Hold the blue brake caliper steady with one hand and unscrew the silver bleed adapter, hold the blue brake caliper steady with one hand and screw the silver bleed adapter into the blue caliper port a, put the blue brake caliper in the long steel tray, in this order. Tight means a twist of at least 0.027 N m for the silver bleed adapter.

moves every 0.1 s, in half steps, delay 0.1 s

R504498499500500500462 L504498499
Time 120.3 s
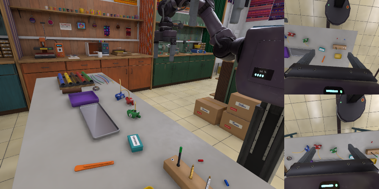C521 R526522437500600500551500414110e584453485 L544489360500600500552500414110e633438346

R501502504502490499500e501490490
R495510515504476495500e505478475
R489518527507460493500e497472463 L503500498
R481524536511444491500e485474459
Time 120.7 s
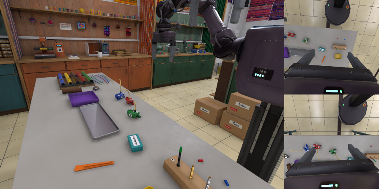C521 R525525440504600503566500425097e585449480 L544489360500600500552500414110e633438346

R476528544514434488500
R476532547515430490500e470488465
R474532548517428493500e475494473
R472532549519428497500e479496478
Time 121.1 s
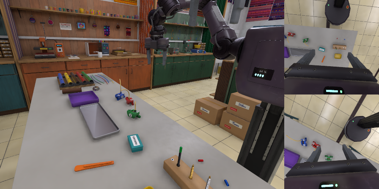C521 R518532450506598518595500468072e580446473 L544489359500600500552500414110e633438346

R472530549521428498500e479506497
R471530548520428501500e481518515
R469530547519428504500e493518522
R466530546519426507500e498526537
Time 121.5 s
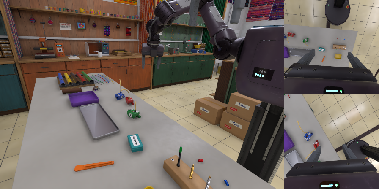C521 R512538460495595531599500516072e578448474 L544489359500600500552500414110e634438346

R466530544517426508500e508528545
R465530542517428511500e519536554
R464528540516428513500e532544563
R465528537514428517500e545544561
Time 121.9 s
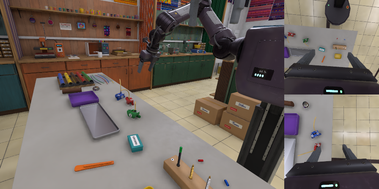C521 R502546471467589532570500571072e582456487 L544489359500600500552500414110e634438346

R466528536511428517500e559550564
R467528534509428518500
R467528529506430520500
R469526530503430519500
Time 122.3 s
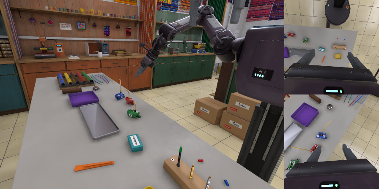C521 R495553478446582517529500596072e592463496 L544489360500600500552500414110e633438346

R469526530500428522500
R469526530497426521500
R471528529494426520500
R474528529493426522500e461542521
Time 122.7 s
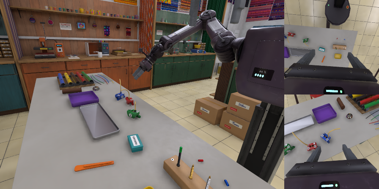C521 R487560486434572478468500595072e599471502 L544489359500600500552500414110e633438346

R476528530490426521500e438552519
R478528529488426518500e424574519
R474534512485434517500e418600518
R466544484479448519500
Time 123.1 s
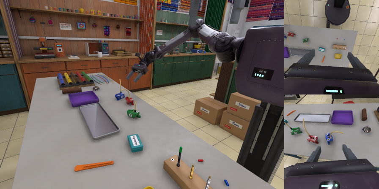C521 R482566492446562443427500569072e589480505 L544489360500600500552500414110e633438346

R462544460478466517500
R466536448483486514500
R476524453487498509500
R486512468490500507500
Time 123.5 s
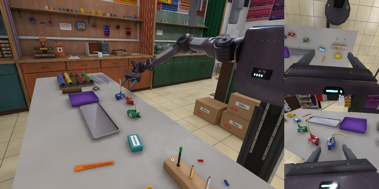C521 R474576483454546424414500551072e574502505 L543489360500600500552500414110e634438346

R493502483
R499498491498502501500
R503498498
hold
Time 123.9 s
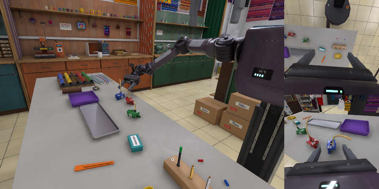C521 R472577480453542422414500552072e571506504 L544489359500600500552500414110e634438346

hold
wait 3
R507494496
R507492496
hold
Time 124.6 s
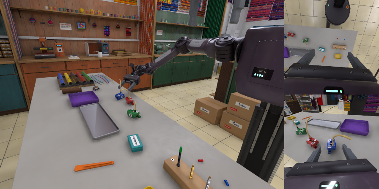C521 R472577480453542423415500552072e571506504 L544489360500600500552500414110e634438346

hold
hold
R495510482500502500496
R488524467500504500484
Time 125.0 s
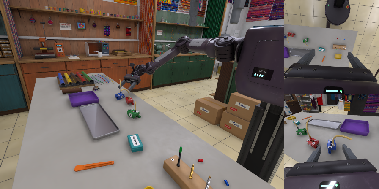C521 R472578479452542423415500553072e571506504 L544489360500600500552500414110e634438346

R487528466500504500500
R490524473
R492520481
R496514486
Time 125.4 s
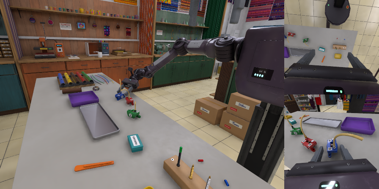C521 R469584473451542424416500554056e567508502 L544489359500600500552500414110e634438346

R500506493
hold
R503496498
R503496498500502500460
R503496498500502500460
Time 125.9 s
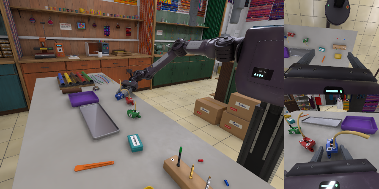C521 R468586472451542424416500554056e565510501 L544489360500600500552500414110e634438346

R503496498500500500460
hold
hold
R503496498500500500460
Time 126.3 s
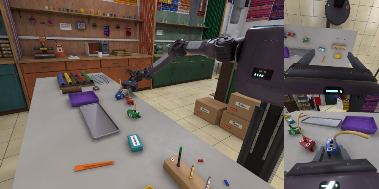C521 R468586472451542424416500554041e565510501 L544489359500600500552500414110e634438346

hold
hold
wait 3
R503472498 L503506501500484500460
R503442498 L502514499500468500460
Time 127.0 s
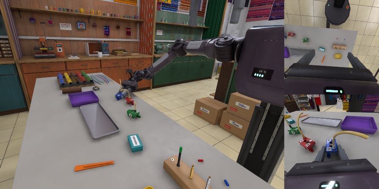C521 R468586472451542424416501554040e566509502 L544489359500600500553500415110e633438346

R504408499 L502520499501452502460
R510388493 L501524497501436502500
R520386472501496502500 L501528497500430500500
R534402446501494502500 L498532497500428500460
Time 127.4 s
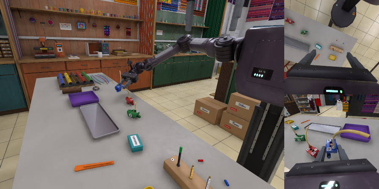C521 R468569472451542424416500555040e575501506 L543493360500600500579500438096e632438345

R548438420500492500500e542468509 L496532498500426500460
R561470403498490501500e533484507 L499530498500426500470
R567488394498488501500 L499530498498426501500
R568496393500488500500 L499530498498426501500
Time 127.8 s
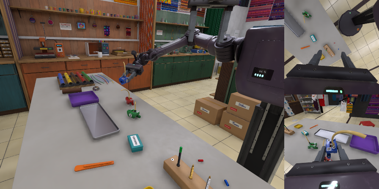C521 R478555455455543422413499550040e586493508 L542500359500600500600500491058e629440344

R568498393500488500500 L497532499500426500500
R567498391497488499500 L497532499501426502500
R566496392497488499500e498504501 L499530498501426502500
R568496393500488500500e494508502 L499530498500426500500e462524486
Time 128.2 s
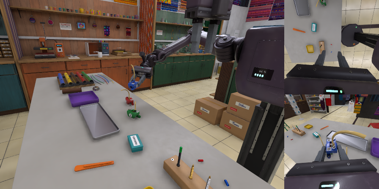C521 R493554432462542418409500542040e589490508 L541508359500600500589500546040e624443341

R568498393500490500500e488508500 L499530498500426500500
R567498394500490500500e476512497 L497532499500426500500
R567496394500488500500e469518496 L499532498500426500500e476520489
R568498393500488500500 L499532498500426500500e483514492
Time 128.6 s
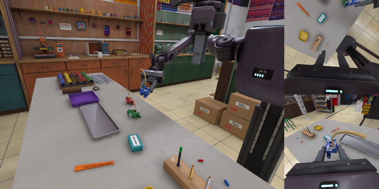C521 R507554408469543415406500535040e587492508 L539515359500600500549500587040e617448336

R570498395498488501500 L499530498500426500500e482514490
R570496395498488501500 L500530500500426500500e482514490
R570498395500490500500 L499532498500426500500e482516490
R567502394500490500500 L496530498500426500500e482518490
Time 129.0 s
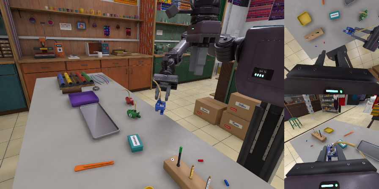C521 R522554384477542412403500526021e576498506 L538522359500600500494500600040e614450333

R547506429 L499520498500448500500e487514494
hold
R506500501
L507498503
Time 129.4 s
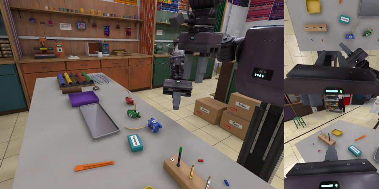C521 R531555369481542411402500521000e565506501 L537527358500600500458500591040e611453331

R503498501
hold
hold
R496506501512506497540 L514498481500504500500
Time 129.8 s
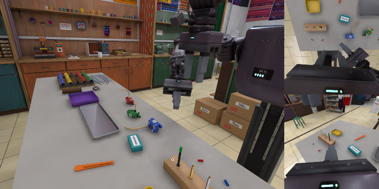C521 R531555369480542411402500522000e566506501 L538527359500600500458500591040e611453331

R487514506526514492540 L526498464500508500500
R479522509540522488540 L534498446501512502500
R473526510548528483540 L538500437501514502500
R468526514552532478540e404532408 L535500441500512500500
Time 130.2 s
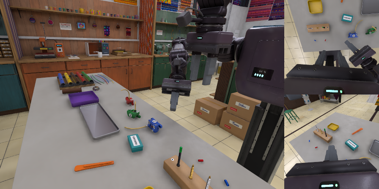C521 R528559371475558423405501531000e560509498 L542527352500600500463500593040e615451324

R464528519557536474540e392518382 L531500449499510498500
R470524520552532473540e409496376 L522498464500508500500
R479518516543528474540e434474395 L516498480500504500500
R485516514538526475536e451446408 L512498490500502500500e500500500
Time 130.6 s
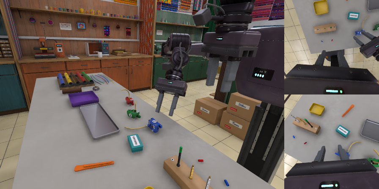C521 R521565374475587457415501553049e540512476 L548527341500600501471499596040e622449315

R485518514540526469500e463416407 L508498495500502500500e500498500
R482518517542528465500e475402399
R479518516541530461500e487406389 L505500497
R481516515541532456500e497420375 L503500498
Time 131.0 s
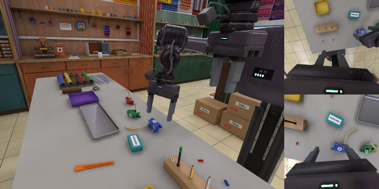C521 R516569377491599490428501569085e532496456 L549527339500600500472500596040e623448314

R483512514535532458500e505444372
R488510510527526465500e510468381
R491506508520518472500e513486400
R496502505511512481500e511498426
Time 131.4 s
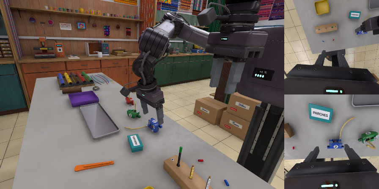C521 R512572380523596515446500584085e533483431 L549527339500600500472500596040e623448315

R501500502505508489500
R503500501
hold
hold
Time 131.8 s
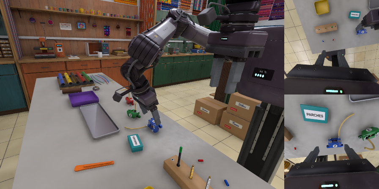C521 R511573380533593518452500588085e535482422 L549527339500600500472500596040e623448314

hold
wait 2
R504500502 L506498498
R504502502
hold
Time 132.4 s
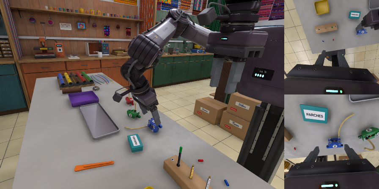C521 R511573381533593518452500587085e535483422 L549527339500600500472500596040e624448314

hold
hold
R506518506500500500495e501500494
R509536513500500500489e499504498
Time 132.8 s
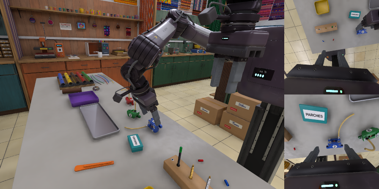C521 R511575381533593518452500587085e535482422 L549526339500600500472500596040e624448314

R510540515e495512503
R510536512
R511530510
R513524508
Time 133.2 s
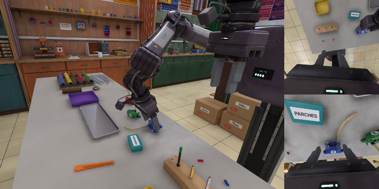C521 R512583384533593518452500587074e534484424 L549527339500600500472500596040e624448314

R512520507
R511514505
R507506503
hold
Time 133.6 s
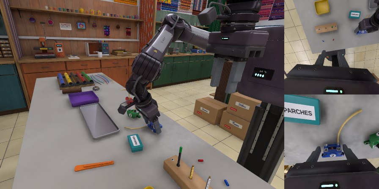C521 R514587385533593518452500587074e533487426 L549527339500600500472500596040e624448314

R503498501501500502460
R504498499501500502460
R504498499500500500460
hold
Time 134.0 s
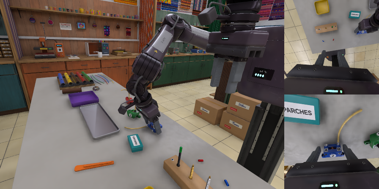C521 R514587385533593518452500587074e533487426 L549527339500600500472500596040e624448314

hold
R503498501500502500460
R503498501500500500490
R503498501500500500490
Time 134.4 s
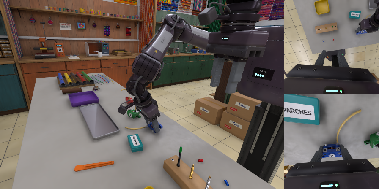C521 R514587385533593518452500588055e533487426 L549527339500600500472500596040e624448314

R503498501500500500490
hold
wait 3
R506478494499500506500
R507454488495500511500
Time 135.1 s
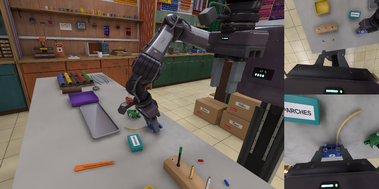C521 R514587385533593518452500588055e532487426 L549527339500600500472500596040e624448314

R511442483489494517500
R516444480487490523500
R516466477483484528500
R517490475479478530500
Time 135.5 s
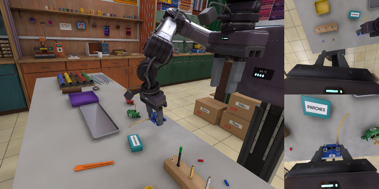C521 R516575381514599509445500584055e535478438 L549526339500600500472500596040e624448314

R517502475478476531500
R517502475476476530500
R520500475474474529500e501520552
R521498474473474528500
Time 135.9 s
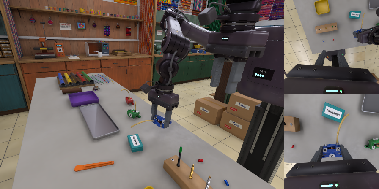C521 R519576376494600494432500573055e536478446 L549527339500600500472500596040e624448314

R521498474472476526500
R523498473469476525500e504534557
R523498473468474524500e506550563
R523496473468474521500
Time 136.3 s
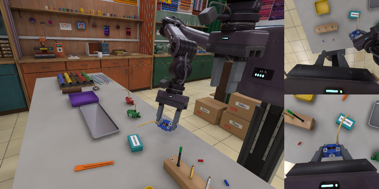C521 R524576369477591466418500557055e537487463 L549527339500600501472500596040e624448314

R524494475467476519500
R527496472464476519500e521554565
R527496472463474517500e527566566
R528494474464474514500e530562560
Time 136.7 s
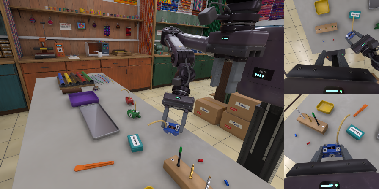C521 R529575363474575439408500540055e541498477 L549526339500600500472500596040e624448314

R528492474463476512500e532554553
R528494474461476514500e527546537 Le494504502
R528506477464476511500e516538521 Le492504503
R523520480469480508500e505536504
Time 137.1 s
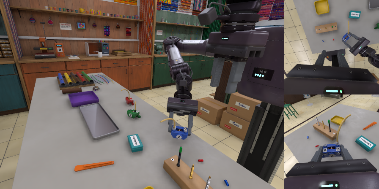C521 R534575358479556420403500525055e546507485 L549526339500600500472500596040e623448314

R514536488481488503500
R508544497
R504534499498498501500
R504522499
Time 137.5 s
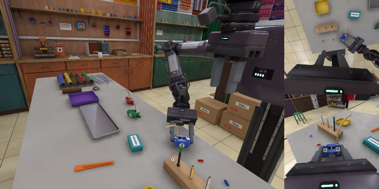C521 R536583357484546412402500518055e546513484 L549527339500600500472500596040e623448314

R504516499
R504512499
hold
hold
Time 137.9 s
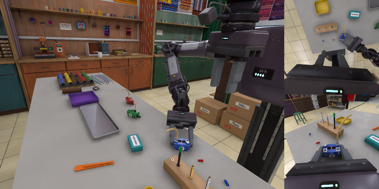C521 R536585357484544412402500518055e545514482 L549526339500600500472500596040e623448314

hold
R502498499500500500500
hold
hold
hold
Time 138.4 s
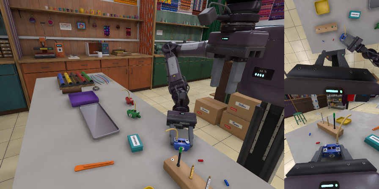C521 R536585356484544412402500518055e545514482 L549527339500600500472500596040e623448314

R503498501500500500514 L490512511500504500500
R503500501500500500512 L475528524500510500500
R502500499 L461546535500514500500
L450556545498516501500
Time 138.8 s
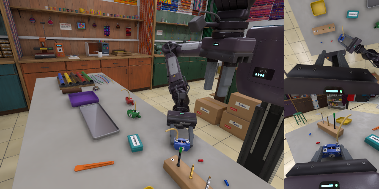C521 R536585356484544412402500518067e545514482 L544533343500600500479500598040e617452318

L448562548498518501500
R503498501 L453564548501518502500
R504500502496500501500 L468568538501512502500
R505502504489500502500 L482572526501506502496
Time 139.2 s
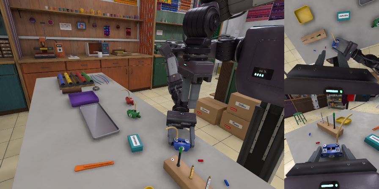C521 R536585357484544411402500518067e545514482 L533545353501600500490500600040e607458325

R505502504489500502500 L494574516501504502500
R502498503492500503460 L501572509
R503498501496500501460 L505562504
R503498501500500500460 L506554501
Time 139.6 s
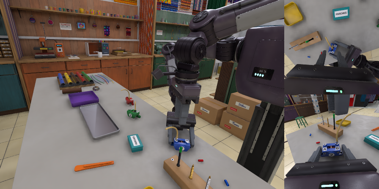C521 R536586357484538409402500518067e546516483 L532562356501600500492500600036e600467326

R503498498500500500460 L504550502
R502498499500500500490 L504548502
R503498501500500500490 L503536501
R503498501500500500490 L503524498
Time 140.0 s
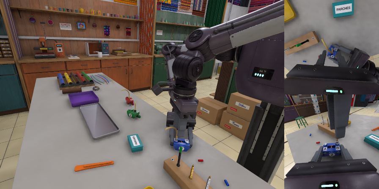C521 R536586357484538409402500518055e546516483 L532574357500600500492500600036e596474325

L503510498
hold
hold
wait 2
L504508502500500500484
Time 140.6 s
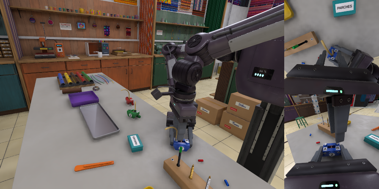C521 R536586358484538409402500518055e546516483 L532575357500600500492500600036e596475325

L503518505
L502518503
L503514501e490522499
L503512501e491524494
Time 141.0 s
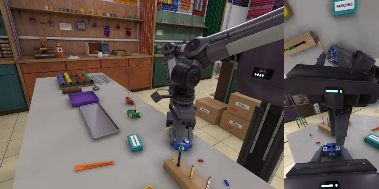C521 R536586357484538409402500518055e546516483 L532578357500600500492500600029e595477325

L502510499e492522496
hold
hold
hold
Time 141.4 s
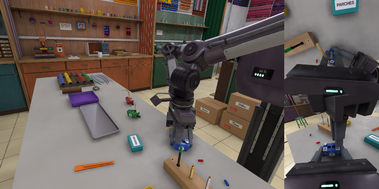C521 R536586357484538409402500518055e546516483 L532580357500600500492500600020e594480324

L504498499500500500480
hold
hold
hold
hold
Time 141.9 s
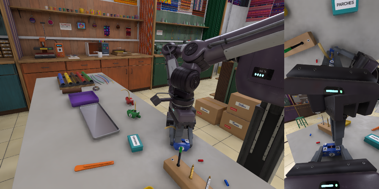C521 R536586357484538409402500517055e546516483 L532580358500600500493500600007e594480324

hold
L503500498498476501500
L503500498498438501500
L503498498500412500500
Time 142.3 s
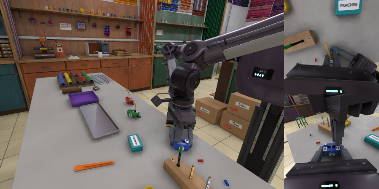C521 R536586357484538409402500517055e545516483 L532580358500600500471500596007e594482322

L503498498500402500500
L503498498500402500500
L504498499500404500500
L504500499500404500500e494520499
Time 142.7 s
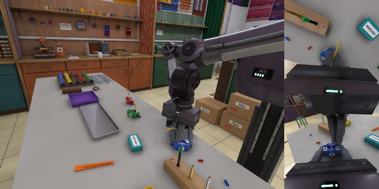C521 R537586357484538409401500517055e546516483 L532580357500600500419500558007e593487320

L504500499500402500500e496508505
L503498498500402500500e497502507
L504498499500404500500e497502507
L503498501500402500500e499500506
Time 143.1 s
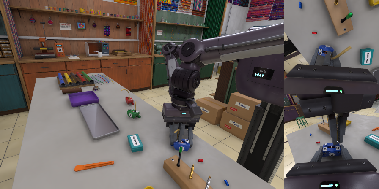C521 R537586357484538409401500517055e546516483 L532580357500600500401500488007e592489319

R502498499 L503498501500402500500e497504507
L503498501500404500500e498506504
L504498499500404500500e499502503
L504498499502402499500e499502503
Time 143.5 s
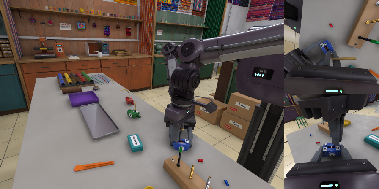C521 R536586357484538409402500517055e546516483 L532580357500600500435500424007e592489319

L504498499502402499500e498504504
L502498499500426500515
L503498498500464500508
hold
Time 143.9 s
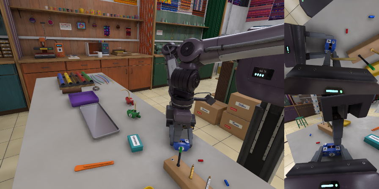C521 R536586357484538409402500518055e546516483 L532580357500600500491500400007e592490319

hold
hold
L503500501
hold
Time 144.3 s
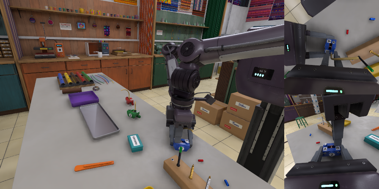C521 R536586357484538409402500518055e546516483 L532580357500600500493500400015e592490318

hold
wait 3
L503498501501546502500e500482512
L503498501501592502500
L504496499498608501500
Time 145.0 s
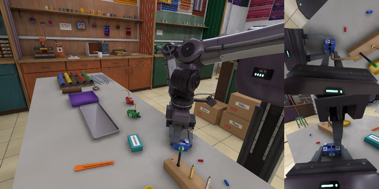C521 R536586357484538409402500518055e546516483 L532580357500600501468501405015e592489319

L504498499498608501500
L503498498500608500500e504472521
L503498498500608500500
L503498498500608500500e503484515
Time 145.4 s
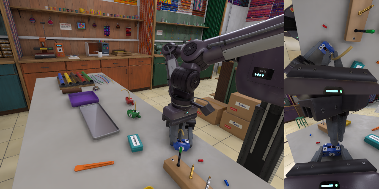C521 R536586357484538409402500518055e546516483 L532580357500600500405500469015e594480324

L502498499501606502500e499500506
L502498499501606502500e498504501
L503498501500608500500e497506502
L504498499500608500500e498502504
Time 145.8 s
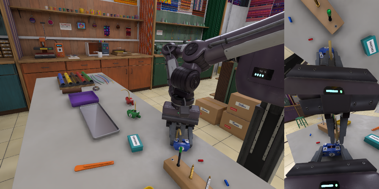C521 R536586357484538409402500518055e546516483 L532580357500600500408500539015e594480324

L504500499500608500500e499500506
L503498498501608502500e498502504
L502498499501608502500e498504501
L502498499501608502500e498504504
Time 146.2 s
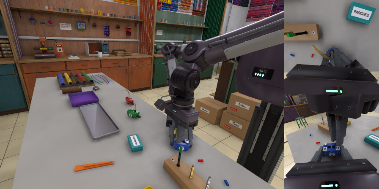C521 R536586357484538409402500518055e545516483 L532580357500600500467500594015e594479324

L503498501500600500500e498506504
L504498499498562501500
hold
hold
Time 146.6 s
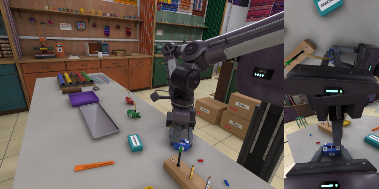C521 R536586357484538409402500518055e546516483 L532580357500600500525500597015e594480324

L502498499500500500485
hold
hold
hold
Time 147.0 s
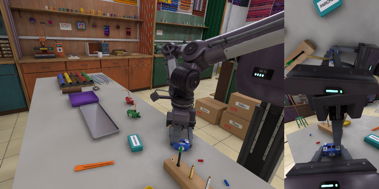C521 R536586357484538409402500518055e546516483 L532580357500600500525500597007e594479324

hold
hold
L503498498500492500500
L503498498500454500500
L503498498500414500500
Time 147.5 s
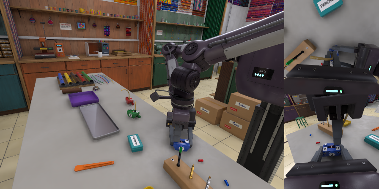C521 R536586357484538409402500517055e545516483 L532580357500600500523500597007e594480324

L503500498500396500500
L503500498500392500500
L503498498500392500500
L503498498500392500500e494526494
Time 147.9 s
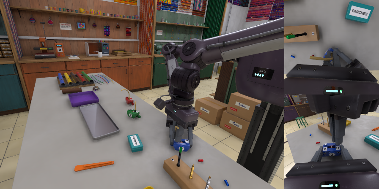C521 R536586357484538409402500517055e545516483 L532580357500600500443500582007e593488319

L503500498500392500500e497512499
L504498499500392500500e498504504
L504498499500392500500e498504504
L503500498500392500500e496504508
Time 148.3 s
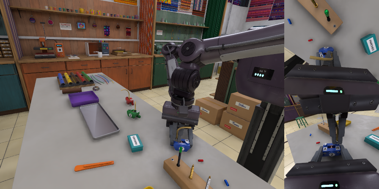C521 R537586357484538409401500517055e545516483 L532580357500600500401500513007e592489319

L503498498500392500500e497498509
L503498498500392500500e496504508
L503498498500392500500e496506505
L503498498500392500500e497502507
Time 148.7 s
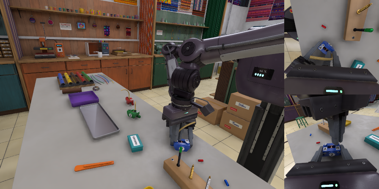C521 R537586357484538409401500517055e545516483 L532580357500600500423500436007e592489319

L503498498500392500500e498498508
L504498499500400500514e497502507
L504498499500438500508
hold
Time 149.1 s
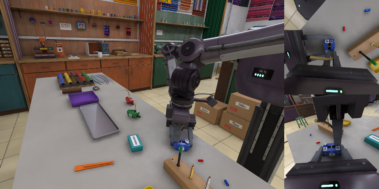C521 R537586357484538409401500517055e545516483 L532580357500600500483500401007e592489319

L503500498500498500500
L503498501500508500500
L503498501500546500500
L504498499500588500500
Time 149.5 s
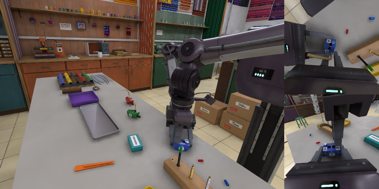C521 R536586357484538409402500518055e546516483 L532580357500600500490500400015e592489319

L504498499500606500500e504472517
L503498501501608502500
L503498501501608502500
L503498498500608500500e504472524
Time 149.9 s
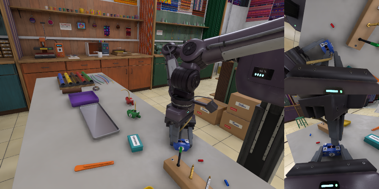C521 R536586357484538409402500518055e546516483 L532580357500600500426500433015e593484321

L503498498500606500500e502480521
L503498501500606500500e500498507
L503500501501608502500e498504504
L502500499501608502500e498504501
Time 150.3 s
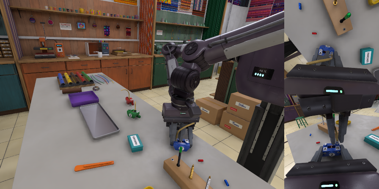C521 R536586357484538409402500518055e546516483 L532580357501600500402501519015e594480324

L503498498499608503500e498502504
L504498499498608501500e499502506
L504498499500608500500e499502506
L503498501500608500500e498504501
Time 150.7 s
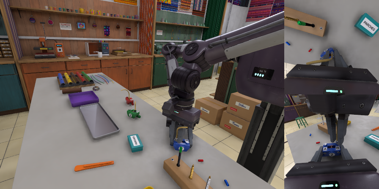C521 R536586357484538409402500518055e546516483 L532580357500600500440500580015e594479324

L502498499500608500500e498504504
L502498499500600500500e498504504
L503498501501562502500
L504498499501522502500
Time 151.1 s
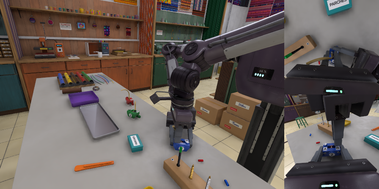C521 R536586357484538409402500518055e546516483 L532580357500600500516500599015e594479324

hold
L503498498500498500485
hold
L503500501500500500500
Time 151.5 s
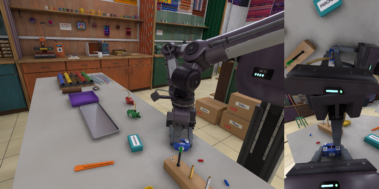C521 R536586357484538409402500518055e546516483 L532580357500600500525500597015e594479324

hold
hold
hold
L503500498500492500500
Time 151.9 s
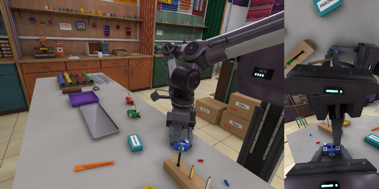C521 R536586357484538409402500518055e545516483 L532580357500600500525500597007e594479324

L503500498500454500500
L502500499500414500500
L502500499500396500500
L503500498500392500500
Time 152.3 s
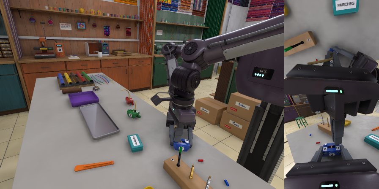C521 R536586357484538409402500518055e545516483 L532580357500600500481500598007e594482322

L503500498500390500500
L503500498500392500500e492528498
L503500498500392500500e496516501
L503500498500392500500e498504504
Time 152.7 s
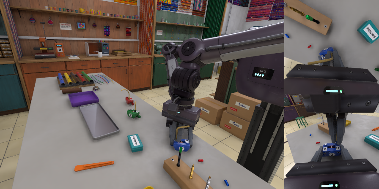C521 R536586357484538409402500517055e545516483 L532580358500600500414500552007e592489319

L503500498500392500500e497502507
L503500498500392500500e497502507
L503500498500392500500e497502507
L503500498500392500500e496508505
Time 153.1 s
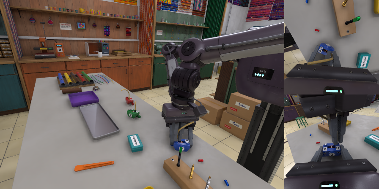C521 R536586357484538409402500517055e545516483 L532580358500600500404500472007e592489319

L503500498500394500500e498506504
L503500498502392499500e499500506
L503500498502392499500e497498509
L504500499500400500514e497502507
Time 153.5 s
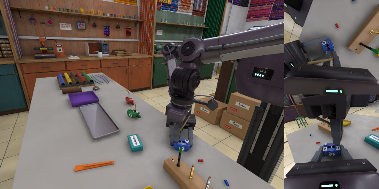C521 R537586357484538409402500517055e545516483 L531580357500600501456500410007e592489319

L504500499500438500508
hold
L504500499500498500500
hold
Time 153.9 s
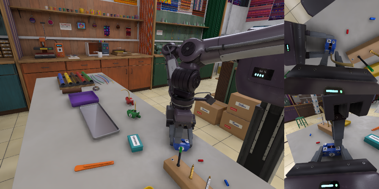C521 R536586357484538409402500518055e546516483 L532580357500600500492500400021e592489319

hold
hold
hold
L503498498500546500500
L503498498500592500500
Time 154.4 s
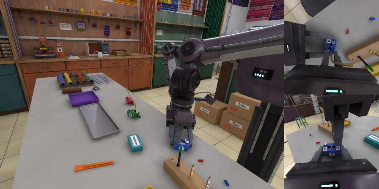C521 R536586357484538409402500518055e546516483 L532580357500600500487500401015e592489319

L503498501500606500500e502472521
L503498501500608500500
L504498499500608500500
L504498499501608502500
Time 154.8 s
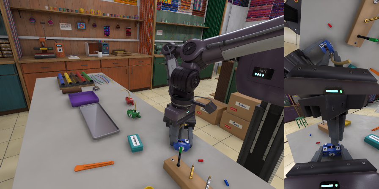C521 R536586357484538409402500518055e545516483 L532580357501600500419501441015e593484322

L503498501501608502500
L502498499498608501500e499498510
L503498498500608500500
L503498498500606500500e498504501
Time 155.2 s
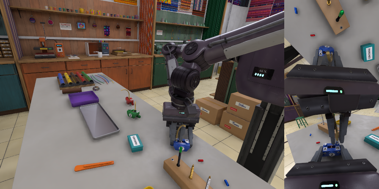C521 R536586357484538409402500518055e545516483 L532580358500600500402500520015e594480324

L503498501501606502500e497506499
L503500501501608502500e498504501
L503498498500608500500e498504504
L503498498500608500500e498504504
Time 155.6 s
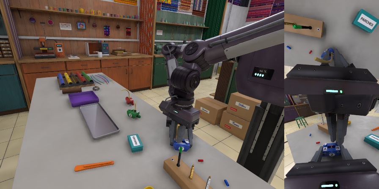C521 R536586357484538409402500518055e545516483 L532580357500600500448500585015e594479324

L503498501501608502500e498502504
L503498501501600502500e498504504
L503498498500562500500
L503498498500522500500
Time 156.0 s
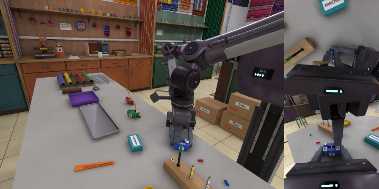C521 R536586357484538409402500518055e546516483 L532580357500600500521499598015e594479324

hold
L504500499500500500485
hold
hold
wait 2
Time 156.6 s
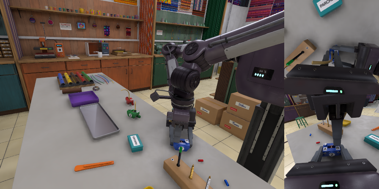C521 R536586357484538409402500518055e546516483 L532580357500600500525500597013e594479324

hold
L502498499498492501500
L502498499498454501500
L502498499500412500500
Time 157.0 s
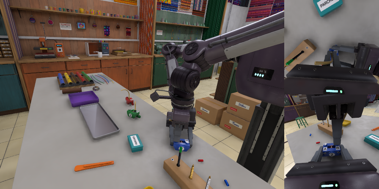C521 R536586357484538409402500518055e546516483 L532580357500600500518500598007e594480324

L503498498501394502500
L503498498500392500500
L503498498500394500500
L502498499500392500500
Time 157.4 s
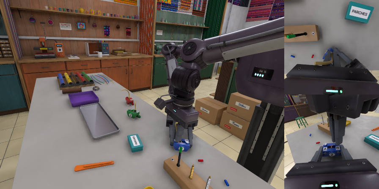C521 R536586357484538409402500517055e545516483 L532580357500600500451500587007e593486320

L503498498500392500500e496514501
L503498498500392500500e497500507
L503498498500392500500e497500507
L503498498500392500500e497502507
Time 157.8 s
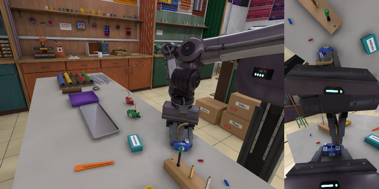C521 R536586357484538409401500517055e545516483 L532580357500600500403500523007e592489319

L503498498500392500500e497500507
L503498498500392500500e497502507
L503498498500392500500e497502507
L503498498500392500500e497500507
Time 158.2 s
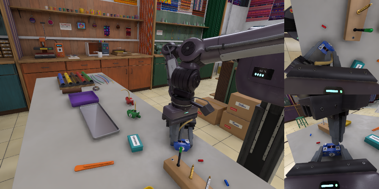C521 R537586357484538409401500517055e545516483 L532580357500600500417500444007e592489319

L503498498500392500500e497500507
L503498498500400500514e497502507
L503498498500438500508
hold
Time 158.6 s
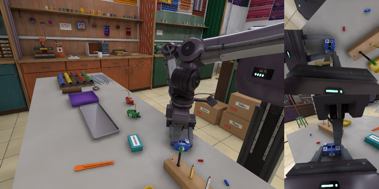C521 R537586357484538409401500517055e545516483 L532580357500600500483500401007e592489319

hold
hold
hold
L504498502500508500500
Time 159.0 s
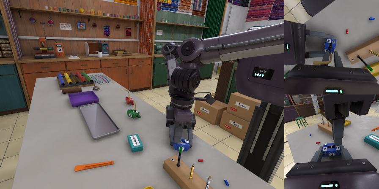C521 R536586357484538409402500518055e546516483 L532580357500600500493500400015e592489319

L503498501500546500500
L503498501500588500500
L504498499500606500500e504472517
L504500499500608500500
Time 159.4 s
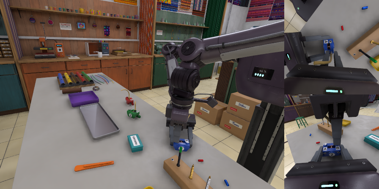C521 R536586357484538409402500518055e546516483 L531580357500600500459500409015e593487320

L504498499500608500500
L503498501501608502500
L503498501501608502500
L503498498500608500500e499496510
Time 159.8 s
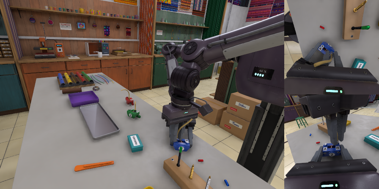C521 R536586357484538409402500518055e545516483 L532580357500600500405500469015e594481323

L504498499500606500500e498506504
L502500499501606502500e498504501
L502498499501608502500e498502504
L504498499500608500500e498504504
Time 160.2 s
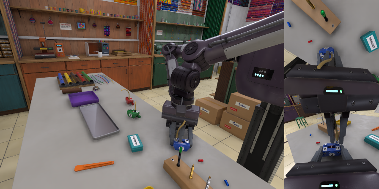C521 R536586357484538409402500518055e546516483 L532580357500600500412500548015e594479324

L504498499498608501500e498504504
L503498501501608502500e498502504
L502498499501608502500e498502504
L503498498500600500500e498504504
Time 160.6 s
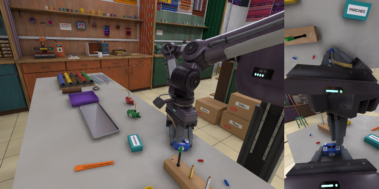C521 R536586357484538409402500518055e546516483 L532580357500600500477500597015e594479324

L503498498500562500500
L503500501500522500500
hold
L504498499500500500485
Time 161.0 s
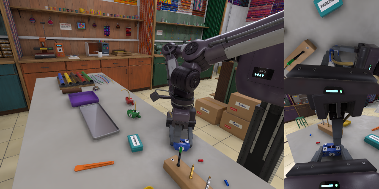C521 R536586357484538409402500518055e546516483 L532580357500600500525500597015e594479324

hold
hold
hold
hold
hold
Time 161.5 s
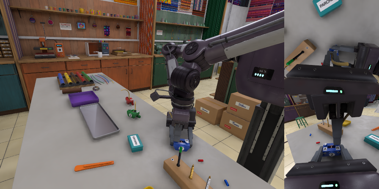C521 R536586357484538409402500518055e546516483 L532580357501600500525500597007e594479324

L502498499500492500500
L502498499500454500500
L502498499498412501500
L503498498498394501500
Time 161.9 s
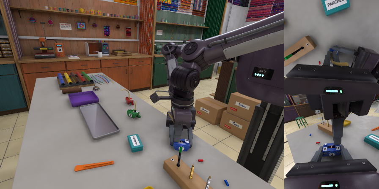C521 R536586357484538409402500518055e545516483 L532580357501600500490500600007e593482323

L503500498501392502500
L503500498500394500500
L503498498500392500500
L503498498500392500500e496514501
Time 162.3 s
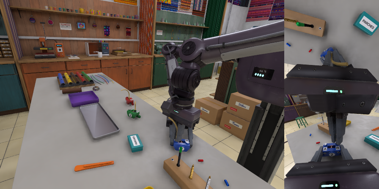C521 R536586357484538409402500517055e545516483 L532580357500600500427500568007e593487319

L503498498500392500500e497500507
L503498498500392500500e497502507
L503498498500392500500e497502507
L503498498500392500500e497498509
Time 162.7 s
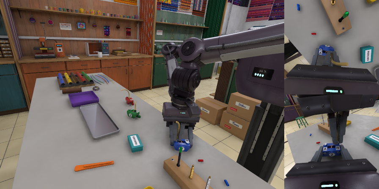C521 R537586357484538409401500517055e545516483 L532580357500600500402500482007e593489319

L503498498500392500500e497500507
L503498498500394500500e496504508
L503498498500392500500e497502507
L503498498500392500500e497502507
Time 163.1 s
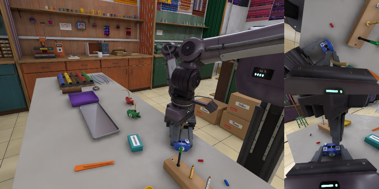C521 R537586357484538409401500517055e545516483 L532580357500600500438500421007e592489319

L503498498500400500514e497502507
L503498498500438500508
hold
L504498499500498500500
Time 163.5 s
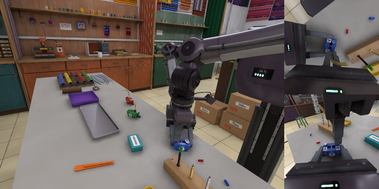C521 R537586357484538409401500517055e545516483 L532580357500600500493500400007e592489319

hold
hold
hold
hold
L502500499500546500500
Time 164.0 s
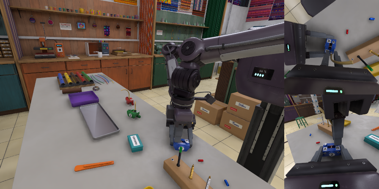C521 R536586357484538409402500518055e546516483 L532580357500600500492500400015e592489319

L502500499500592500500
L503498501500608500500e503470519
L504498499500608500500
L504498499500608500500
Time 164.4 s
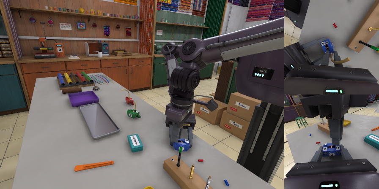C521 R536586357484538409402500518055e545516483 L532580357500600500426500433015e593483322

L503498501501608502500
L503498501501608502500
L503498498500608500500e501496509
L504498499500606500500e498506504
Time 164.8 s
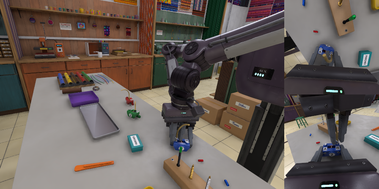C521 R536586357484538409402500518055e545516483 L532580357500600500400500500015e594479324

L503500498501606502500e497506499
L502498499501608502500e498502504
L503498501500608500500e498504504
L504498499498608501500e498504504
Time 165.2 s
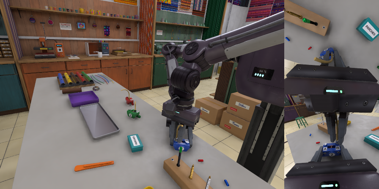C521 R536586357484538409402500518055e546516483 L532580357500600500432500573015e594479324

L504498499501608502500e498502504
L502498499500608500500e499502503
L502498499500600500500e498504504
L503500501500562500500
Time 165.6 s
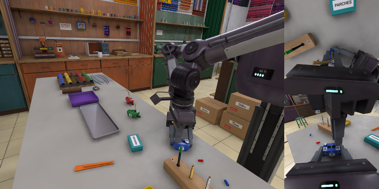C521 R536586357484538409402500518055e546516483 L532580357500600500507500600015e594479324

L504500499500522500500
L504498499
L503498498501498502485
hold
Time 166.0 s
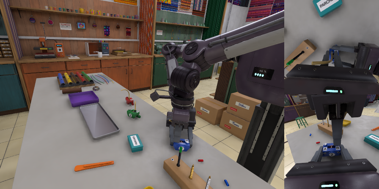C521 R536586357484538409402500518055e546516483 L532580357500600500525500597015e594479325

L503498498500500500500
hold
hold
hold
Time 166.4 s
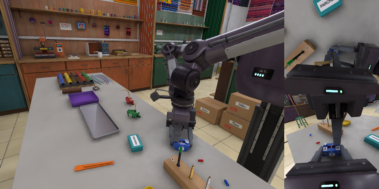C521 R536586357484538409402500517055e545516483 L532580357500600500525499597007e594479324

L503498498498492501500
L503498498498454501500
L502498499500412500500
L502498499500394500500
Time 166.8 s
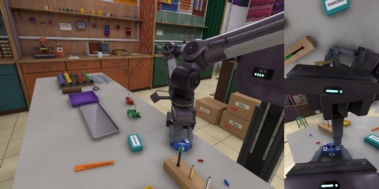C521 R536586357484538409402500518055e545516483 L532580357500600500490500600007e594482322

L503498498500392500500
L503498498500392500500
L503498498500392500500e494526494
L503498498500394500500e496514501
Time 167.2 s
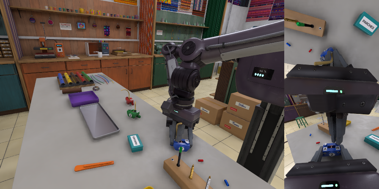C521 R536586357484538409402500517055e545516483 L532580357500600500427500568007e593487319

L503498498500392500500e498504504
L503498498500392500500e498504504
L503498498500392500500e497502507
L502498496500392500500e498496508
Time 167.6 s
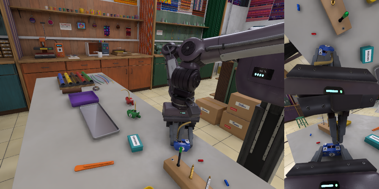C521 R537586357484538409401500517055e545516483 L532580357500600500400500492007e592489319

L503498498500392500500
L503498498500392500500e496506505
L503498498500392500500e498496508
L503498498499394498500e500496507
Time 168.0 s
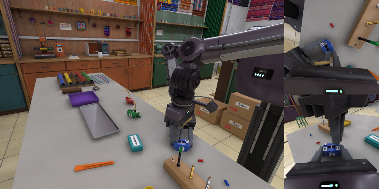C521 R537586357484538409401500517055e545516483 L532580357500600501439500421007e592489318

L503498498500400500514e497502507
L503498498500438500508
L503498498500480500500
hold
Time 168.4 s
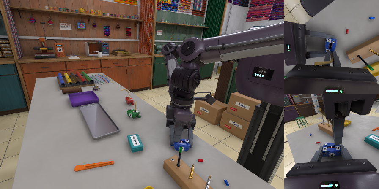C521 R537586357484538409401500517055e545516483 L532580357500600500492500400007e592489319

hold
hold
L503498501500508500500
L503498501500546500500
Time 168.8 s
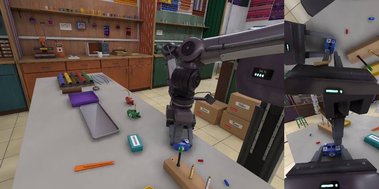C521 R536586357484538409402500518055e546516483 L532580357500600500492500400015e592489319

L504498499500588500500
L506500501500606500500e504472517
L503500501500608500500
L503498501500608500500
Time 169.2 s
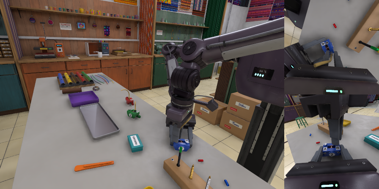C521 R536586357484538409402500518055e546516483 L532580357500600500433500426015e593485321

L504498499501608502500
L504498499501608502500
L503498498500606500500e499496510
L503498501500608500500e498504504
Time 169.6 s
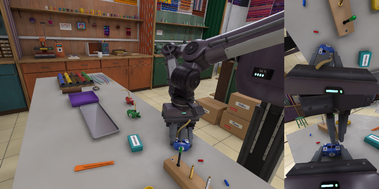C521 R536586357484538409402500518055e546516483 L532580357500600500400500499015e594479324

L502498499501608502500e497506499
L502498499501608502500e498502504
L504498499500608500500e499502506
L504498499498608501500e497504507
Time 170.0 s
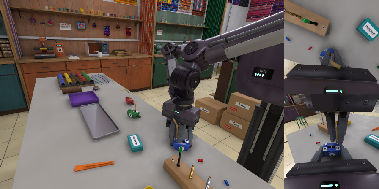C521 R536586357484538409402500518055e545516483 L532580357500600500432500573015e594479324

L503498501499606503500e498504504
L503498501501608502500e498502504
L503498498500600500500e498502504
L503500498500562500500
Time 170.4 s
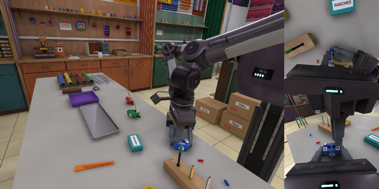C521 R536586357484538409402500518055e546516483 L532580357500600500507500600015e594479324

L503500501500522500500
hold
L503498498500498500485
hold
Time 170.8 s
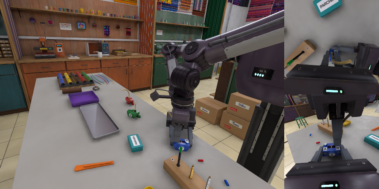C521 R536586357484538409402500518055e546516483 L532580357500600500525500597015e594479325

hold
hold
hold
hold
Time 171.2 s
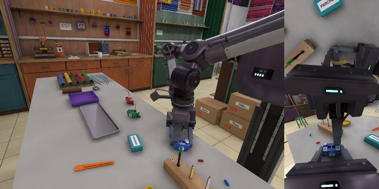C521 R536586357484538409402500517055e545516483 L532580357500600500525500597007e594479324

L503498498500494500500
L503498498500454500500
L502498499500412500500
L502498499500396500500
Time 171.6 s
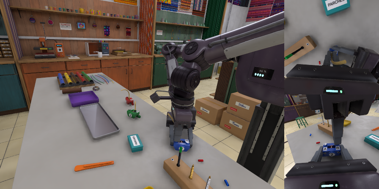C521 R536586357484538409402500517055e545516483 L532580357500600500500500600007e594480323

L503498498498394501500
L503498498498392501500
L503498498500392500500
L503498498500392500500e497512499
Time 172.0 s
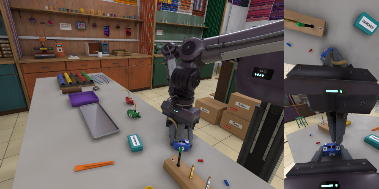C521 R536586357484538409402500517055e545516483 L532580357500600500427500568007e593487320

L503498498500392500500e497502507
L503498498500392500500e498504504
L503498498500392500500e498502504
L503498498500392500500e497498509
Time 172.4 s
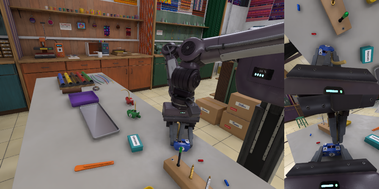C521 R537586357484538409401500517055e545516483 L532580357500600500400500492007e592489319

L503498498500392500500e497502507
L503498498500392500500e498504504
L503498498500392500500e497500507
L503498498500394500500e497498509
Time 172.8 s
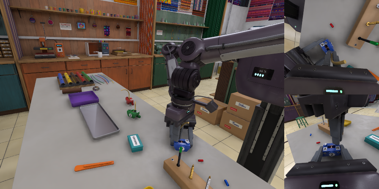C521 R537586357484538409401500517055e545516483 L532580357500600500439500421007e592489319

L503498498500400500515e497502507
L503498498500438500508
hold
L503498501500498500500
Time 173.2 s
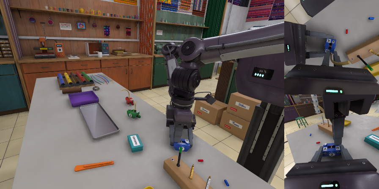C521 R536586357484538409402500517055e545516483 L532580357500600500492500400019e592489319

hold
hold
hold
hold
L504498499500546500500
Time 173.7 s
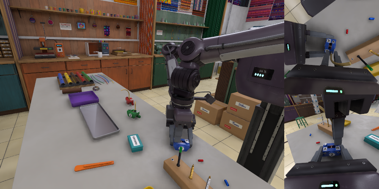C521 R536586357484538409402500518055e546516483 L532580357500600500492500400015e592489319

L504498499500592500500
L503500501501606502500e502472518
L503500501501608502500
L504498499500608500500
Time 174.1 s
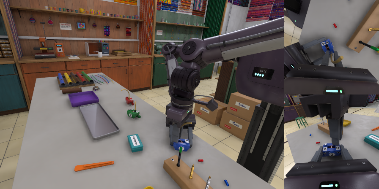C521 R536586357484538409402500518055e545516483 L532580357500600500426500433015e593483321

L504498499500608500500
L503498501501608502500
L502498499501608502500e499496510
L503498498498608501500e498506504
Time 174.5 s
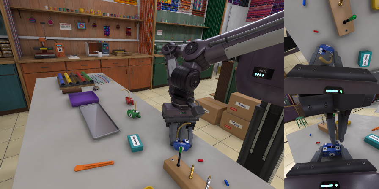C521 R536586357484538409402500518055e545516483 L532580357500600500400500499015e594479324

L503498498498606501500e497508502
L503498501501608502500e498502504
L503498501500608500500e498502504
L502498499500608500500e498504504
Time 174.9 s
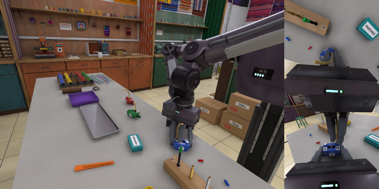C521 R536586357484538409402500518055e546516483 L532580357500600500432500573015e594479324

L502498499500608500500e498504504
L504498499500608500500e499502503
L504498499501600502500e498502504
L502500499501562502500
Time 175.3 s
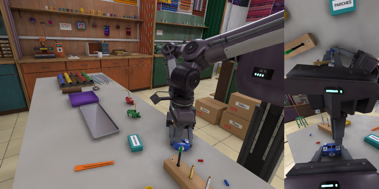C521 R536586357484538409402500518055e545516483 L532580357500600500507500600015e594479324

L502498499500520500500
L504498499
L504498499500500500485
hold
hold
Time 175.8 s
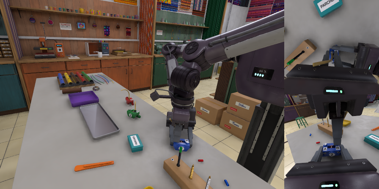C521 R536586357484538409402500518055e546516483 L532580357500600500525500597015e594479324

hold
hold
hold
L503500498500492500500
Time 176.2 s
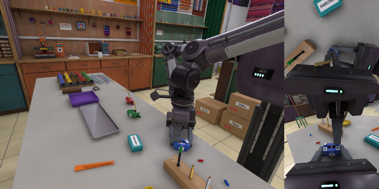C521 R536586357484538409402500518055e545516483 L532580357500600500525500597007e594479324

L503500498500454500500
L503500498500412500500
L502500499500396500500
L502500499500392500500
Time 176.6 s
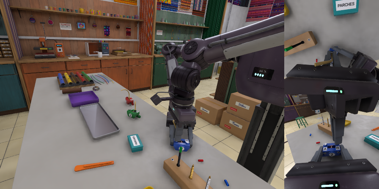C521 R536586357484538409402500517055e545516483 L532580357500600500480500598007e594482322

L503500498500392500500
L503500498500392500500
L503500498500392500500e496514501
L503500498500392500500e497502507
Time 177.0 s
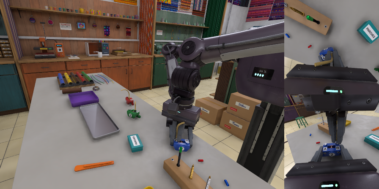C521 R536586357484538409402500517055e545516483 L532580357500600501414500552007e593489319

L503500498499392498500e497504507
L503500498499392498500e497504507
L503500498500392500500e497498509
L503500498500392500500e498504504
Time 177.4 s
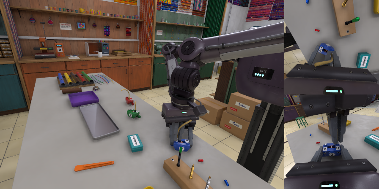C521 R536586357484538409402500517055e545516483 L532579357500600500404500472007e592489319

L503500498500394500500e498504504
L503500498500392500500e497500507
L503500498500392500500e498496508
L503500498500400500515
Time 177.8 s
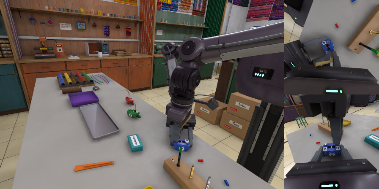C521 R536586357484538409402500517055e545516483 L532579357500600501456500410007e593488319

L503500498500438500508e496508505
L503500498500478500500
hold
L503498501500508500500
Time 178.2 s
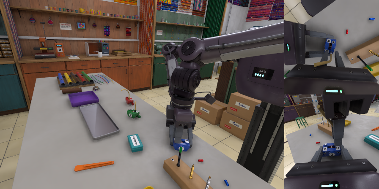C521 R536586357484538409402500518055e546516483 L532580357500600500493500400016e593489319

L503498501500548500500
L503498501500588500500
L503498501500606500500
L504498499501608502500e503470519
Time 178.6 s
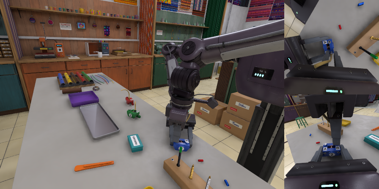C521 R536586357484538409402500518055e546516483 L531580357501600500450500413015e593487320

L504498499501608502500
L504496499498608501500
L504498499498608501500e501488516
L503498501500608500500e500498507
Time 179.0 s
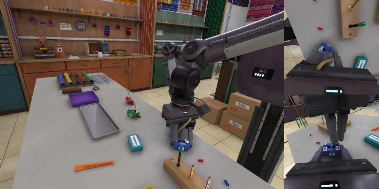C521 R536586357484538409402500518055e546516483 L532579357500600500402500479015e594480324

L502498499500608500500e498502504
L502498499501608502500e497504502
L504500499501608502500e498502504
L504500499500608500500e498504504
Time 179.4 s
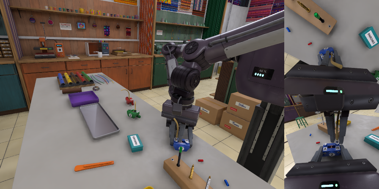C521 R536586357484538409402500518055e545516483 L532580357500600500418500557015e594479324

L502498499500608500500e497504507
L502498499500608500500e498504504
L504498499500608500500e498504504
L504498499500600500500e498504501
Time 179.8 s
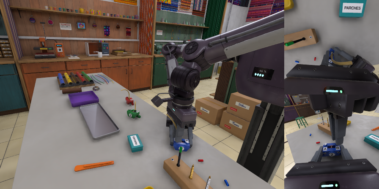C521 R536586357484538409402500518055e546516483 L532580357500600500487500599015e594479324

L502498499501562502500
L502498499501520502500
hold
L504498499500500500485
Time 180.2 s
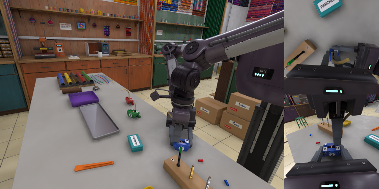C521 R536586357484538409402500518055e545516483 L532580357500600500525500597015e594479324

hold
hold
hold
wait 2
L502500499500492500500
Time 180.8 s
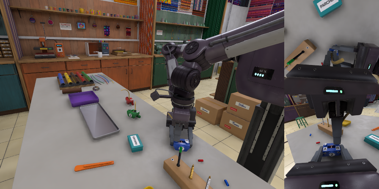C521 R536586357484538409402500517055e545516483 L532579357500600500525500597007e594479324

L502500499500454500500
L502498499500412500500
L503500498500394500500
L503500498500392500500
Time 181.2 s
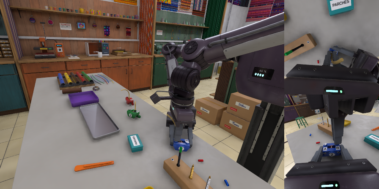C521 R536586357484538409402500518055e545516483 L532579357500600500480500598007e593484321

L503500498500394500500
L503500498500392500500e493524497
L503500498500392500500e495512503
L503500498500392500500e496506505
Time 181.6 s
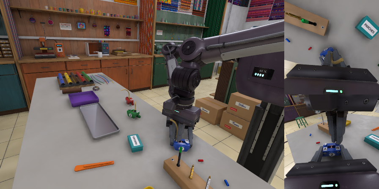C521 R536586357484538409402500517055e545516483 L532579357500600501420500560007e593488319

L503500498500392500500e496508505
L503500498500392500500e497504507
L503498498500392500500e498498508
L503498498500392500500e497502507
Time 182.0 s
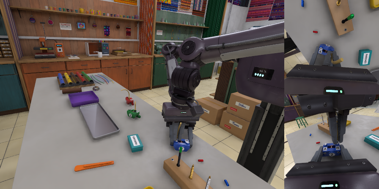C521 R536586357484538409402500517055e545516483 L532579357500600500402500482007e593489319

L503500498500392500500e496506505
L503500498500392500500e497500507
L503500498500394500500e498496508
L503500498500400500514
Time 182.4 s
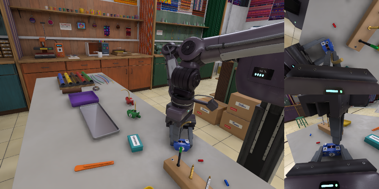C521 R536586357484538409402500517055e545516483 L531579357500600500447500415007e592488319

L503498498500438500508e497510502
L503500498500478500500
hold
L504498499500502500500
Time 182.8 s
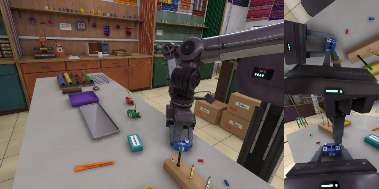C521 R536586357484538409402500517055e545516483 L531580357500600500493500400013e592489319

hold
hold
hold
L503498501500546500500
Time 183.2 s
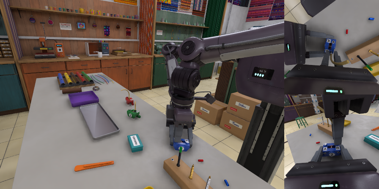C521 R536586357484538409402500518055e546516483 L532579357500600500492500400015e592489319

L503498501500592500500e502476518
L503498501501608502500
L503498501501608502500
L504498499500608500500e504472524
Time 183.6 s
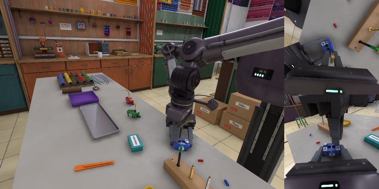C521 R536586357484538409402500518055e546516483 L532579357500600500433500426015e593485321

L504500499500608500500
L504498499500608500500e501486516
L502498499500606500500e499500506
L502498499501606502500e498502504
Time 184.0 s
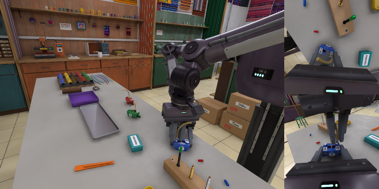C521 R536586357484538409402500518055e546516483 L532579357501600500400501499015e594479324

L504498499501608502500e498504501
L504498499499608503500e498502504
L503500501500608500500e498504504
L502498499500608500500e496504505
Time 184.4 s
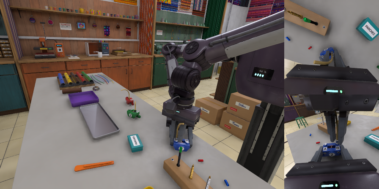C521 R536586357484538409402500518055e546516483 L532579357500600500440500580015e594479324

L502498499500608500500e498504504
L503498498501608502500e498504501
L504498499501600502500e499502503
L504498499500562500500
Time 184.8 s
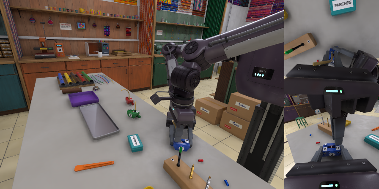C521 R536586357484538409402500518055e546516483 L532579357500600500507500600015e594479324

L504500499500522500500
hold
L502498499500500500485
hold
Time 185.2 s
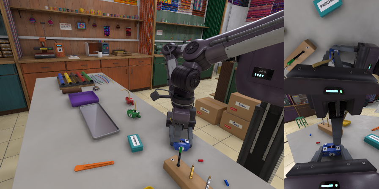C521 R536586357484538409402500518055e546516483 L532580357500600500525500597015e595478324

hold
hold
hold
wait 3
L503500498498454501500
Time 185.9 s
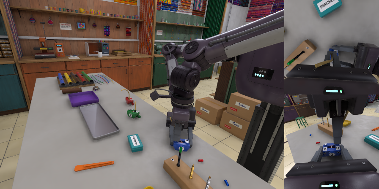C521 R536586357484538409402500517055e546516483 L531579357500600500525500597007e594478325

L503500498498408501500
L503500498500392500500
L503500498500390500500
L503500498500392500500
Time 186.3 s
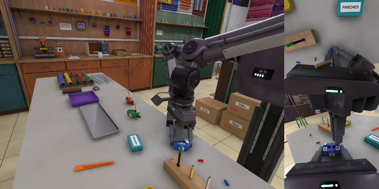C521 R536586357484538409402500517055e546516483 L532579357500600500461500592007e593485321

L503500498500392500500
L503500498500392500500e496516498
L503500498500392500500e498502504
L503500498500392500500e497500507
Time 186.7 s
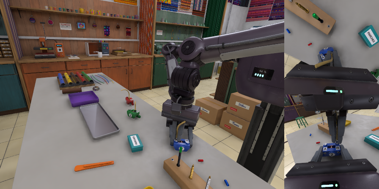C521 R536586357484538409402500517055e545516483 L532579357500600500409500543007e592489319

L503500498500392500500e497502507
L503500498500392500500e497502507
L502500499500392500500e497502507
L502500499500394500500e497502507
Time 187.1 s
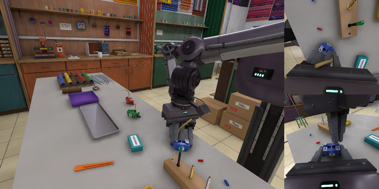C521 R536586357484538409402500517055e545516483 L532579357500600500408500462007e593488319

L503500498500394500500e498504504
L503500498500392500500e498506501
L503498498500398500500e498504504
L503496498500438500500
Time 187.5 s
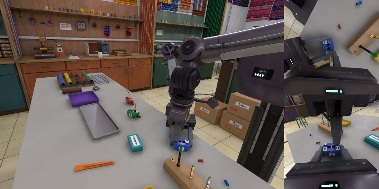C521 R536586357484538409402500517055e545516483 L532579357500600500465500406007e592489319

L503492498500480500500
hold
hold
hold
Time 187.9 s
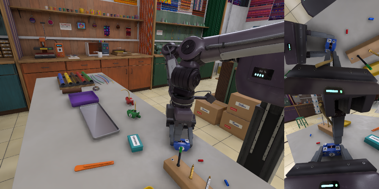C521 R536585357484537409402500517055e546516483 L532579357500600500492501400007e593489319

L503498501
L503502501498500501515
L503502498498500501508
L503500498500500500500
hold
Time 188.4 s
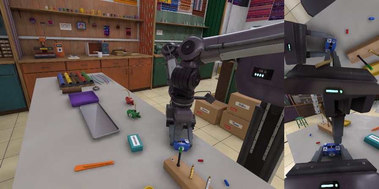C521 R536586357484538409402500517055e545516483 L532579357500600500492500400007e592489319

hold
hold
L503498501500508500500
L504498499500546500500
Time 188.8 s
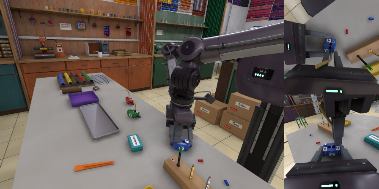C521 R536586357484538409402500518055e546516483 L531579357500600500492500400015e592489319

L504498499500588500500e503476515
L503500501501606502500
L503498501501608502500
L504498499500606500500e504472521
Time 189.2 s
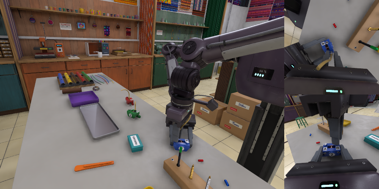C521 R536586357484538409402500518055e546516483 L531579357500600500426500433015e593483321

L504498499500606500500
L503498501500608500500e503486515
L503498501501608502500e499500506
L502498499501608502500e498504501
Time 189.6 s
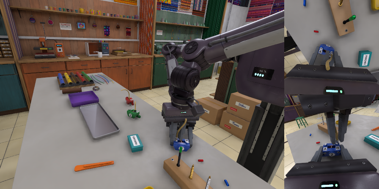C521 R536586357484538409402500518055e546516483 L532579357501600500400500509015e594479324

L503498498499608503500e497504502
L504500499498608501500e499500506
L504500499500608500500e497502507
L503498501500608500500e498504504
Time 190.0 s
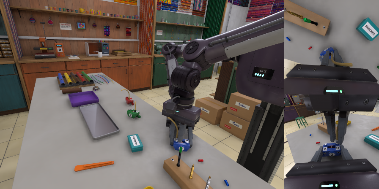C521 R536586357484538409402500518055e545516483 L532580357500600500432500573015e594479324

L502498499500608500500e498506501
L502498499500608500500e498506501
L502498499501600502500e498502504
L503498498501562502500
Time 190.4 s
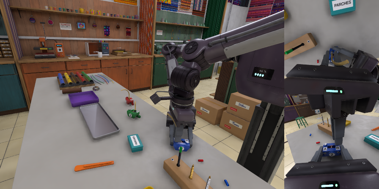C521 R536586357484538409402500518055e546516483 L531579357500600500507500600015e594479324

L504498499500522500500
hold
L503500501500498500485
hold
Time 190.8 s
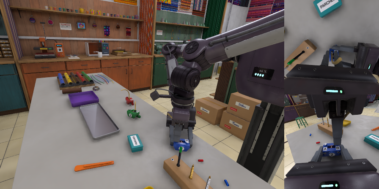C521 R536586357484538409402500518055e546516483 L531579357500600500525500597015e594479324

L503498498
hold
hold
hold
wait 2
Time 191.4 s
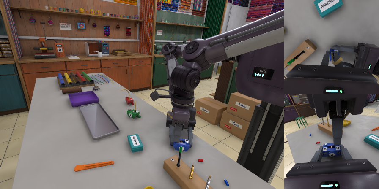C521 R536586357484538409402500518055e546516483 L531579357500600500525500597015e594479324

hold
hold
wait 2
L503498498500454500500
L503498498500408500500
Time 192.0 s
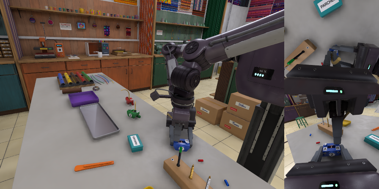C521 R536586357484538409402500517055e545516483 L532579357500600500511500599007e594480323

L502500499500394500500
L502500499500394500500
L503500498500392500500
L503500498500392500500
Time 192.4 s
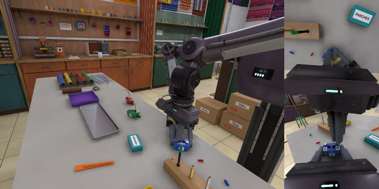C521 R536586357484538409402500517055e545516483 L532579357500600501443500582007e593485320

L503500498500392500500e496516501
L504500499499392498500e498500508
L504498499499392498500e497500509
L502500499500392500500e497502507
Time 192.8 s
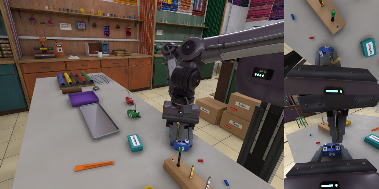C521 R536586357484538409402500517055e545516483 L532579357500600500401500513007e593488319

L502500499500392500500e499500506
L503498498500394500500e498504504
L503500498500392500500e498504504
L503500498500392500500e497500507
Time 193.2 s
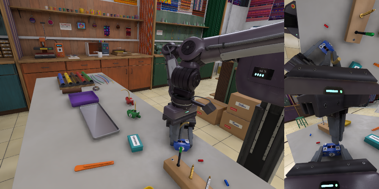C521 R536586357484538409402500517055e545516483 L532579357500600500423500436007e593489319

L503498498500392500500e496506505
L503498498500400500500e496504508
L504496499500438500500
L504492499500478500500
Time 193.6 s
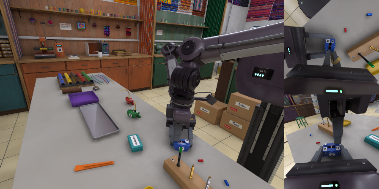C521 R536586357484538409402500517055e545516483 L532579357500600500488500401007e592489319

hold
hold
hold
hold
L518492498
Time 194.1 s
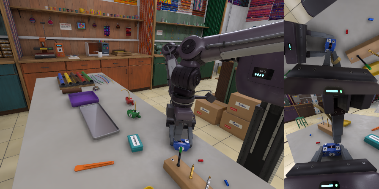C521 R536586357484538409402500518055e546516483 L532579357500600500493500400007e593488319

L534486494e513478480
L545490492e518470476
L546496494
L531504496
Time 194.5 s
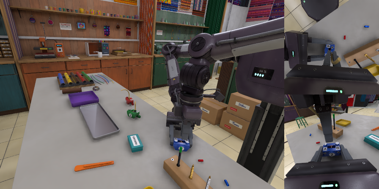C521 R536586357484538409402500518055e546516483 L539577356500600500493500400007e595484314

L512508497
L504506499
hold
hold
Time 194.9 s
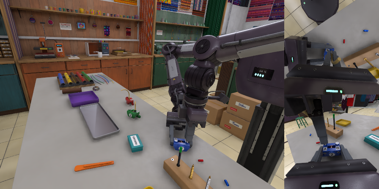C521 R536586357484538409402500517055e546516483 L541578356500600500493500400007e597484311

hold
L506500498
L506502498
L504504499
hold
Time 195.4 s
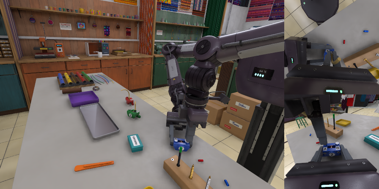C521 R536586357484538409402500518055e546516483 L542579356500600500492500400007e597484311

L503502501
L504504499
hold
hold
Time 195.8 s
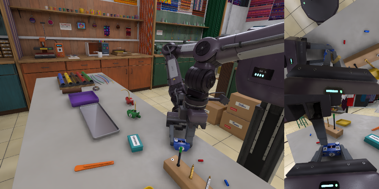C521 R536586357484538409402500517055e546516483 L542579356500600500493500400007e597485311

L504502499500546500500
L503502501500594500500e500474519
L503502501500608500500
L503500501498610501500
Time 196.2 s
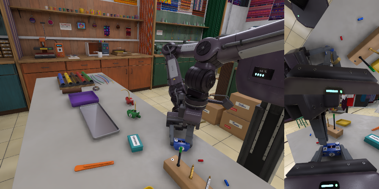C521 R536586357484538409402500517055e545516483 L541579356500600500441500419007e597480314

L503500501498610501500e504472524
L503502501500610500500
L504500499500608500500e506472527
L506500501500608500500
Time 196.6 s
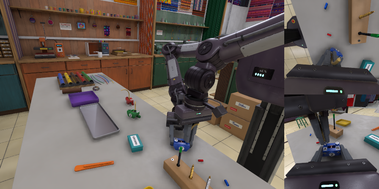C521 R537586357484537409402500517055e546516483 L541579356500600500401500489007e598474318

L506500501500608500500e501488516
L506500501500610500500e498500504
L504502499500610500500e497504502
L504500499500608500500e497502507
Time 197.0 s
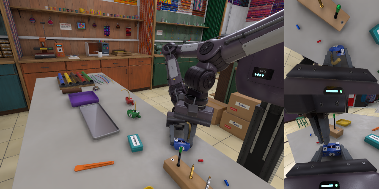C521 R537586358484538409401500517055e546516483 L541579356500600500419500559007e599472320

L504500499500608500500e497500507
L504502499500608500500e497504502
L504500499500608500500e496508501
L504500499500602500514e497506502
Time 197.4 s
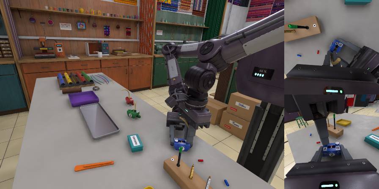C521 R537586357484538409401500517055e546516483 L541579356500600500499500600007e599471320

L504500499500562500508
L504500499500520500500
hold
hold
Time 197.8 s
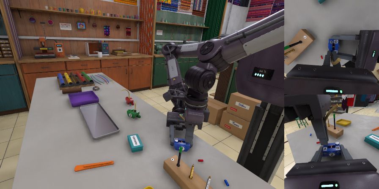C521 R537586357484538409401500517055e546516483 L541579356500600500527500596008e599471321

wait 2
L504498499500500500500
hold
L502498499
hold
L502500499500492500500
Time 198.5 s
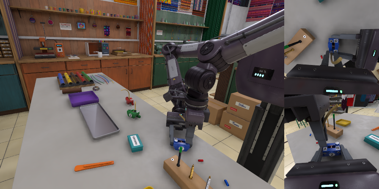C521 R536586357484538409402500518055e546516483 L541580356500600500527500596015e599471321

L502500499500454500500
L502498499500412500500
L503498498500394500500
L503498498500392500500
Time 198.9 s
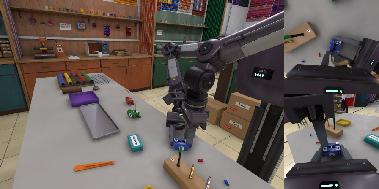C521 R536586357484538409402500518055e546516483 L541580356500600500492500600015e598474318

L504498499500392500500
L503498501500392500500
L503500501500392500500e492530491
L504500499500392500500
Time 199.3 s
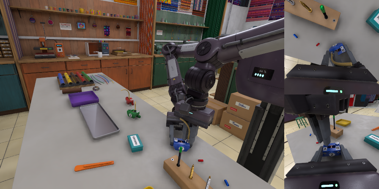C521 R536586357484538409402500518055e546516483 L541580356500600500421500561015e597482313

L503498498500392500500e495526492
L502498499500392500500e496512501
L503498501500390500500e496502508
L503498501500392500500e498504504
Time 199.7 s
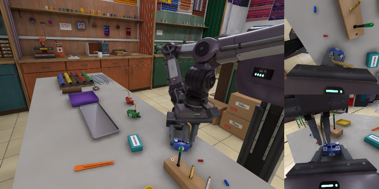C521 R536586357484538409402500518055e546516483 L541580356500600500401500483015e596486311

L504498499500392500500e498502504
L504498499500392500500e498502504
L504498499500392500500e498502504
L502500499502398499500
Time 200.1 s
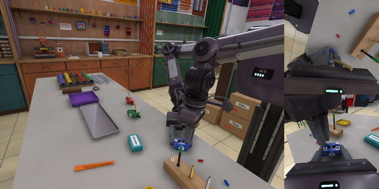C521 R536586357484538409402500518055e546516483 L541579356500600500446500416015e596486311

L502498499500438500500
L503500498500480500500
hold
L503498501501500502485
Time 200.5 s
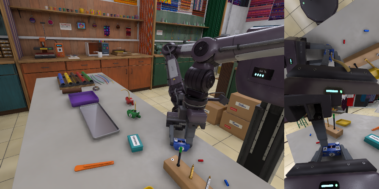C521 R536586357484538409402500518055e546516483 L541580356500600500492500400015e596488310

hold
L503498498500500500500
hold
hold
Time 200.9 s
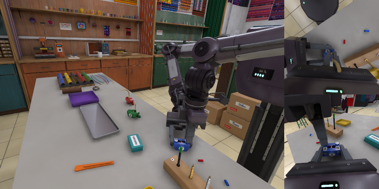C521 R536586357484538409402500518055e546516483 L541579356500600500492500400007e596488310

hold
L504498499500508500500e498492508
L504498499500546500500e499482513
L503500501500588500500
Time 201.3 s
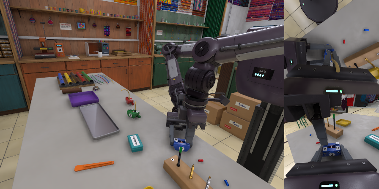C521 R536586357484538409402500517055e545516483 L541579356500600500485500401007e596487310

L503500501500606500500
L503498501498608501500e503470519
L504498499498608501500
L504498499500608500500
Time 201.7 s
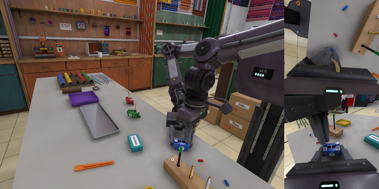C521 R536586357484537409402500517055e545516483 L541580356500600500413500450007e597480314

L504498499500608500500e505470526
L502498499500608500500
L503498501500608500500
L504498499500608500500
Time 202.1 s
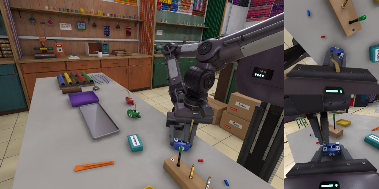C521 R536586357484538409402500518055e546516483 L541580356500600500405500531007e598474319

L504498499501608502500e502486513
L504498499501610502500e499498506
L504500499500608500500e497504502
L504500499500608500500e497506502
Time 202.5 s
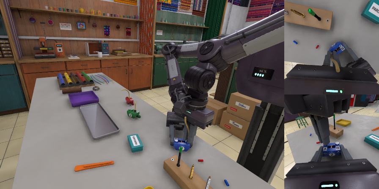C521 R537586357484538409401500517055e545516483 L541580356500600500450500587007e599471320

L504498499500608500500e498502504
L504498499500600500515e498502504
L503498498500562500508
L503500498500522500500
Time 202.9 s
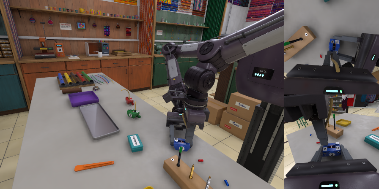C521 R537586357484538409401500517055e546516483 L541580356500600500523500597007e599471321

hold
hold
hold
L503498501500492500500
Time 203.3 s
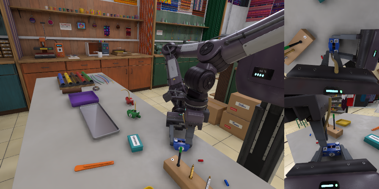C521 R536586357484538409402500518055e546516483 L541580355500600500527500596015e599471321

L503498501500452500500
L502498499500412500500
L503500498500394500500
L503500498500392500500
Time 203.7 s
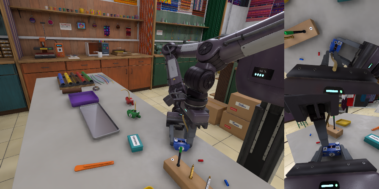C521 R536586357484538409402500518055e546516483 L541580356500600500482500598015e598474318

L504498499500392500500
L503498501500392500500e492528488
L503498501500392500500
L503498501500392500500
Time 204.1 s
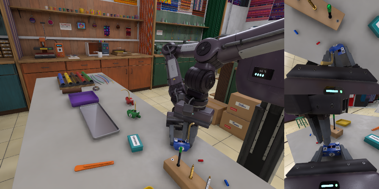C521 R536586357484538409402500518055e546516483 L541580356500600500415500553015e597481313

L503500498500392500500
L503500498500392500500e496514501
L504498499500392500500e497500507
L503498501499392498500e497500507
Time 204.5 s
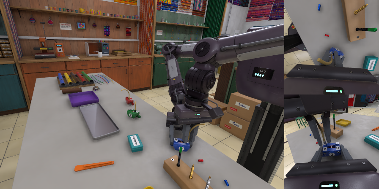C521 R536586357484538409402500518055e546516483 L541580355500600500407500463015e596486311

L503498501500392500500e498502504
L504500499500390500500e498504501
L503498498500392500500e498502504
L502498499500398500500e497508502
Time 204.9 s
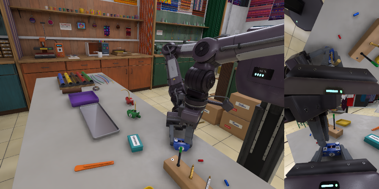C521 R536586357484538409402500518055e546516483 L541580356500600500455500410015e596486311

L503498501500436500500
hold
hold
L503498498501500502485
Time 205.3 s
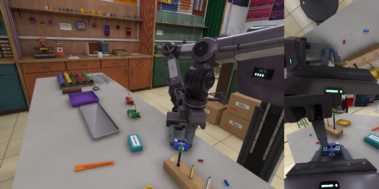C521 R536586357484538409402500518055e546516483 L541580356500600500492500400015e596487311

hold
hold
L503500501
hold
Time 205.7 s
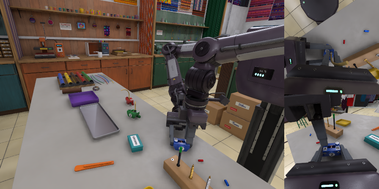C521 R536586357484538409402500518055e545516483 L541580356500600500493500400007e596488310

hold
L503500498500508500500
L503500498500546500500
L504500499500588500500e500474519
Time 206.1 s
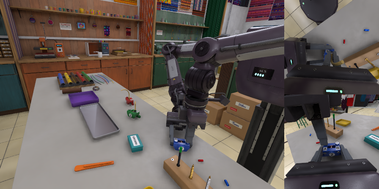C521 R536586357484538409402500518055e545516483 L541580356500600500485500401007e596487310

L503500501500606500500
L503500501498608501500
L503500501498608501500e503470522
L503500501500608500500
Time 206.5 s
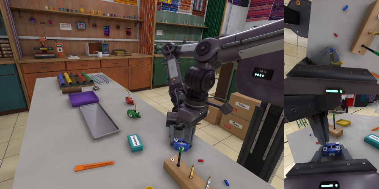C521 R536586357484537409402500518055e546516483 L541580356500600500413500450007e597479314

L504500499500608500500
L504500499500610500500e504470528
L504500499500610500500
L504500499498608501500e503482522
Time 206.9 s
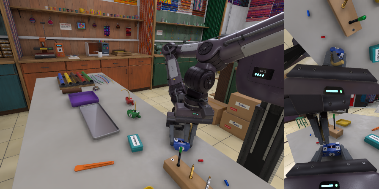C521 R537586357484538409402500517055e546516483 L541580356500600500402500521007e598474318

L504500499498608501500e500498507
L504500499500608500500e498502504
L503500498500608500500e498502504
L504500499500608500500e497504502
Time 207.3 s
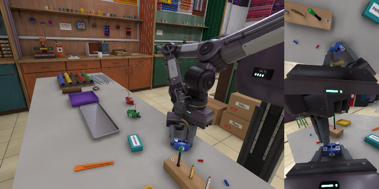C521 R537586357484538409401500517055e546516483 L541580356500600500450500586007e599472320

L504500499500608500500e497504502
L504500499500602500500e497500507
L503500498500562500500
L503500498500520500500
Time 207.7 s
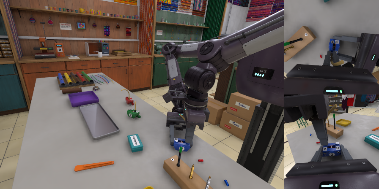C521 R537586357484538409401500517055e545516483 L541580356500600500523500597007e599471321

hold
hold
L504500499500500500514
L504500499500500500508
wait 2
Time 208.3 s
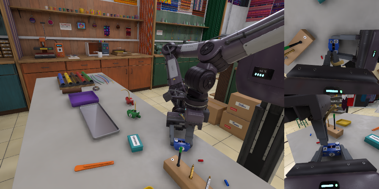C521 R537586357484538409401500517055e545516483 L541580356499600500527500596007e599471321

hold
L502498499500498500500
hold
hold
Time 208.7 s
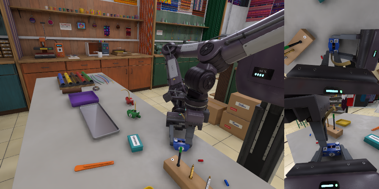C521 R536586357484538409402500518055e545516483 L541580356500600500527500596015e599471321

L503498501500476500500
L503498501500430500500
L502498499500400500500
L503498498500392500500
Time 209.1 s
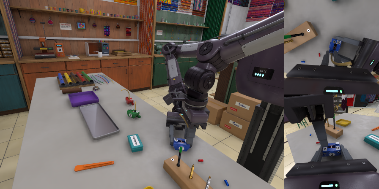C521 R536586357484538409402500518055e545516483 L541580356500600500492500600015e599473319

L503498498500392500500
L502498499500392500500e493530486
L502500499500392500500
L504500499500392500500
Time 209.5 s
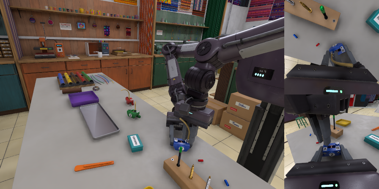C521 R536586357484538409402500518055e546516483 L541580355500600500421500561015e597480314

L504498499500392500500
L502498499500392500500e494526494
L503500501500392500500e494508506
L504500499500392500500e496504505
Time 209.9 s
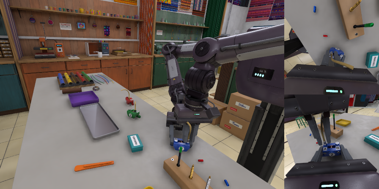C521 R536586357484538409402500518055e546516483 L541580356500600500401500483015e596486310

L504498499500392500500e496504505
L503498498500392500500e498502504
L503498498502390499500e499496506
L503498501502392499500e499498506
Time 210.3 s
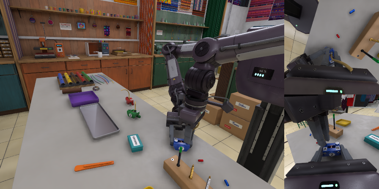C521 R536586357484538409402500518055e546516483 L541580355500600500456500410015e596486311

L503498501500418500500
L503498501500460500500
hold
hold
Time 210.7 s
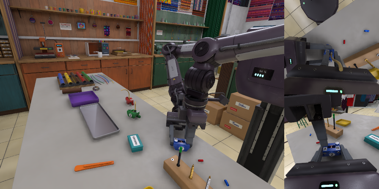C521 R536586357484538409402500518055e546516483 L541580356500600500493500400015e596487311

L504500499500500500485
hold
hold
hold
L502498499
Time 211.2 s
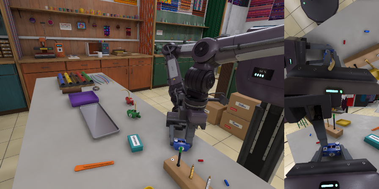C521 R536586357484538409402500518055e546516483 L541580356500600500493500400007e596487311

hold
L502498499501526502500
L502498499501570502500e500480512
L502498499500598500500
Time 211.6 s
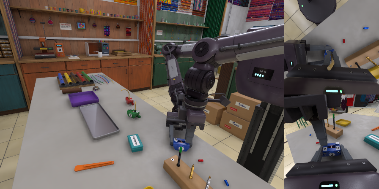C521 R536586357484538409402500518055e546516483 L541580356500600501477501403007e596487311

L503498501498608501500
L503498501499608503500e503470519
L503498501501608502500
L504498499500608500500
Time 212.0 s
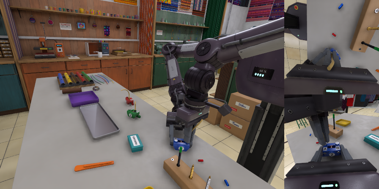C521 R536586357484538409402500518055e546516483 L541580356500600500414500450007e597480314

L503498501500610500500e504470528
L503498501500608500500
L503498501501608502500
L504498499501608502500e502488513
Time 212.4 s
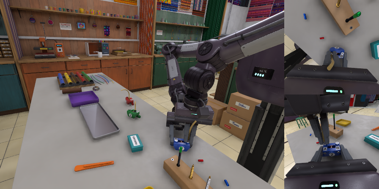C521 R537586358484537409402501517055e546516483 L541580356500600500405500530007e598473319

L504498499500608500500e499500506
L504500499500608500500e496508501
L504500499500610500500e497506499
L504498499500608500500e498502501
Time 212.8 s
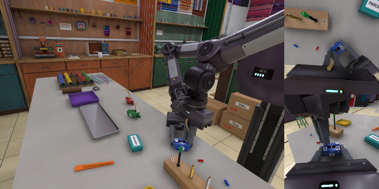C521 R537586357484538409401500517055e546516483 L541580356500600500459500591007e599472320

L504498499500608500500e499500506
L504498499500584500514e498502504
L504498499500540500508
hold
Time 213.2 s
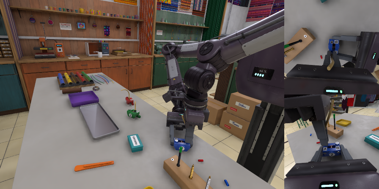C521 R537586357484537409401500517055e546516483 L541580356500600500526500597007e599471321

hold
hold
L503498498
hold
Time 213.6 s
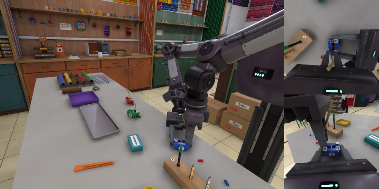C521 R536586357484538409402500518055e545516483 L541580356500600500527500596015e599471321

hold
L502500499500474500500
L502500499500430500500
L503498498500402500500
L503498498500394500500
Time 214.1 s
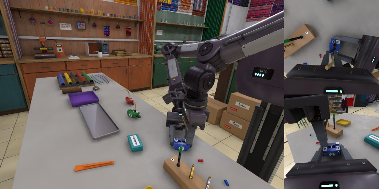C521 R536586357484538409402500518055e545516483 L541580356500600500502500600015e598474319

L504498499500392500500
L503498501500390500500e492530488
L503500501500392500500
L503500501500392500500
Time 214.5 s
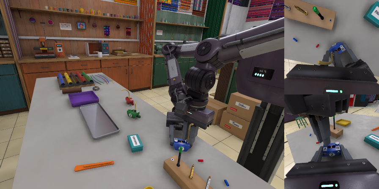C521 R536586357484538409402500518055e546516483 L541580356500600500428500569015e597480313

L503498498500392500500
L503498498499392498500e495520496
L504500499499392498500e496506505
L503500501500392500500e499496506
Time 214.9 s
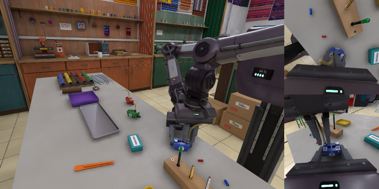C521 R536586357484538409402500518055e546516483 L541580355500600500400500493015e596486311

L503498501500390500500e499496506
L503498501500390500500e498502504
L503498501500392500500e498502504
L503498498500392500500e497508499
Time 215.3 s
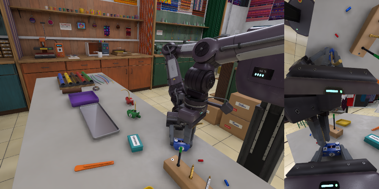C521 R536586357484538409402500518055e546516483 L541580356500600500438500421015e596486311

L503498498500416500500
L503500498500460500500
hold
L503498501
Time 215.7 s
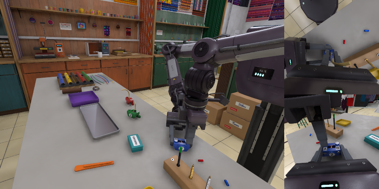C521 R536586357484538409402500518055e545516483 L541580355500600500492500400015e596488310

L503498501500502500485
hold
hold
hold
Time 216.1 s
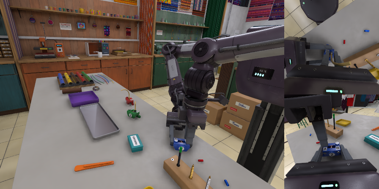C521 R536586357484538409402500518055e545516483 L541580356500600500492500400015e596488310

hold
hold
L503498498501524502500
L504498499501568502500e502480511
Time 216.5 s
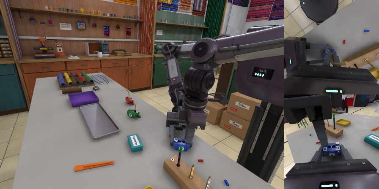C521 R536586357484538409402500518055e545516483 L541580356500600500492500400007e596488310

L504498499500598500500
L503498501500608500500
L503498501500608500500e503468522
L503498498498608501500
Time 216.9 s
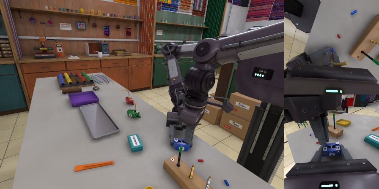C521 R536586357484538409402500518055e546516483 L541580356500600501426501433007e597481314

L504498499498610501500
L504498499500608500500
L503498501500608500500e506470527
L503498501500608500500
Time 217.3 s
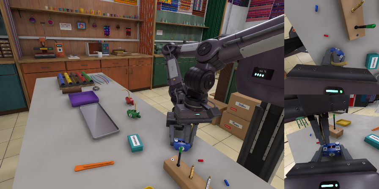C521 R537586357484538409402500517055e546516483 L541580356500600500401500510007e598474318

L504498499500608500500e502486518
L504498499501608502500e499498503
L503498498501608502500e498502501
L503498498500608500500e497504502
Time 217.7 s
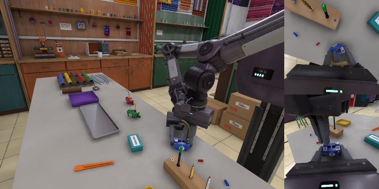C521 R537586357484538409401500517055e546516483 L541580356500600500441500580007e599472320

L504498499500608500500e497504502
L504498499500610500500e497504502
L504498499500584500500
L503498498500540500500
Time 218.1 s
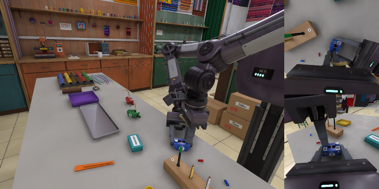C521 R537586357484538409401500517055e546516483 L541580356500600500510500600007e599472320

hold
hold
L504498499500498500514
L504498499500498500508
hold
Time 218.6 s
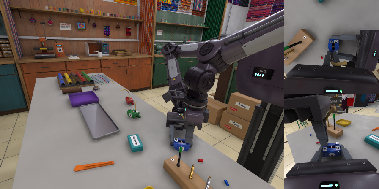C521 R537586357484538409402500517055e545516483 L541580356500600500527500596007e599471321

hold
L502498499500492500500
L502498499500454500500
L503498501500412500500
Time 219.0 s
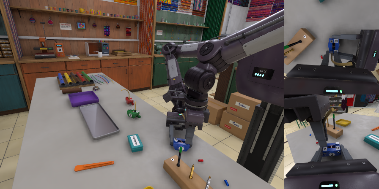C521 R536586357484538409402500518055e546516483 L541580356500600500525500597015e599471321

L503500498500394500500
L503500498500392500500
L503500501500392500500
L503498501500392500500e492530488
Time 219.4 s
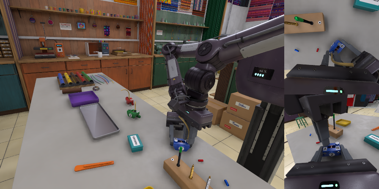C521 R536586357484538409402500518055e546516483 L541580356500600500453500588015e598478315

L504498499500392500500
L503498498500392500500
L503500498500392500500
L503500501499392498500e495512503
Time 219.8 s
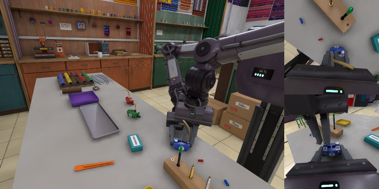C521 R536586357484538409402500518055e546516483 L541580356500600500403500524015e597485311

L503498501500392500500e496502508
L503498501500392500500e498500504
L504498499500392500500e498500504
L503498498500392500500e498504504
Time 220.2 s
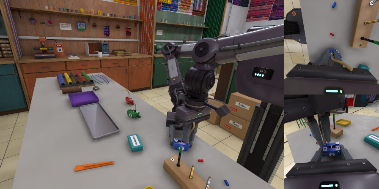C521 R536586357484538409402500518055e546516483 L541580356500600500417500444015e596486311

L503498501500390500500e498504504
L502498499500398500500e498506501
L502498499500438500500
L504500499
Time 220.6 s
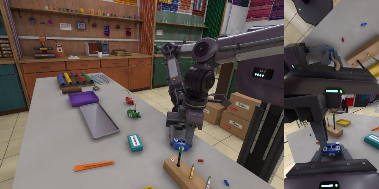C521 R536586357484538409402500518055e546516483 L541580356500600500488500401015e596487311

hold
L503498501501500502485
L502498499
hold
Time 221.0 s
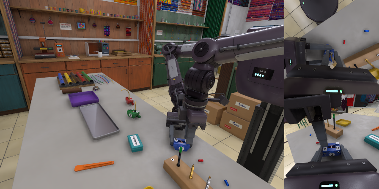C521 R536586357484538409402500518055e546516483 L541580356500600500492500400015e596488310

hold
hold
hold
L504500499500508500500
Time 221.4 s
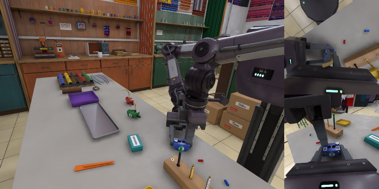C521 R536586357484538409402500518055e546516483 L541580356500600500492500400007e596488310

L504500499500546500500
L504500499500586500500e501474516
L504500499500604500500
L504500499500608500500
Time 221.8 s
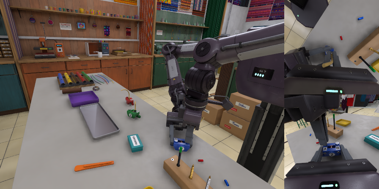C521 R537586357484538409402500517055e545516483 L541580356500600501441500419007e597483312

L503500501498610501500
L502500499498610501500e501470528
L503500501500608500500
L503500501500608500500
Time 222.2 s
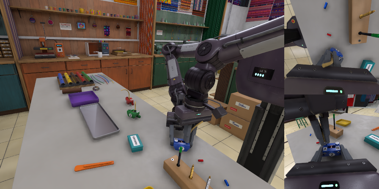C521 R537586357484538409402500518055e546516483 L541580356500600500402500480007e597478315

L504500499500608500500e505470530
L504500499498608501500e503480522
L504500499498608501500e500496507
L503500498500608500500e498502504
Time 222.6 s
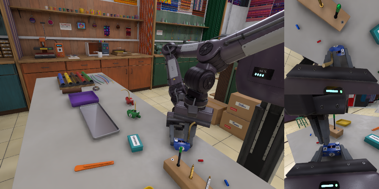C521 R537586357484538409401500517055e546516483 L541580356500600500419500558007e599472320

L503500498500608500500e499500506
L503500498500608500500e498502504
L504500499500610500500e497504502
L504500499500602500515e497506499
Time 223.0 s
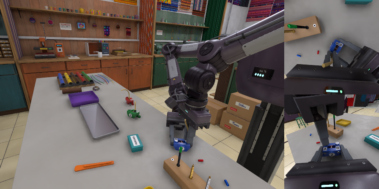C521 R537586357484538409402500517055e545516483 L541580356500600500489500599007e599471321

L504498499500562500508
L504498499500520500500
hold
hold
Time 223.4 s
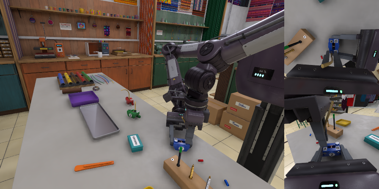C521 R536586357484538409402500518055e546516483 L541580356500600500527500596016e599471320

L502498499
L502498499500492500500
L502500499500454500500
L502500499500412500500
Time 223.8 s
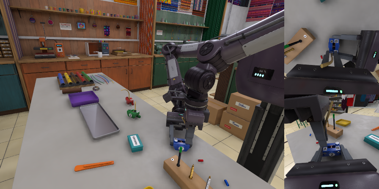C521 R536586357484538409402500518055e546516483 L541580356500600500520500598015e599472320

L502498499500394500500
L503498498500392500500
L504498499500392500500
L503498501500392500500
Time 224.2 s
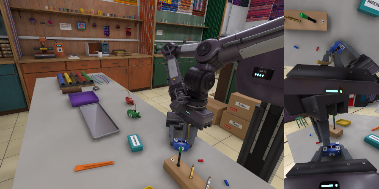C521 R536586357484538409402500518055e546516483 L541580355500600500444500583015e597478315

L503500501500392500500e493528490
L504500499500392500500
L504498499500392500500e495526492
L503498501500392500500e496514501
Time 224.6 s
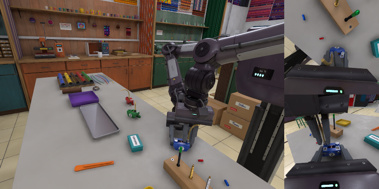C521 R536586357484538409402500518055e546516483 L541580356500600500400500504015e596486311

L502498499500392500500e497500507
L503500498500392500500e496504505
L504498499500392500500e498502504
L504498499500390500500e498502504
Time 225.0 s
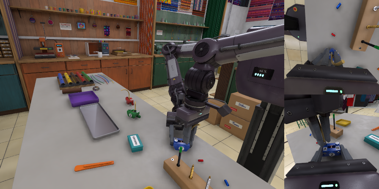C521 R536586357484538409402500518055e546516483 L541580356500600500423500436015e596486311

L503498501500392500500e498502504
L503500501502400499500
L503500498500438500500
L503498498500478500500
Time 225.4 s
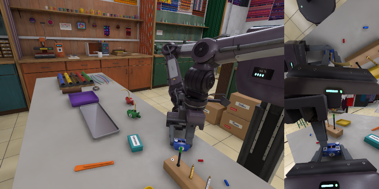C521 R536586357484538409402500518055e546516483 L541580356500600500488500401015e596488310

hold
L503498501501500502485
hold
hold
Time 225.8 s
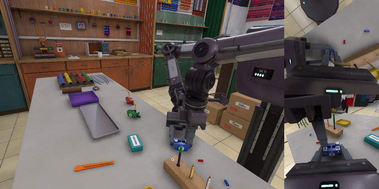C521 R536586357484538409402500518055e546516483 L541580356500600500493500400015e596489310

hold
hold
hold
L503500498500508500500
L503500498500546500500e499484513
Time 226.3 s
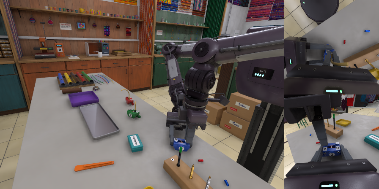C521 R536586357484538409402500518055e545516483 L541580356500600500492500400007e596489310

L502500499500588500500
L503500501498606501500
L503500501498608501500e502470521
L503500501500608500500
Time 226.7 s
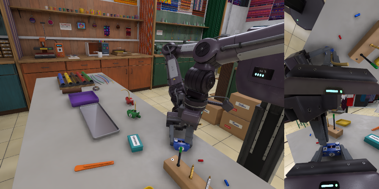C521 R536586357484538409402500518055e545516483 L541580356500600500441500419007e597484312

L503500501500608500500
L504500499500608500500e505470526
L504500499500610500500
L504500499498610501500
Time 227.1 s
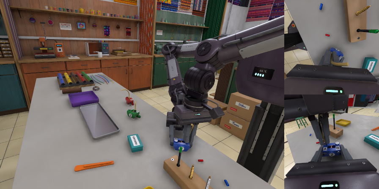C521 R536586357484537409402500518055e546516483 L541580356500600500401500489007e598477316

L503500501501608502500
L504500499500608500500e502490513
L504500499500608500500e497500507
L504500499500608500500e497504502
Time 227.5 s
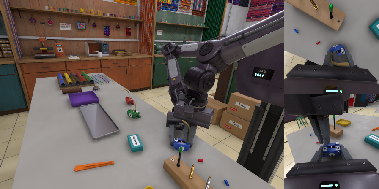C521 R537586357484538409402500517055e546516483 L541580356500600500433500574007e599472320

L504500499500608500500e497504502
L504500499500608500500e498502504
L504500499500600500500e498502504
L503500498500562500500
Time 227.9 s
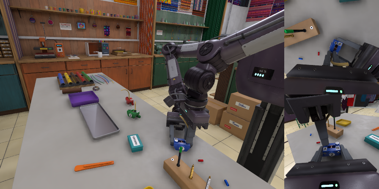C521 R537586357484538409401500517055e546516483 L541580356500600500499500600007e599472321

hold
L503500498500502500500
hold
L504500499500500500514
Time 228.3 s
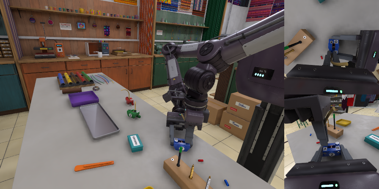C521 R537586357484538409401500517055e545516483 L541580356500600500527500596007e599471321

L504500499500500500508
hold
hold
L502498499500492500500
L502498499500454500500
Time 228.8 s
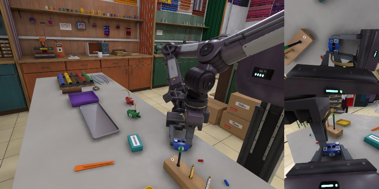C521 R536586357484538409402500518055e546516483 L541580356500600500526500597015e599471321

L503498501500412500500
L503498498500394500500
L503498498500392500500
L503498501500392500500
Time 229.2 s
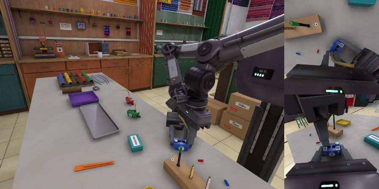C521 R536586357484538409402500518055e546516483 L541580356500600500462500593015e598476316

L503498501500392500500
L504500499500392500500e492530491
L503500498500392500500
L502498499500392500500
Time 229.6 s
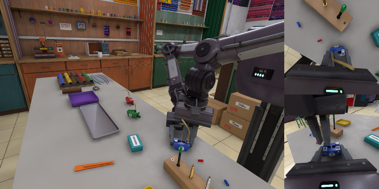C521 R536586357484538409402500518055e546516483 L541580356500600500406500534015e597483312

L503498501500390500500e496514501
L503500501500392500500e497500507
L504498499500392500500e496504505
L504498499502392499500e498502504
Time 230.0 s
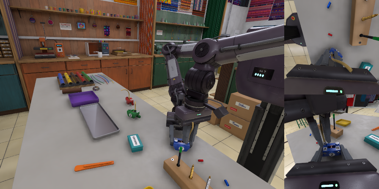C521 R536586357484538409402500518055e546516483 L541580356500600500417500445015e596487311

L503500498502392499500e496504505
L502498499500392500500e498502504
L503498501500398500500e497506502
L504500499500436500500
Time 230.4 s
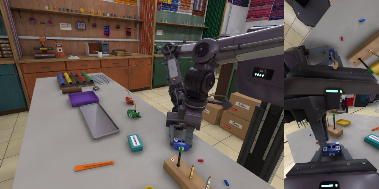C521 R536586357484538409402500518055e546516483 L541580356500600500474500403015e596487311

hold
hold
L503496501500500500485
hold
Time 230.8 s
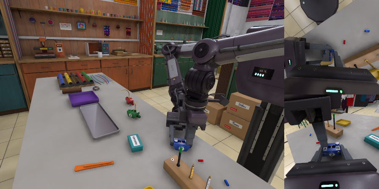C521 R536586357484538409402500518055e545516483 L541580356500600500492500400015e596488310

hold
hold
hold
hold
L503500498500508500500
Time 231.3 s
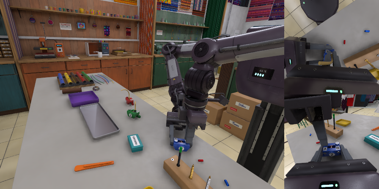C521 R536586357484538409402500518055e545516483 L541580356500600500493500400007e596488310

L502500499500546500500
L502500499500588500500e503476512
L502500499500606500500
L504500499498608501500
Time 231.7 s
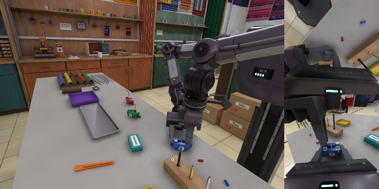C521 R536586357484538409402500518055e545516483 L541580356500600500459500409007e596485312

L504500499501608502500e503470519
L504500499500608500500
L503500501500608500500
L503500501500608500500
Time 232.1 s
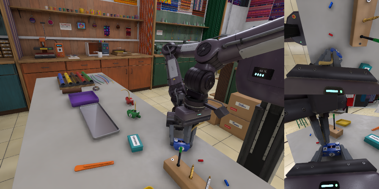C521 R536586357484538409402500518055e545516483 L541580355500600500405500469007e597478315

L503500501501610502500e506470527
L504500499501608502500e505476523
L504500499500608500500e499496510
L504498499498608501500e497504502
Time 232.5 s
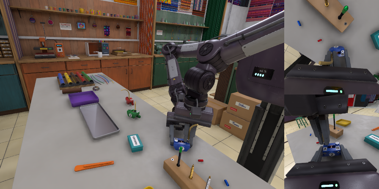C521 R537586357484538409402500517055e545516483 L541580356500600500413500550007e599472320

L504500499500608500500e498502504
L504500499500610500500e498502504
L504498499500610500500e497504502
L504500499500600500514
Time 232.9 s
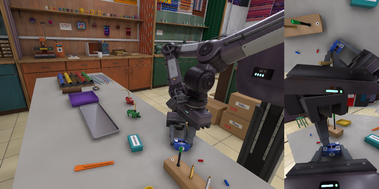C521 R537586357484538409401500517055e545516483 L541580356500600500489500599007e599472320

L503500498500562500508e499500506
hold
hold
L503498501500492500500
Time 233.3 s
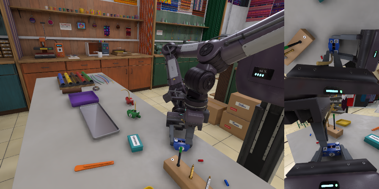C521 R536586357484538409402500518055e545516483 L541580356500600500527500596020e599471321

L503498501500454500500
L502498499500412500500
L502498499500394500500
L503498498500390500500e492530481
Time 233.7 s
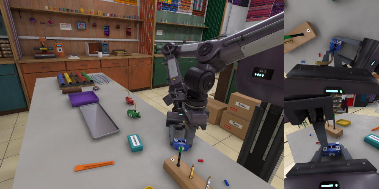C521 R536586357484538409402500518055e546516483 L541580356500600500493500600015e598474318

L504498499500392500500
L503498501500392500500
L502500499500392500500
L503500498500392500500
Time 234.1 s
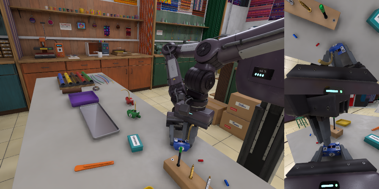C521 R536586357484538409402500518055e546516483 L541580356500600500421500561015e597481313

L503498498500392500500e495526492
L503498501500392500500e497508502
L503498501500392500500e496506505
L503498501500392500500e496504505
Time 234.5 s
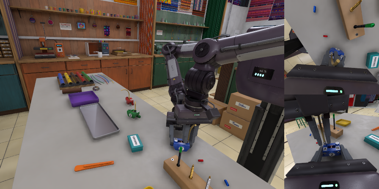C521 R536586357484538409402500518055e546516483 L541580355500600500404500473015e596486311

L503500501500390500500e497500507
L504500499500390500500e498504504
L504498499500392500500e498502504
L503498498500400500500e497506502
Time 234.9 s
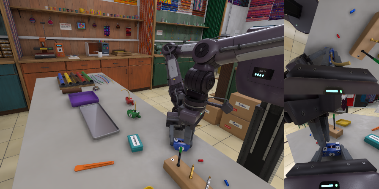C521 R536586357484538409402500518055e546516483 L541580356500600500447500415015e596487311

L502498499500438500500
L503500501502478499500
hold
L503498498500500500485
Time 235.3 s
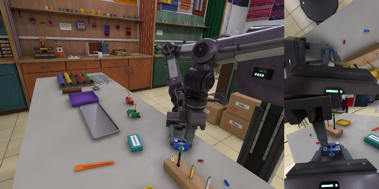C521 R536586357484538409402500518055e546516483 L541580356500600500492500400015e596488311

hold
hold
hold
hold
hold
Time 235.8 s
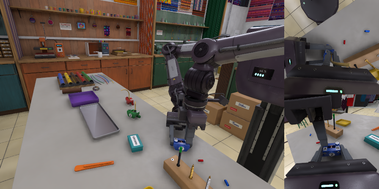C521 R536586357484538409402500518055e545516483 L541580356501600500492500400007e596488311

L502498499501508502500
L503498501501546502500
L503498501498588501500e501476516
L504498499498606501500
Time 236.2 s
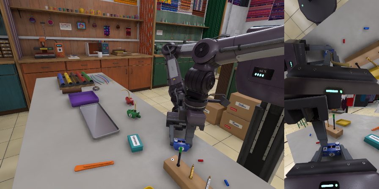C521 R536586357484538409402500518055e545516483 L541580356500600501477501403007e596487310

L504498499500608500500e503468519
L503498501500608500500
L502500499500608500500
L503500501500608500500e505470526
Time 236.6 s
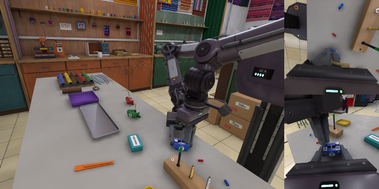C521 R536586357484538409402500518055e545516483 L541580356500600500409500459007e597478315

L504498499501608502500
L504498499501608502500
L504498499498610501500e502484521
L504498499498610501500e499494513
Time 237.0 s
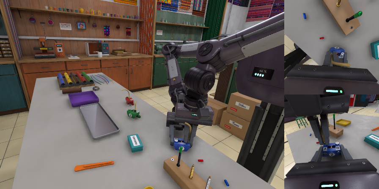C521 R537586357484538409402500517055e546516483 L541580356500600501405500530007e598473319

L503498501500608500500e499500506
L503500501500608500500e497504502
L504498499500608500500e498504501
L504498499500608500500e497506499
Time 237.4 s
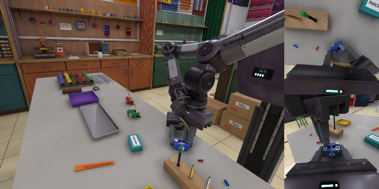C521 R537586357484538409401500517055e546516483 L541580356500600500459500591007e599472320

L504498499500600500500e497504502
L503498498500562500500
hold
hold
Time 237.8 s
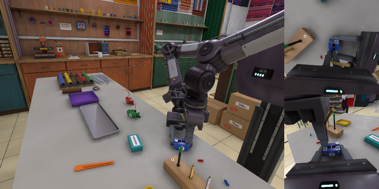C521 R537586357484538409401500517055e545516483 L541580356500600500526500597007e599472320

hold
L504500499500500500514
L504500499500500500508
hold
hold
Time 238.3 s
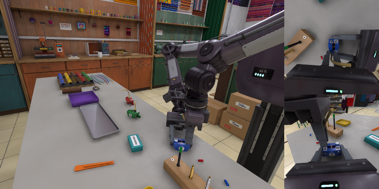C521 R536586357484538409402500518055e545516483 L541580356500600500527500596019e599472320

L502498499500474500500
L502498499500430500500
L503498498500402500500
L503498498500392500500
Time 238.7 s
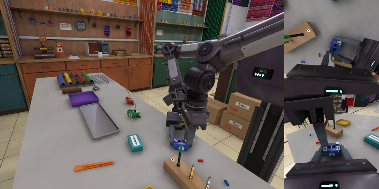C521 R536586357484538409402500518055e545516483 L541580356500600500482500598015e598476317

L504498499500390500500
L503498501500392500500
L503500501500392500500e493530490
L504500499500392500500
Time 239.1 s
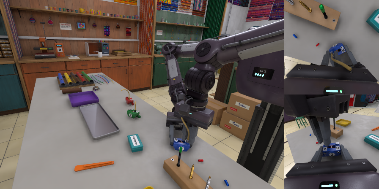C521 R536586357484538409402500518055e545516483 L541580356500600500421500561015e597481313

L502498499500392500500
L502498499502392499500e494516499
L504500499500392500500e497506502
L504498499500392500500e498502504
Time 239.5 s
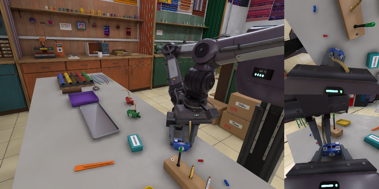C521 R536586357484538409402500518055e546516483 L541580355500600500401500483015e596487311

L504498499500392500500e498502504
L503498498500390500500e498502504
L503498501500392500500e498500504
L503500501500392500500e497506502
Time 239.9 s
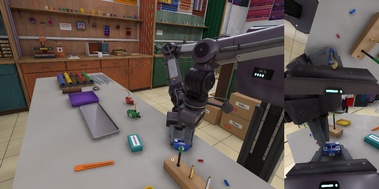C521 R536586357484538409402500518055e546516483 L541580356500600500446500416015e596487311

L503500501500416500500
L503500498500460500500
hold
hold
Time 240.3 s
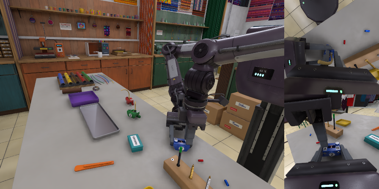C521 R536586357484538409402500518055e545516483 L541580356500600500492500400015e596488310

L503498501500500500485
hold
hold
hold
hold
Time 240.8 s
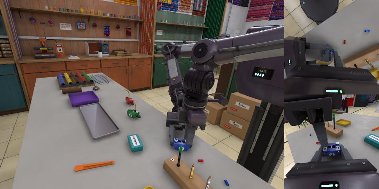C521 R536586357484538409402500518055e545516483 L541580356500600500493500400013e596488310

L503498498
L503498498501526502500
L503498498501570502500
L504498499500598500500e502472518
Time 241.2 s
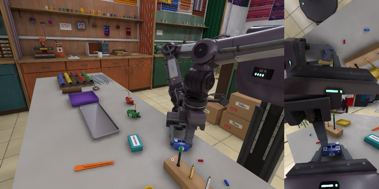C521 R536586357484538409402500518055e545516483 L541580356500600500485500401007e596488310

L503498501500608500500
L503498501500610500500
L502498499498608501500e503468522
L503498498498608501500
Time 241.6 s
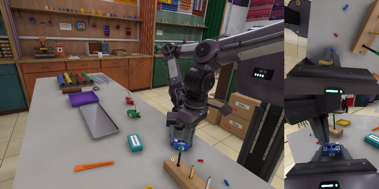C521 R536586357484538409402501518055e546516483 L541580356500600501419501442007e597482313

L504498499500608500500
L504498499500608500500e504472528
L503498501501608502500
L504498499501608502500e502484518
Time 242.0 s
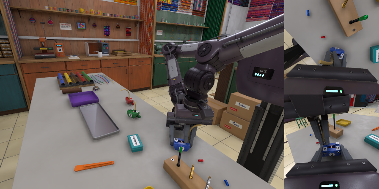C521 R537586357484537409402500518055e546516483 L541580356500600500405500531007e598473319

L504498499500608500500e500496507
L503498498498610501500e498502504
L503498498498610501500e498502504
L503498498500608500500e498502504
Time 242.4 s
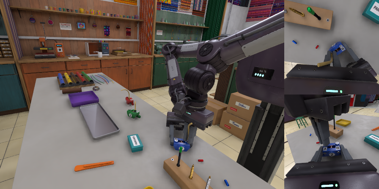C521 R536586357484538409402500518055e545516483 L541580356500600500449500586007e599472320

L502498499500608500500e498504501
L502498499500584500515
L502498499500540500508
hold
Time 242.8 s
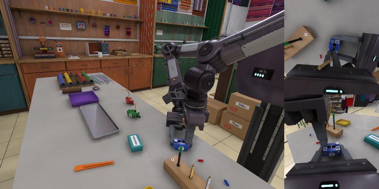C521 R536586357484538409402500518055e546516483 L541580356500600500523500597007e599472321

L504498499
hold
hold
L503498501501476502500
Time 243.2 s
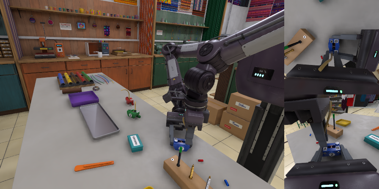C521 R536586357484538409402500518055e546516483 L541580356500600500527500596015e599471321

L503498501501430502500
L502500499500400500500
L502500499500392500500
L504500499500392500500
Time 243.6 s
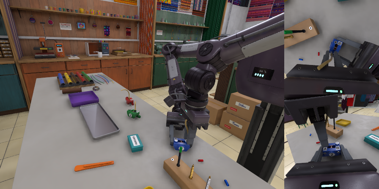C521 R536586357484538409402500518055e546516483 L541580356500600500472500596015e598477316

L504498499500392500500
L502498499500392500500e492530488
L502498499500392500500
L504498499500392500500
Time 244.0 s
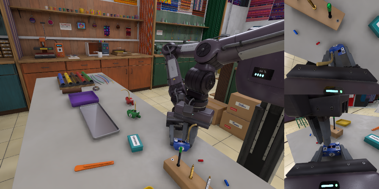C521 R536586357484538409402500518055e546516483 L541580356500600500415500553015e597482313

L504500499502392499500e495522496
L503500498502392499500e495510503
L502498499500392500500e496504505
L503498501500392500500e496504505
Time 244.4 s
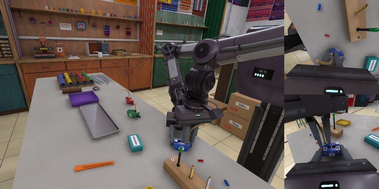C521 R536586357484538409402500518055e546516483 L541580355500600500404500473015e596487310

L504500499500392500500e497500507
L504500499500392500500e497500507
L504498499500390500500e498502504
L503498501500416500500
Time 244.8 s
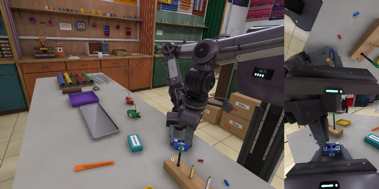C521 R536586357484538409402500518055e546516483 L541581356500600500455500411015e596487311

L502498499500460500500
hold
hold
L504498499500502500485
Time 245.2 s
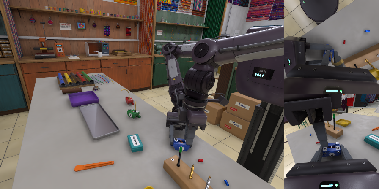C521 R536586357484538409402500518055e546516483 L541580356500600500493500400015e596488310

hold
hold
hold
hold
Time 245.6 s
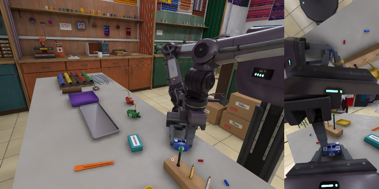C521 R536586357484538409402500518055e546516483 L541580356500600500492500400015e596488310

hold
hold
hold
L502498499500524500500
L502498499500568500500
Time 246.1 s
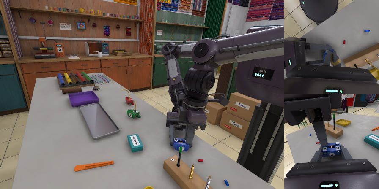C521 R536586357484538409402500518055e546516483 L541580356500600500490500401007e596487311

L503500501500600500500e503472515
L504498499500608500500
L504498499500608500500
L503498501501608502500e504470521
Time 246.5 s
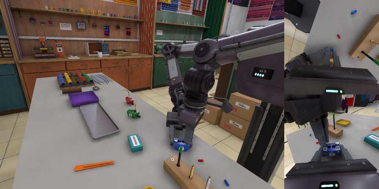C521 R536586357484538409402500518055e546516483 L541580356500600500433500426007e596483313

L503498501501608502500
L504498499500610500500
L504498499500610500500
L502498499501608502500e504472528
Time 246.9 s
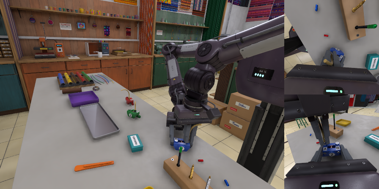C521 R537586357484538409402500517055e546516483 L541580356500600500400500500007e598476317

L503498498501608502500e502484518
L504498499498608501500e498500504
L504500499498608501500e496506501
L503500498500610500500e498502504
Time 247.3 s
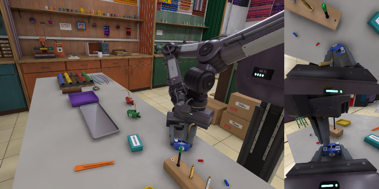C521 R537586357484538409402500517055e545516483 L541580356500600500433500574007e599472320

L503498498500610500500e499500506
L502498499500608500500e499500506
L502498499500582500500
L502498499500540500500
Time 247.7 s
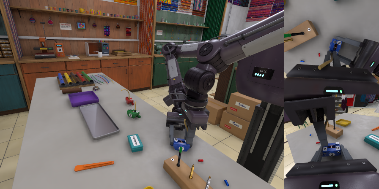C521 R536586357484538409402500518055e545516483 L541580356500600500509500600007e599472321

hold
hold
L504498499501500502515
L504498499501500502511
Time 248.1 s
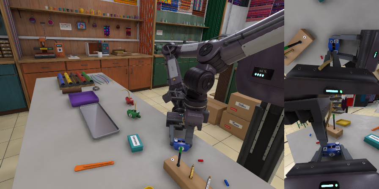C521 R536586357484538409402500518055e545516483 L541580356501600500527500596007e599471322

hold
hold
hold
hold
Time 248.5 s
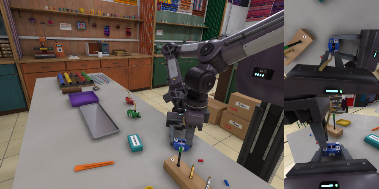C521 R536586357484538409402500518055e545516483 L541580356500600500527500596021e599471321

L502496499
L502480499
L503460501500500500532
L504442499
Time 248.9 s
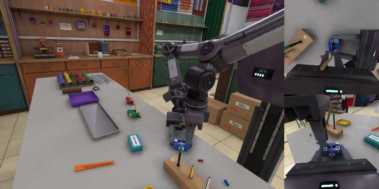C521 R536586357484538409402500518055e546516483 L541579356500600500527500596018e600470321

L504430499
L503414498
L504402495
L508398487
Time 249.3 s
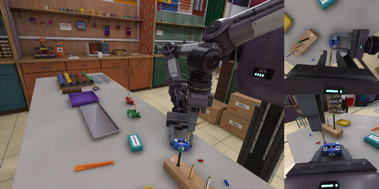C521 R536586357484538409402500518055e545516483 L541563355500600500527500596037e605462321

L513402472
L522416450
R503494498 L530432430
R503474498 L536448419
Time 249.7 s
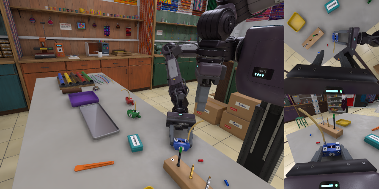C521 R536586358484538409402500518055e545516483 L544542349500600500527500596050e615452319

R502448499 L537460414
R503422501 L534468425
R499402503 L528474441
R486398512 L519482459
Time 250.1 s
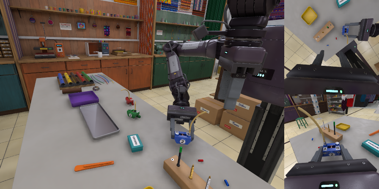C521 R536575357484538409402500518055e549513487 L551533332500600501527499596050e627447311

R469406523500504500500 L512490475
R445434536500506500500 L507496488
R424462548498508501500
R415482556498510501500
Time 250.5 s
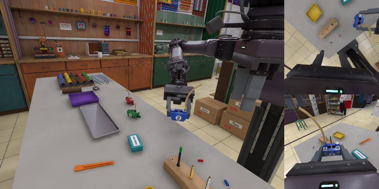C521 R529556362481538409402500520055e559509496 L554530325500600501527499596050e630446310

R413492557500512500500
R413496557500512500500
R411498558501512502500
R411498558501512502500
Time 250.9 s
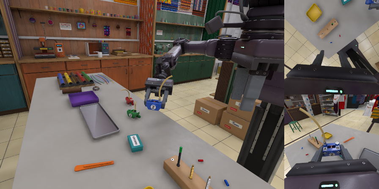C521 R507554377473538411404500529055e565508501 L553530326500600500527500596050e630446310

R411498558500512500500
R411498558500512500500
R413496557498510501500
R414496559499510503500
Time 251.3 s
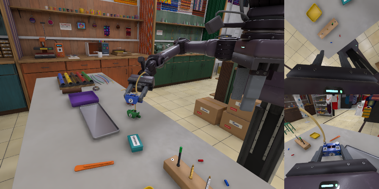C521 R489554388466538414407500536055e565508501 L553530326500600500527500596050e630446310

R412496560501512502500
R411496558500512500500
R411498558500512500500
R412498560500512500500
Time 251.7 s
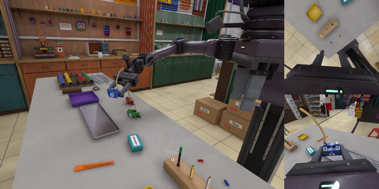C521 R468554401460537416410500544055e561508498 L553530326500600500527500596050e631446310

R412496560500512500500e465494473 Le493502504
R414500559501512502500
R418506557501512502500
R433542547500510500500
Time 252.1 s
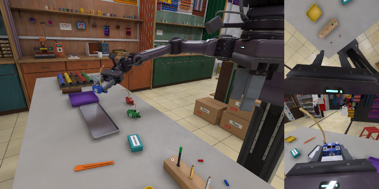C521 R448554415453537420414500551055e554507493 L553530326500600500527500596050e631446310

R448568534499508503500
R474586519
R496592508500502500500
R503578501
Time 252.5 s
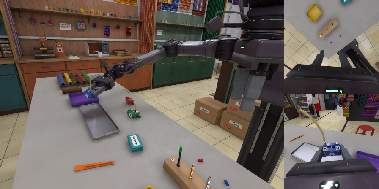C521 R436568423448537423417500555055e546512484 L553530325500600500527500596050e631446310

R504558499
R504538499
R506524498
R504514499
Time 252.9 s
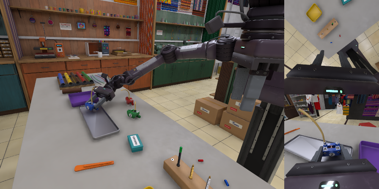C521 R436583423448537423417500556055e543520478 L553530325500600500527500596050e631446310

R504510499
hold
hold
hold
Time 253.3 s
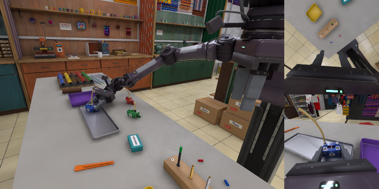C521 R436585423448537423417500556055e543521478 L554530326500600500527500596050e631446310

R504504499502500499514
R504504499502500499512
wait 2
R503500498
hold
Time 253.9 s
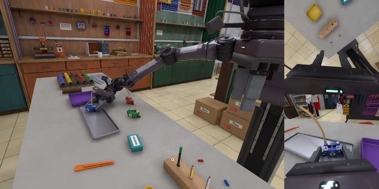C521 R436585423448537423417500556067e543521477 L553530325500600500527500596050e631446310

R506486501
R508464504
R509438511501500502533
R513424513
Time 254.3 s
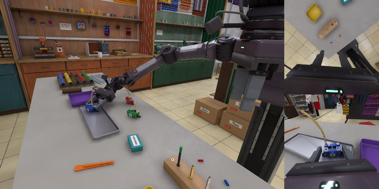C521 R436582423448538423417500556067e544519480 L553531325500600500527500596050e631446310

R517416518
R519406521
R519410521
R518420520
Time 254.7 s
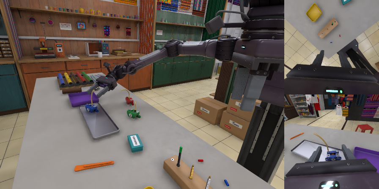C521 R439562428448538424417499556082e552509491 L553530326500600500527500596050e631446310

R514440515
R510460508
R507478503
hold
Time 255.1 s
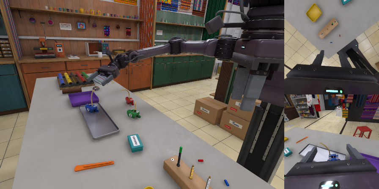C521 R441551431448538423417500556100e556507494 L553530326500600500527500596050e631446310

R503496501
hold
hold
hold
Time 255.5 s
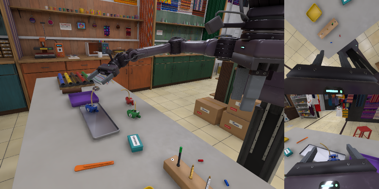C521 R441551431448538423417500556100e556507494 L553530326500600500527500596050e631446310

hold
R502496499
hold
hold
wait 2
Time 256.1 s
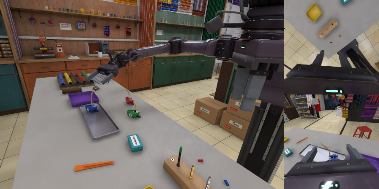C521 R441550431448538423417500556100e556507494 L553530325500600500527500596050e631446310

hold
hold
hold
hold
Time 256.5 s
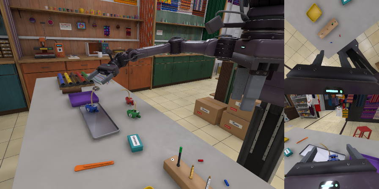C521 R441550431448538423417500556100e556507494 L553530325500600500527500596050e631446310

hold
hold
hold
hold
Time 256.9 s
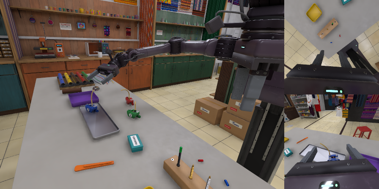C521 R441550431448538423417500556100e556507494 L553530325500600500527500596050e631446310

done
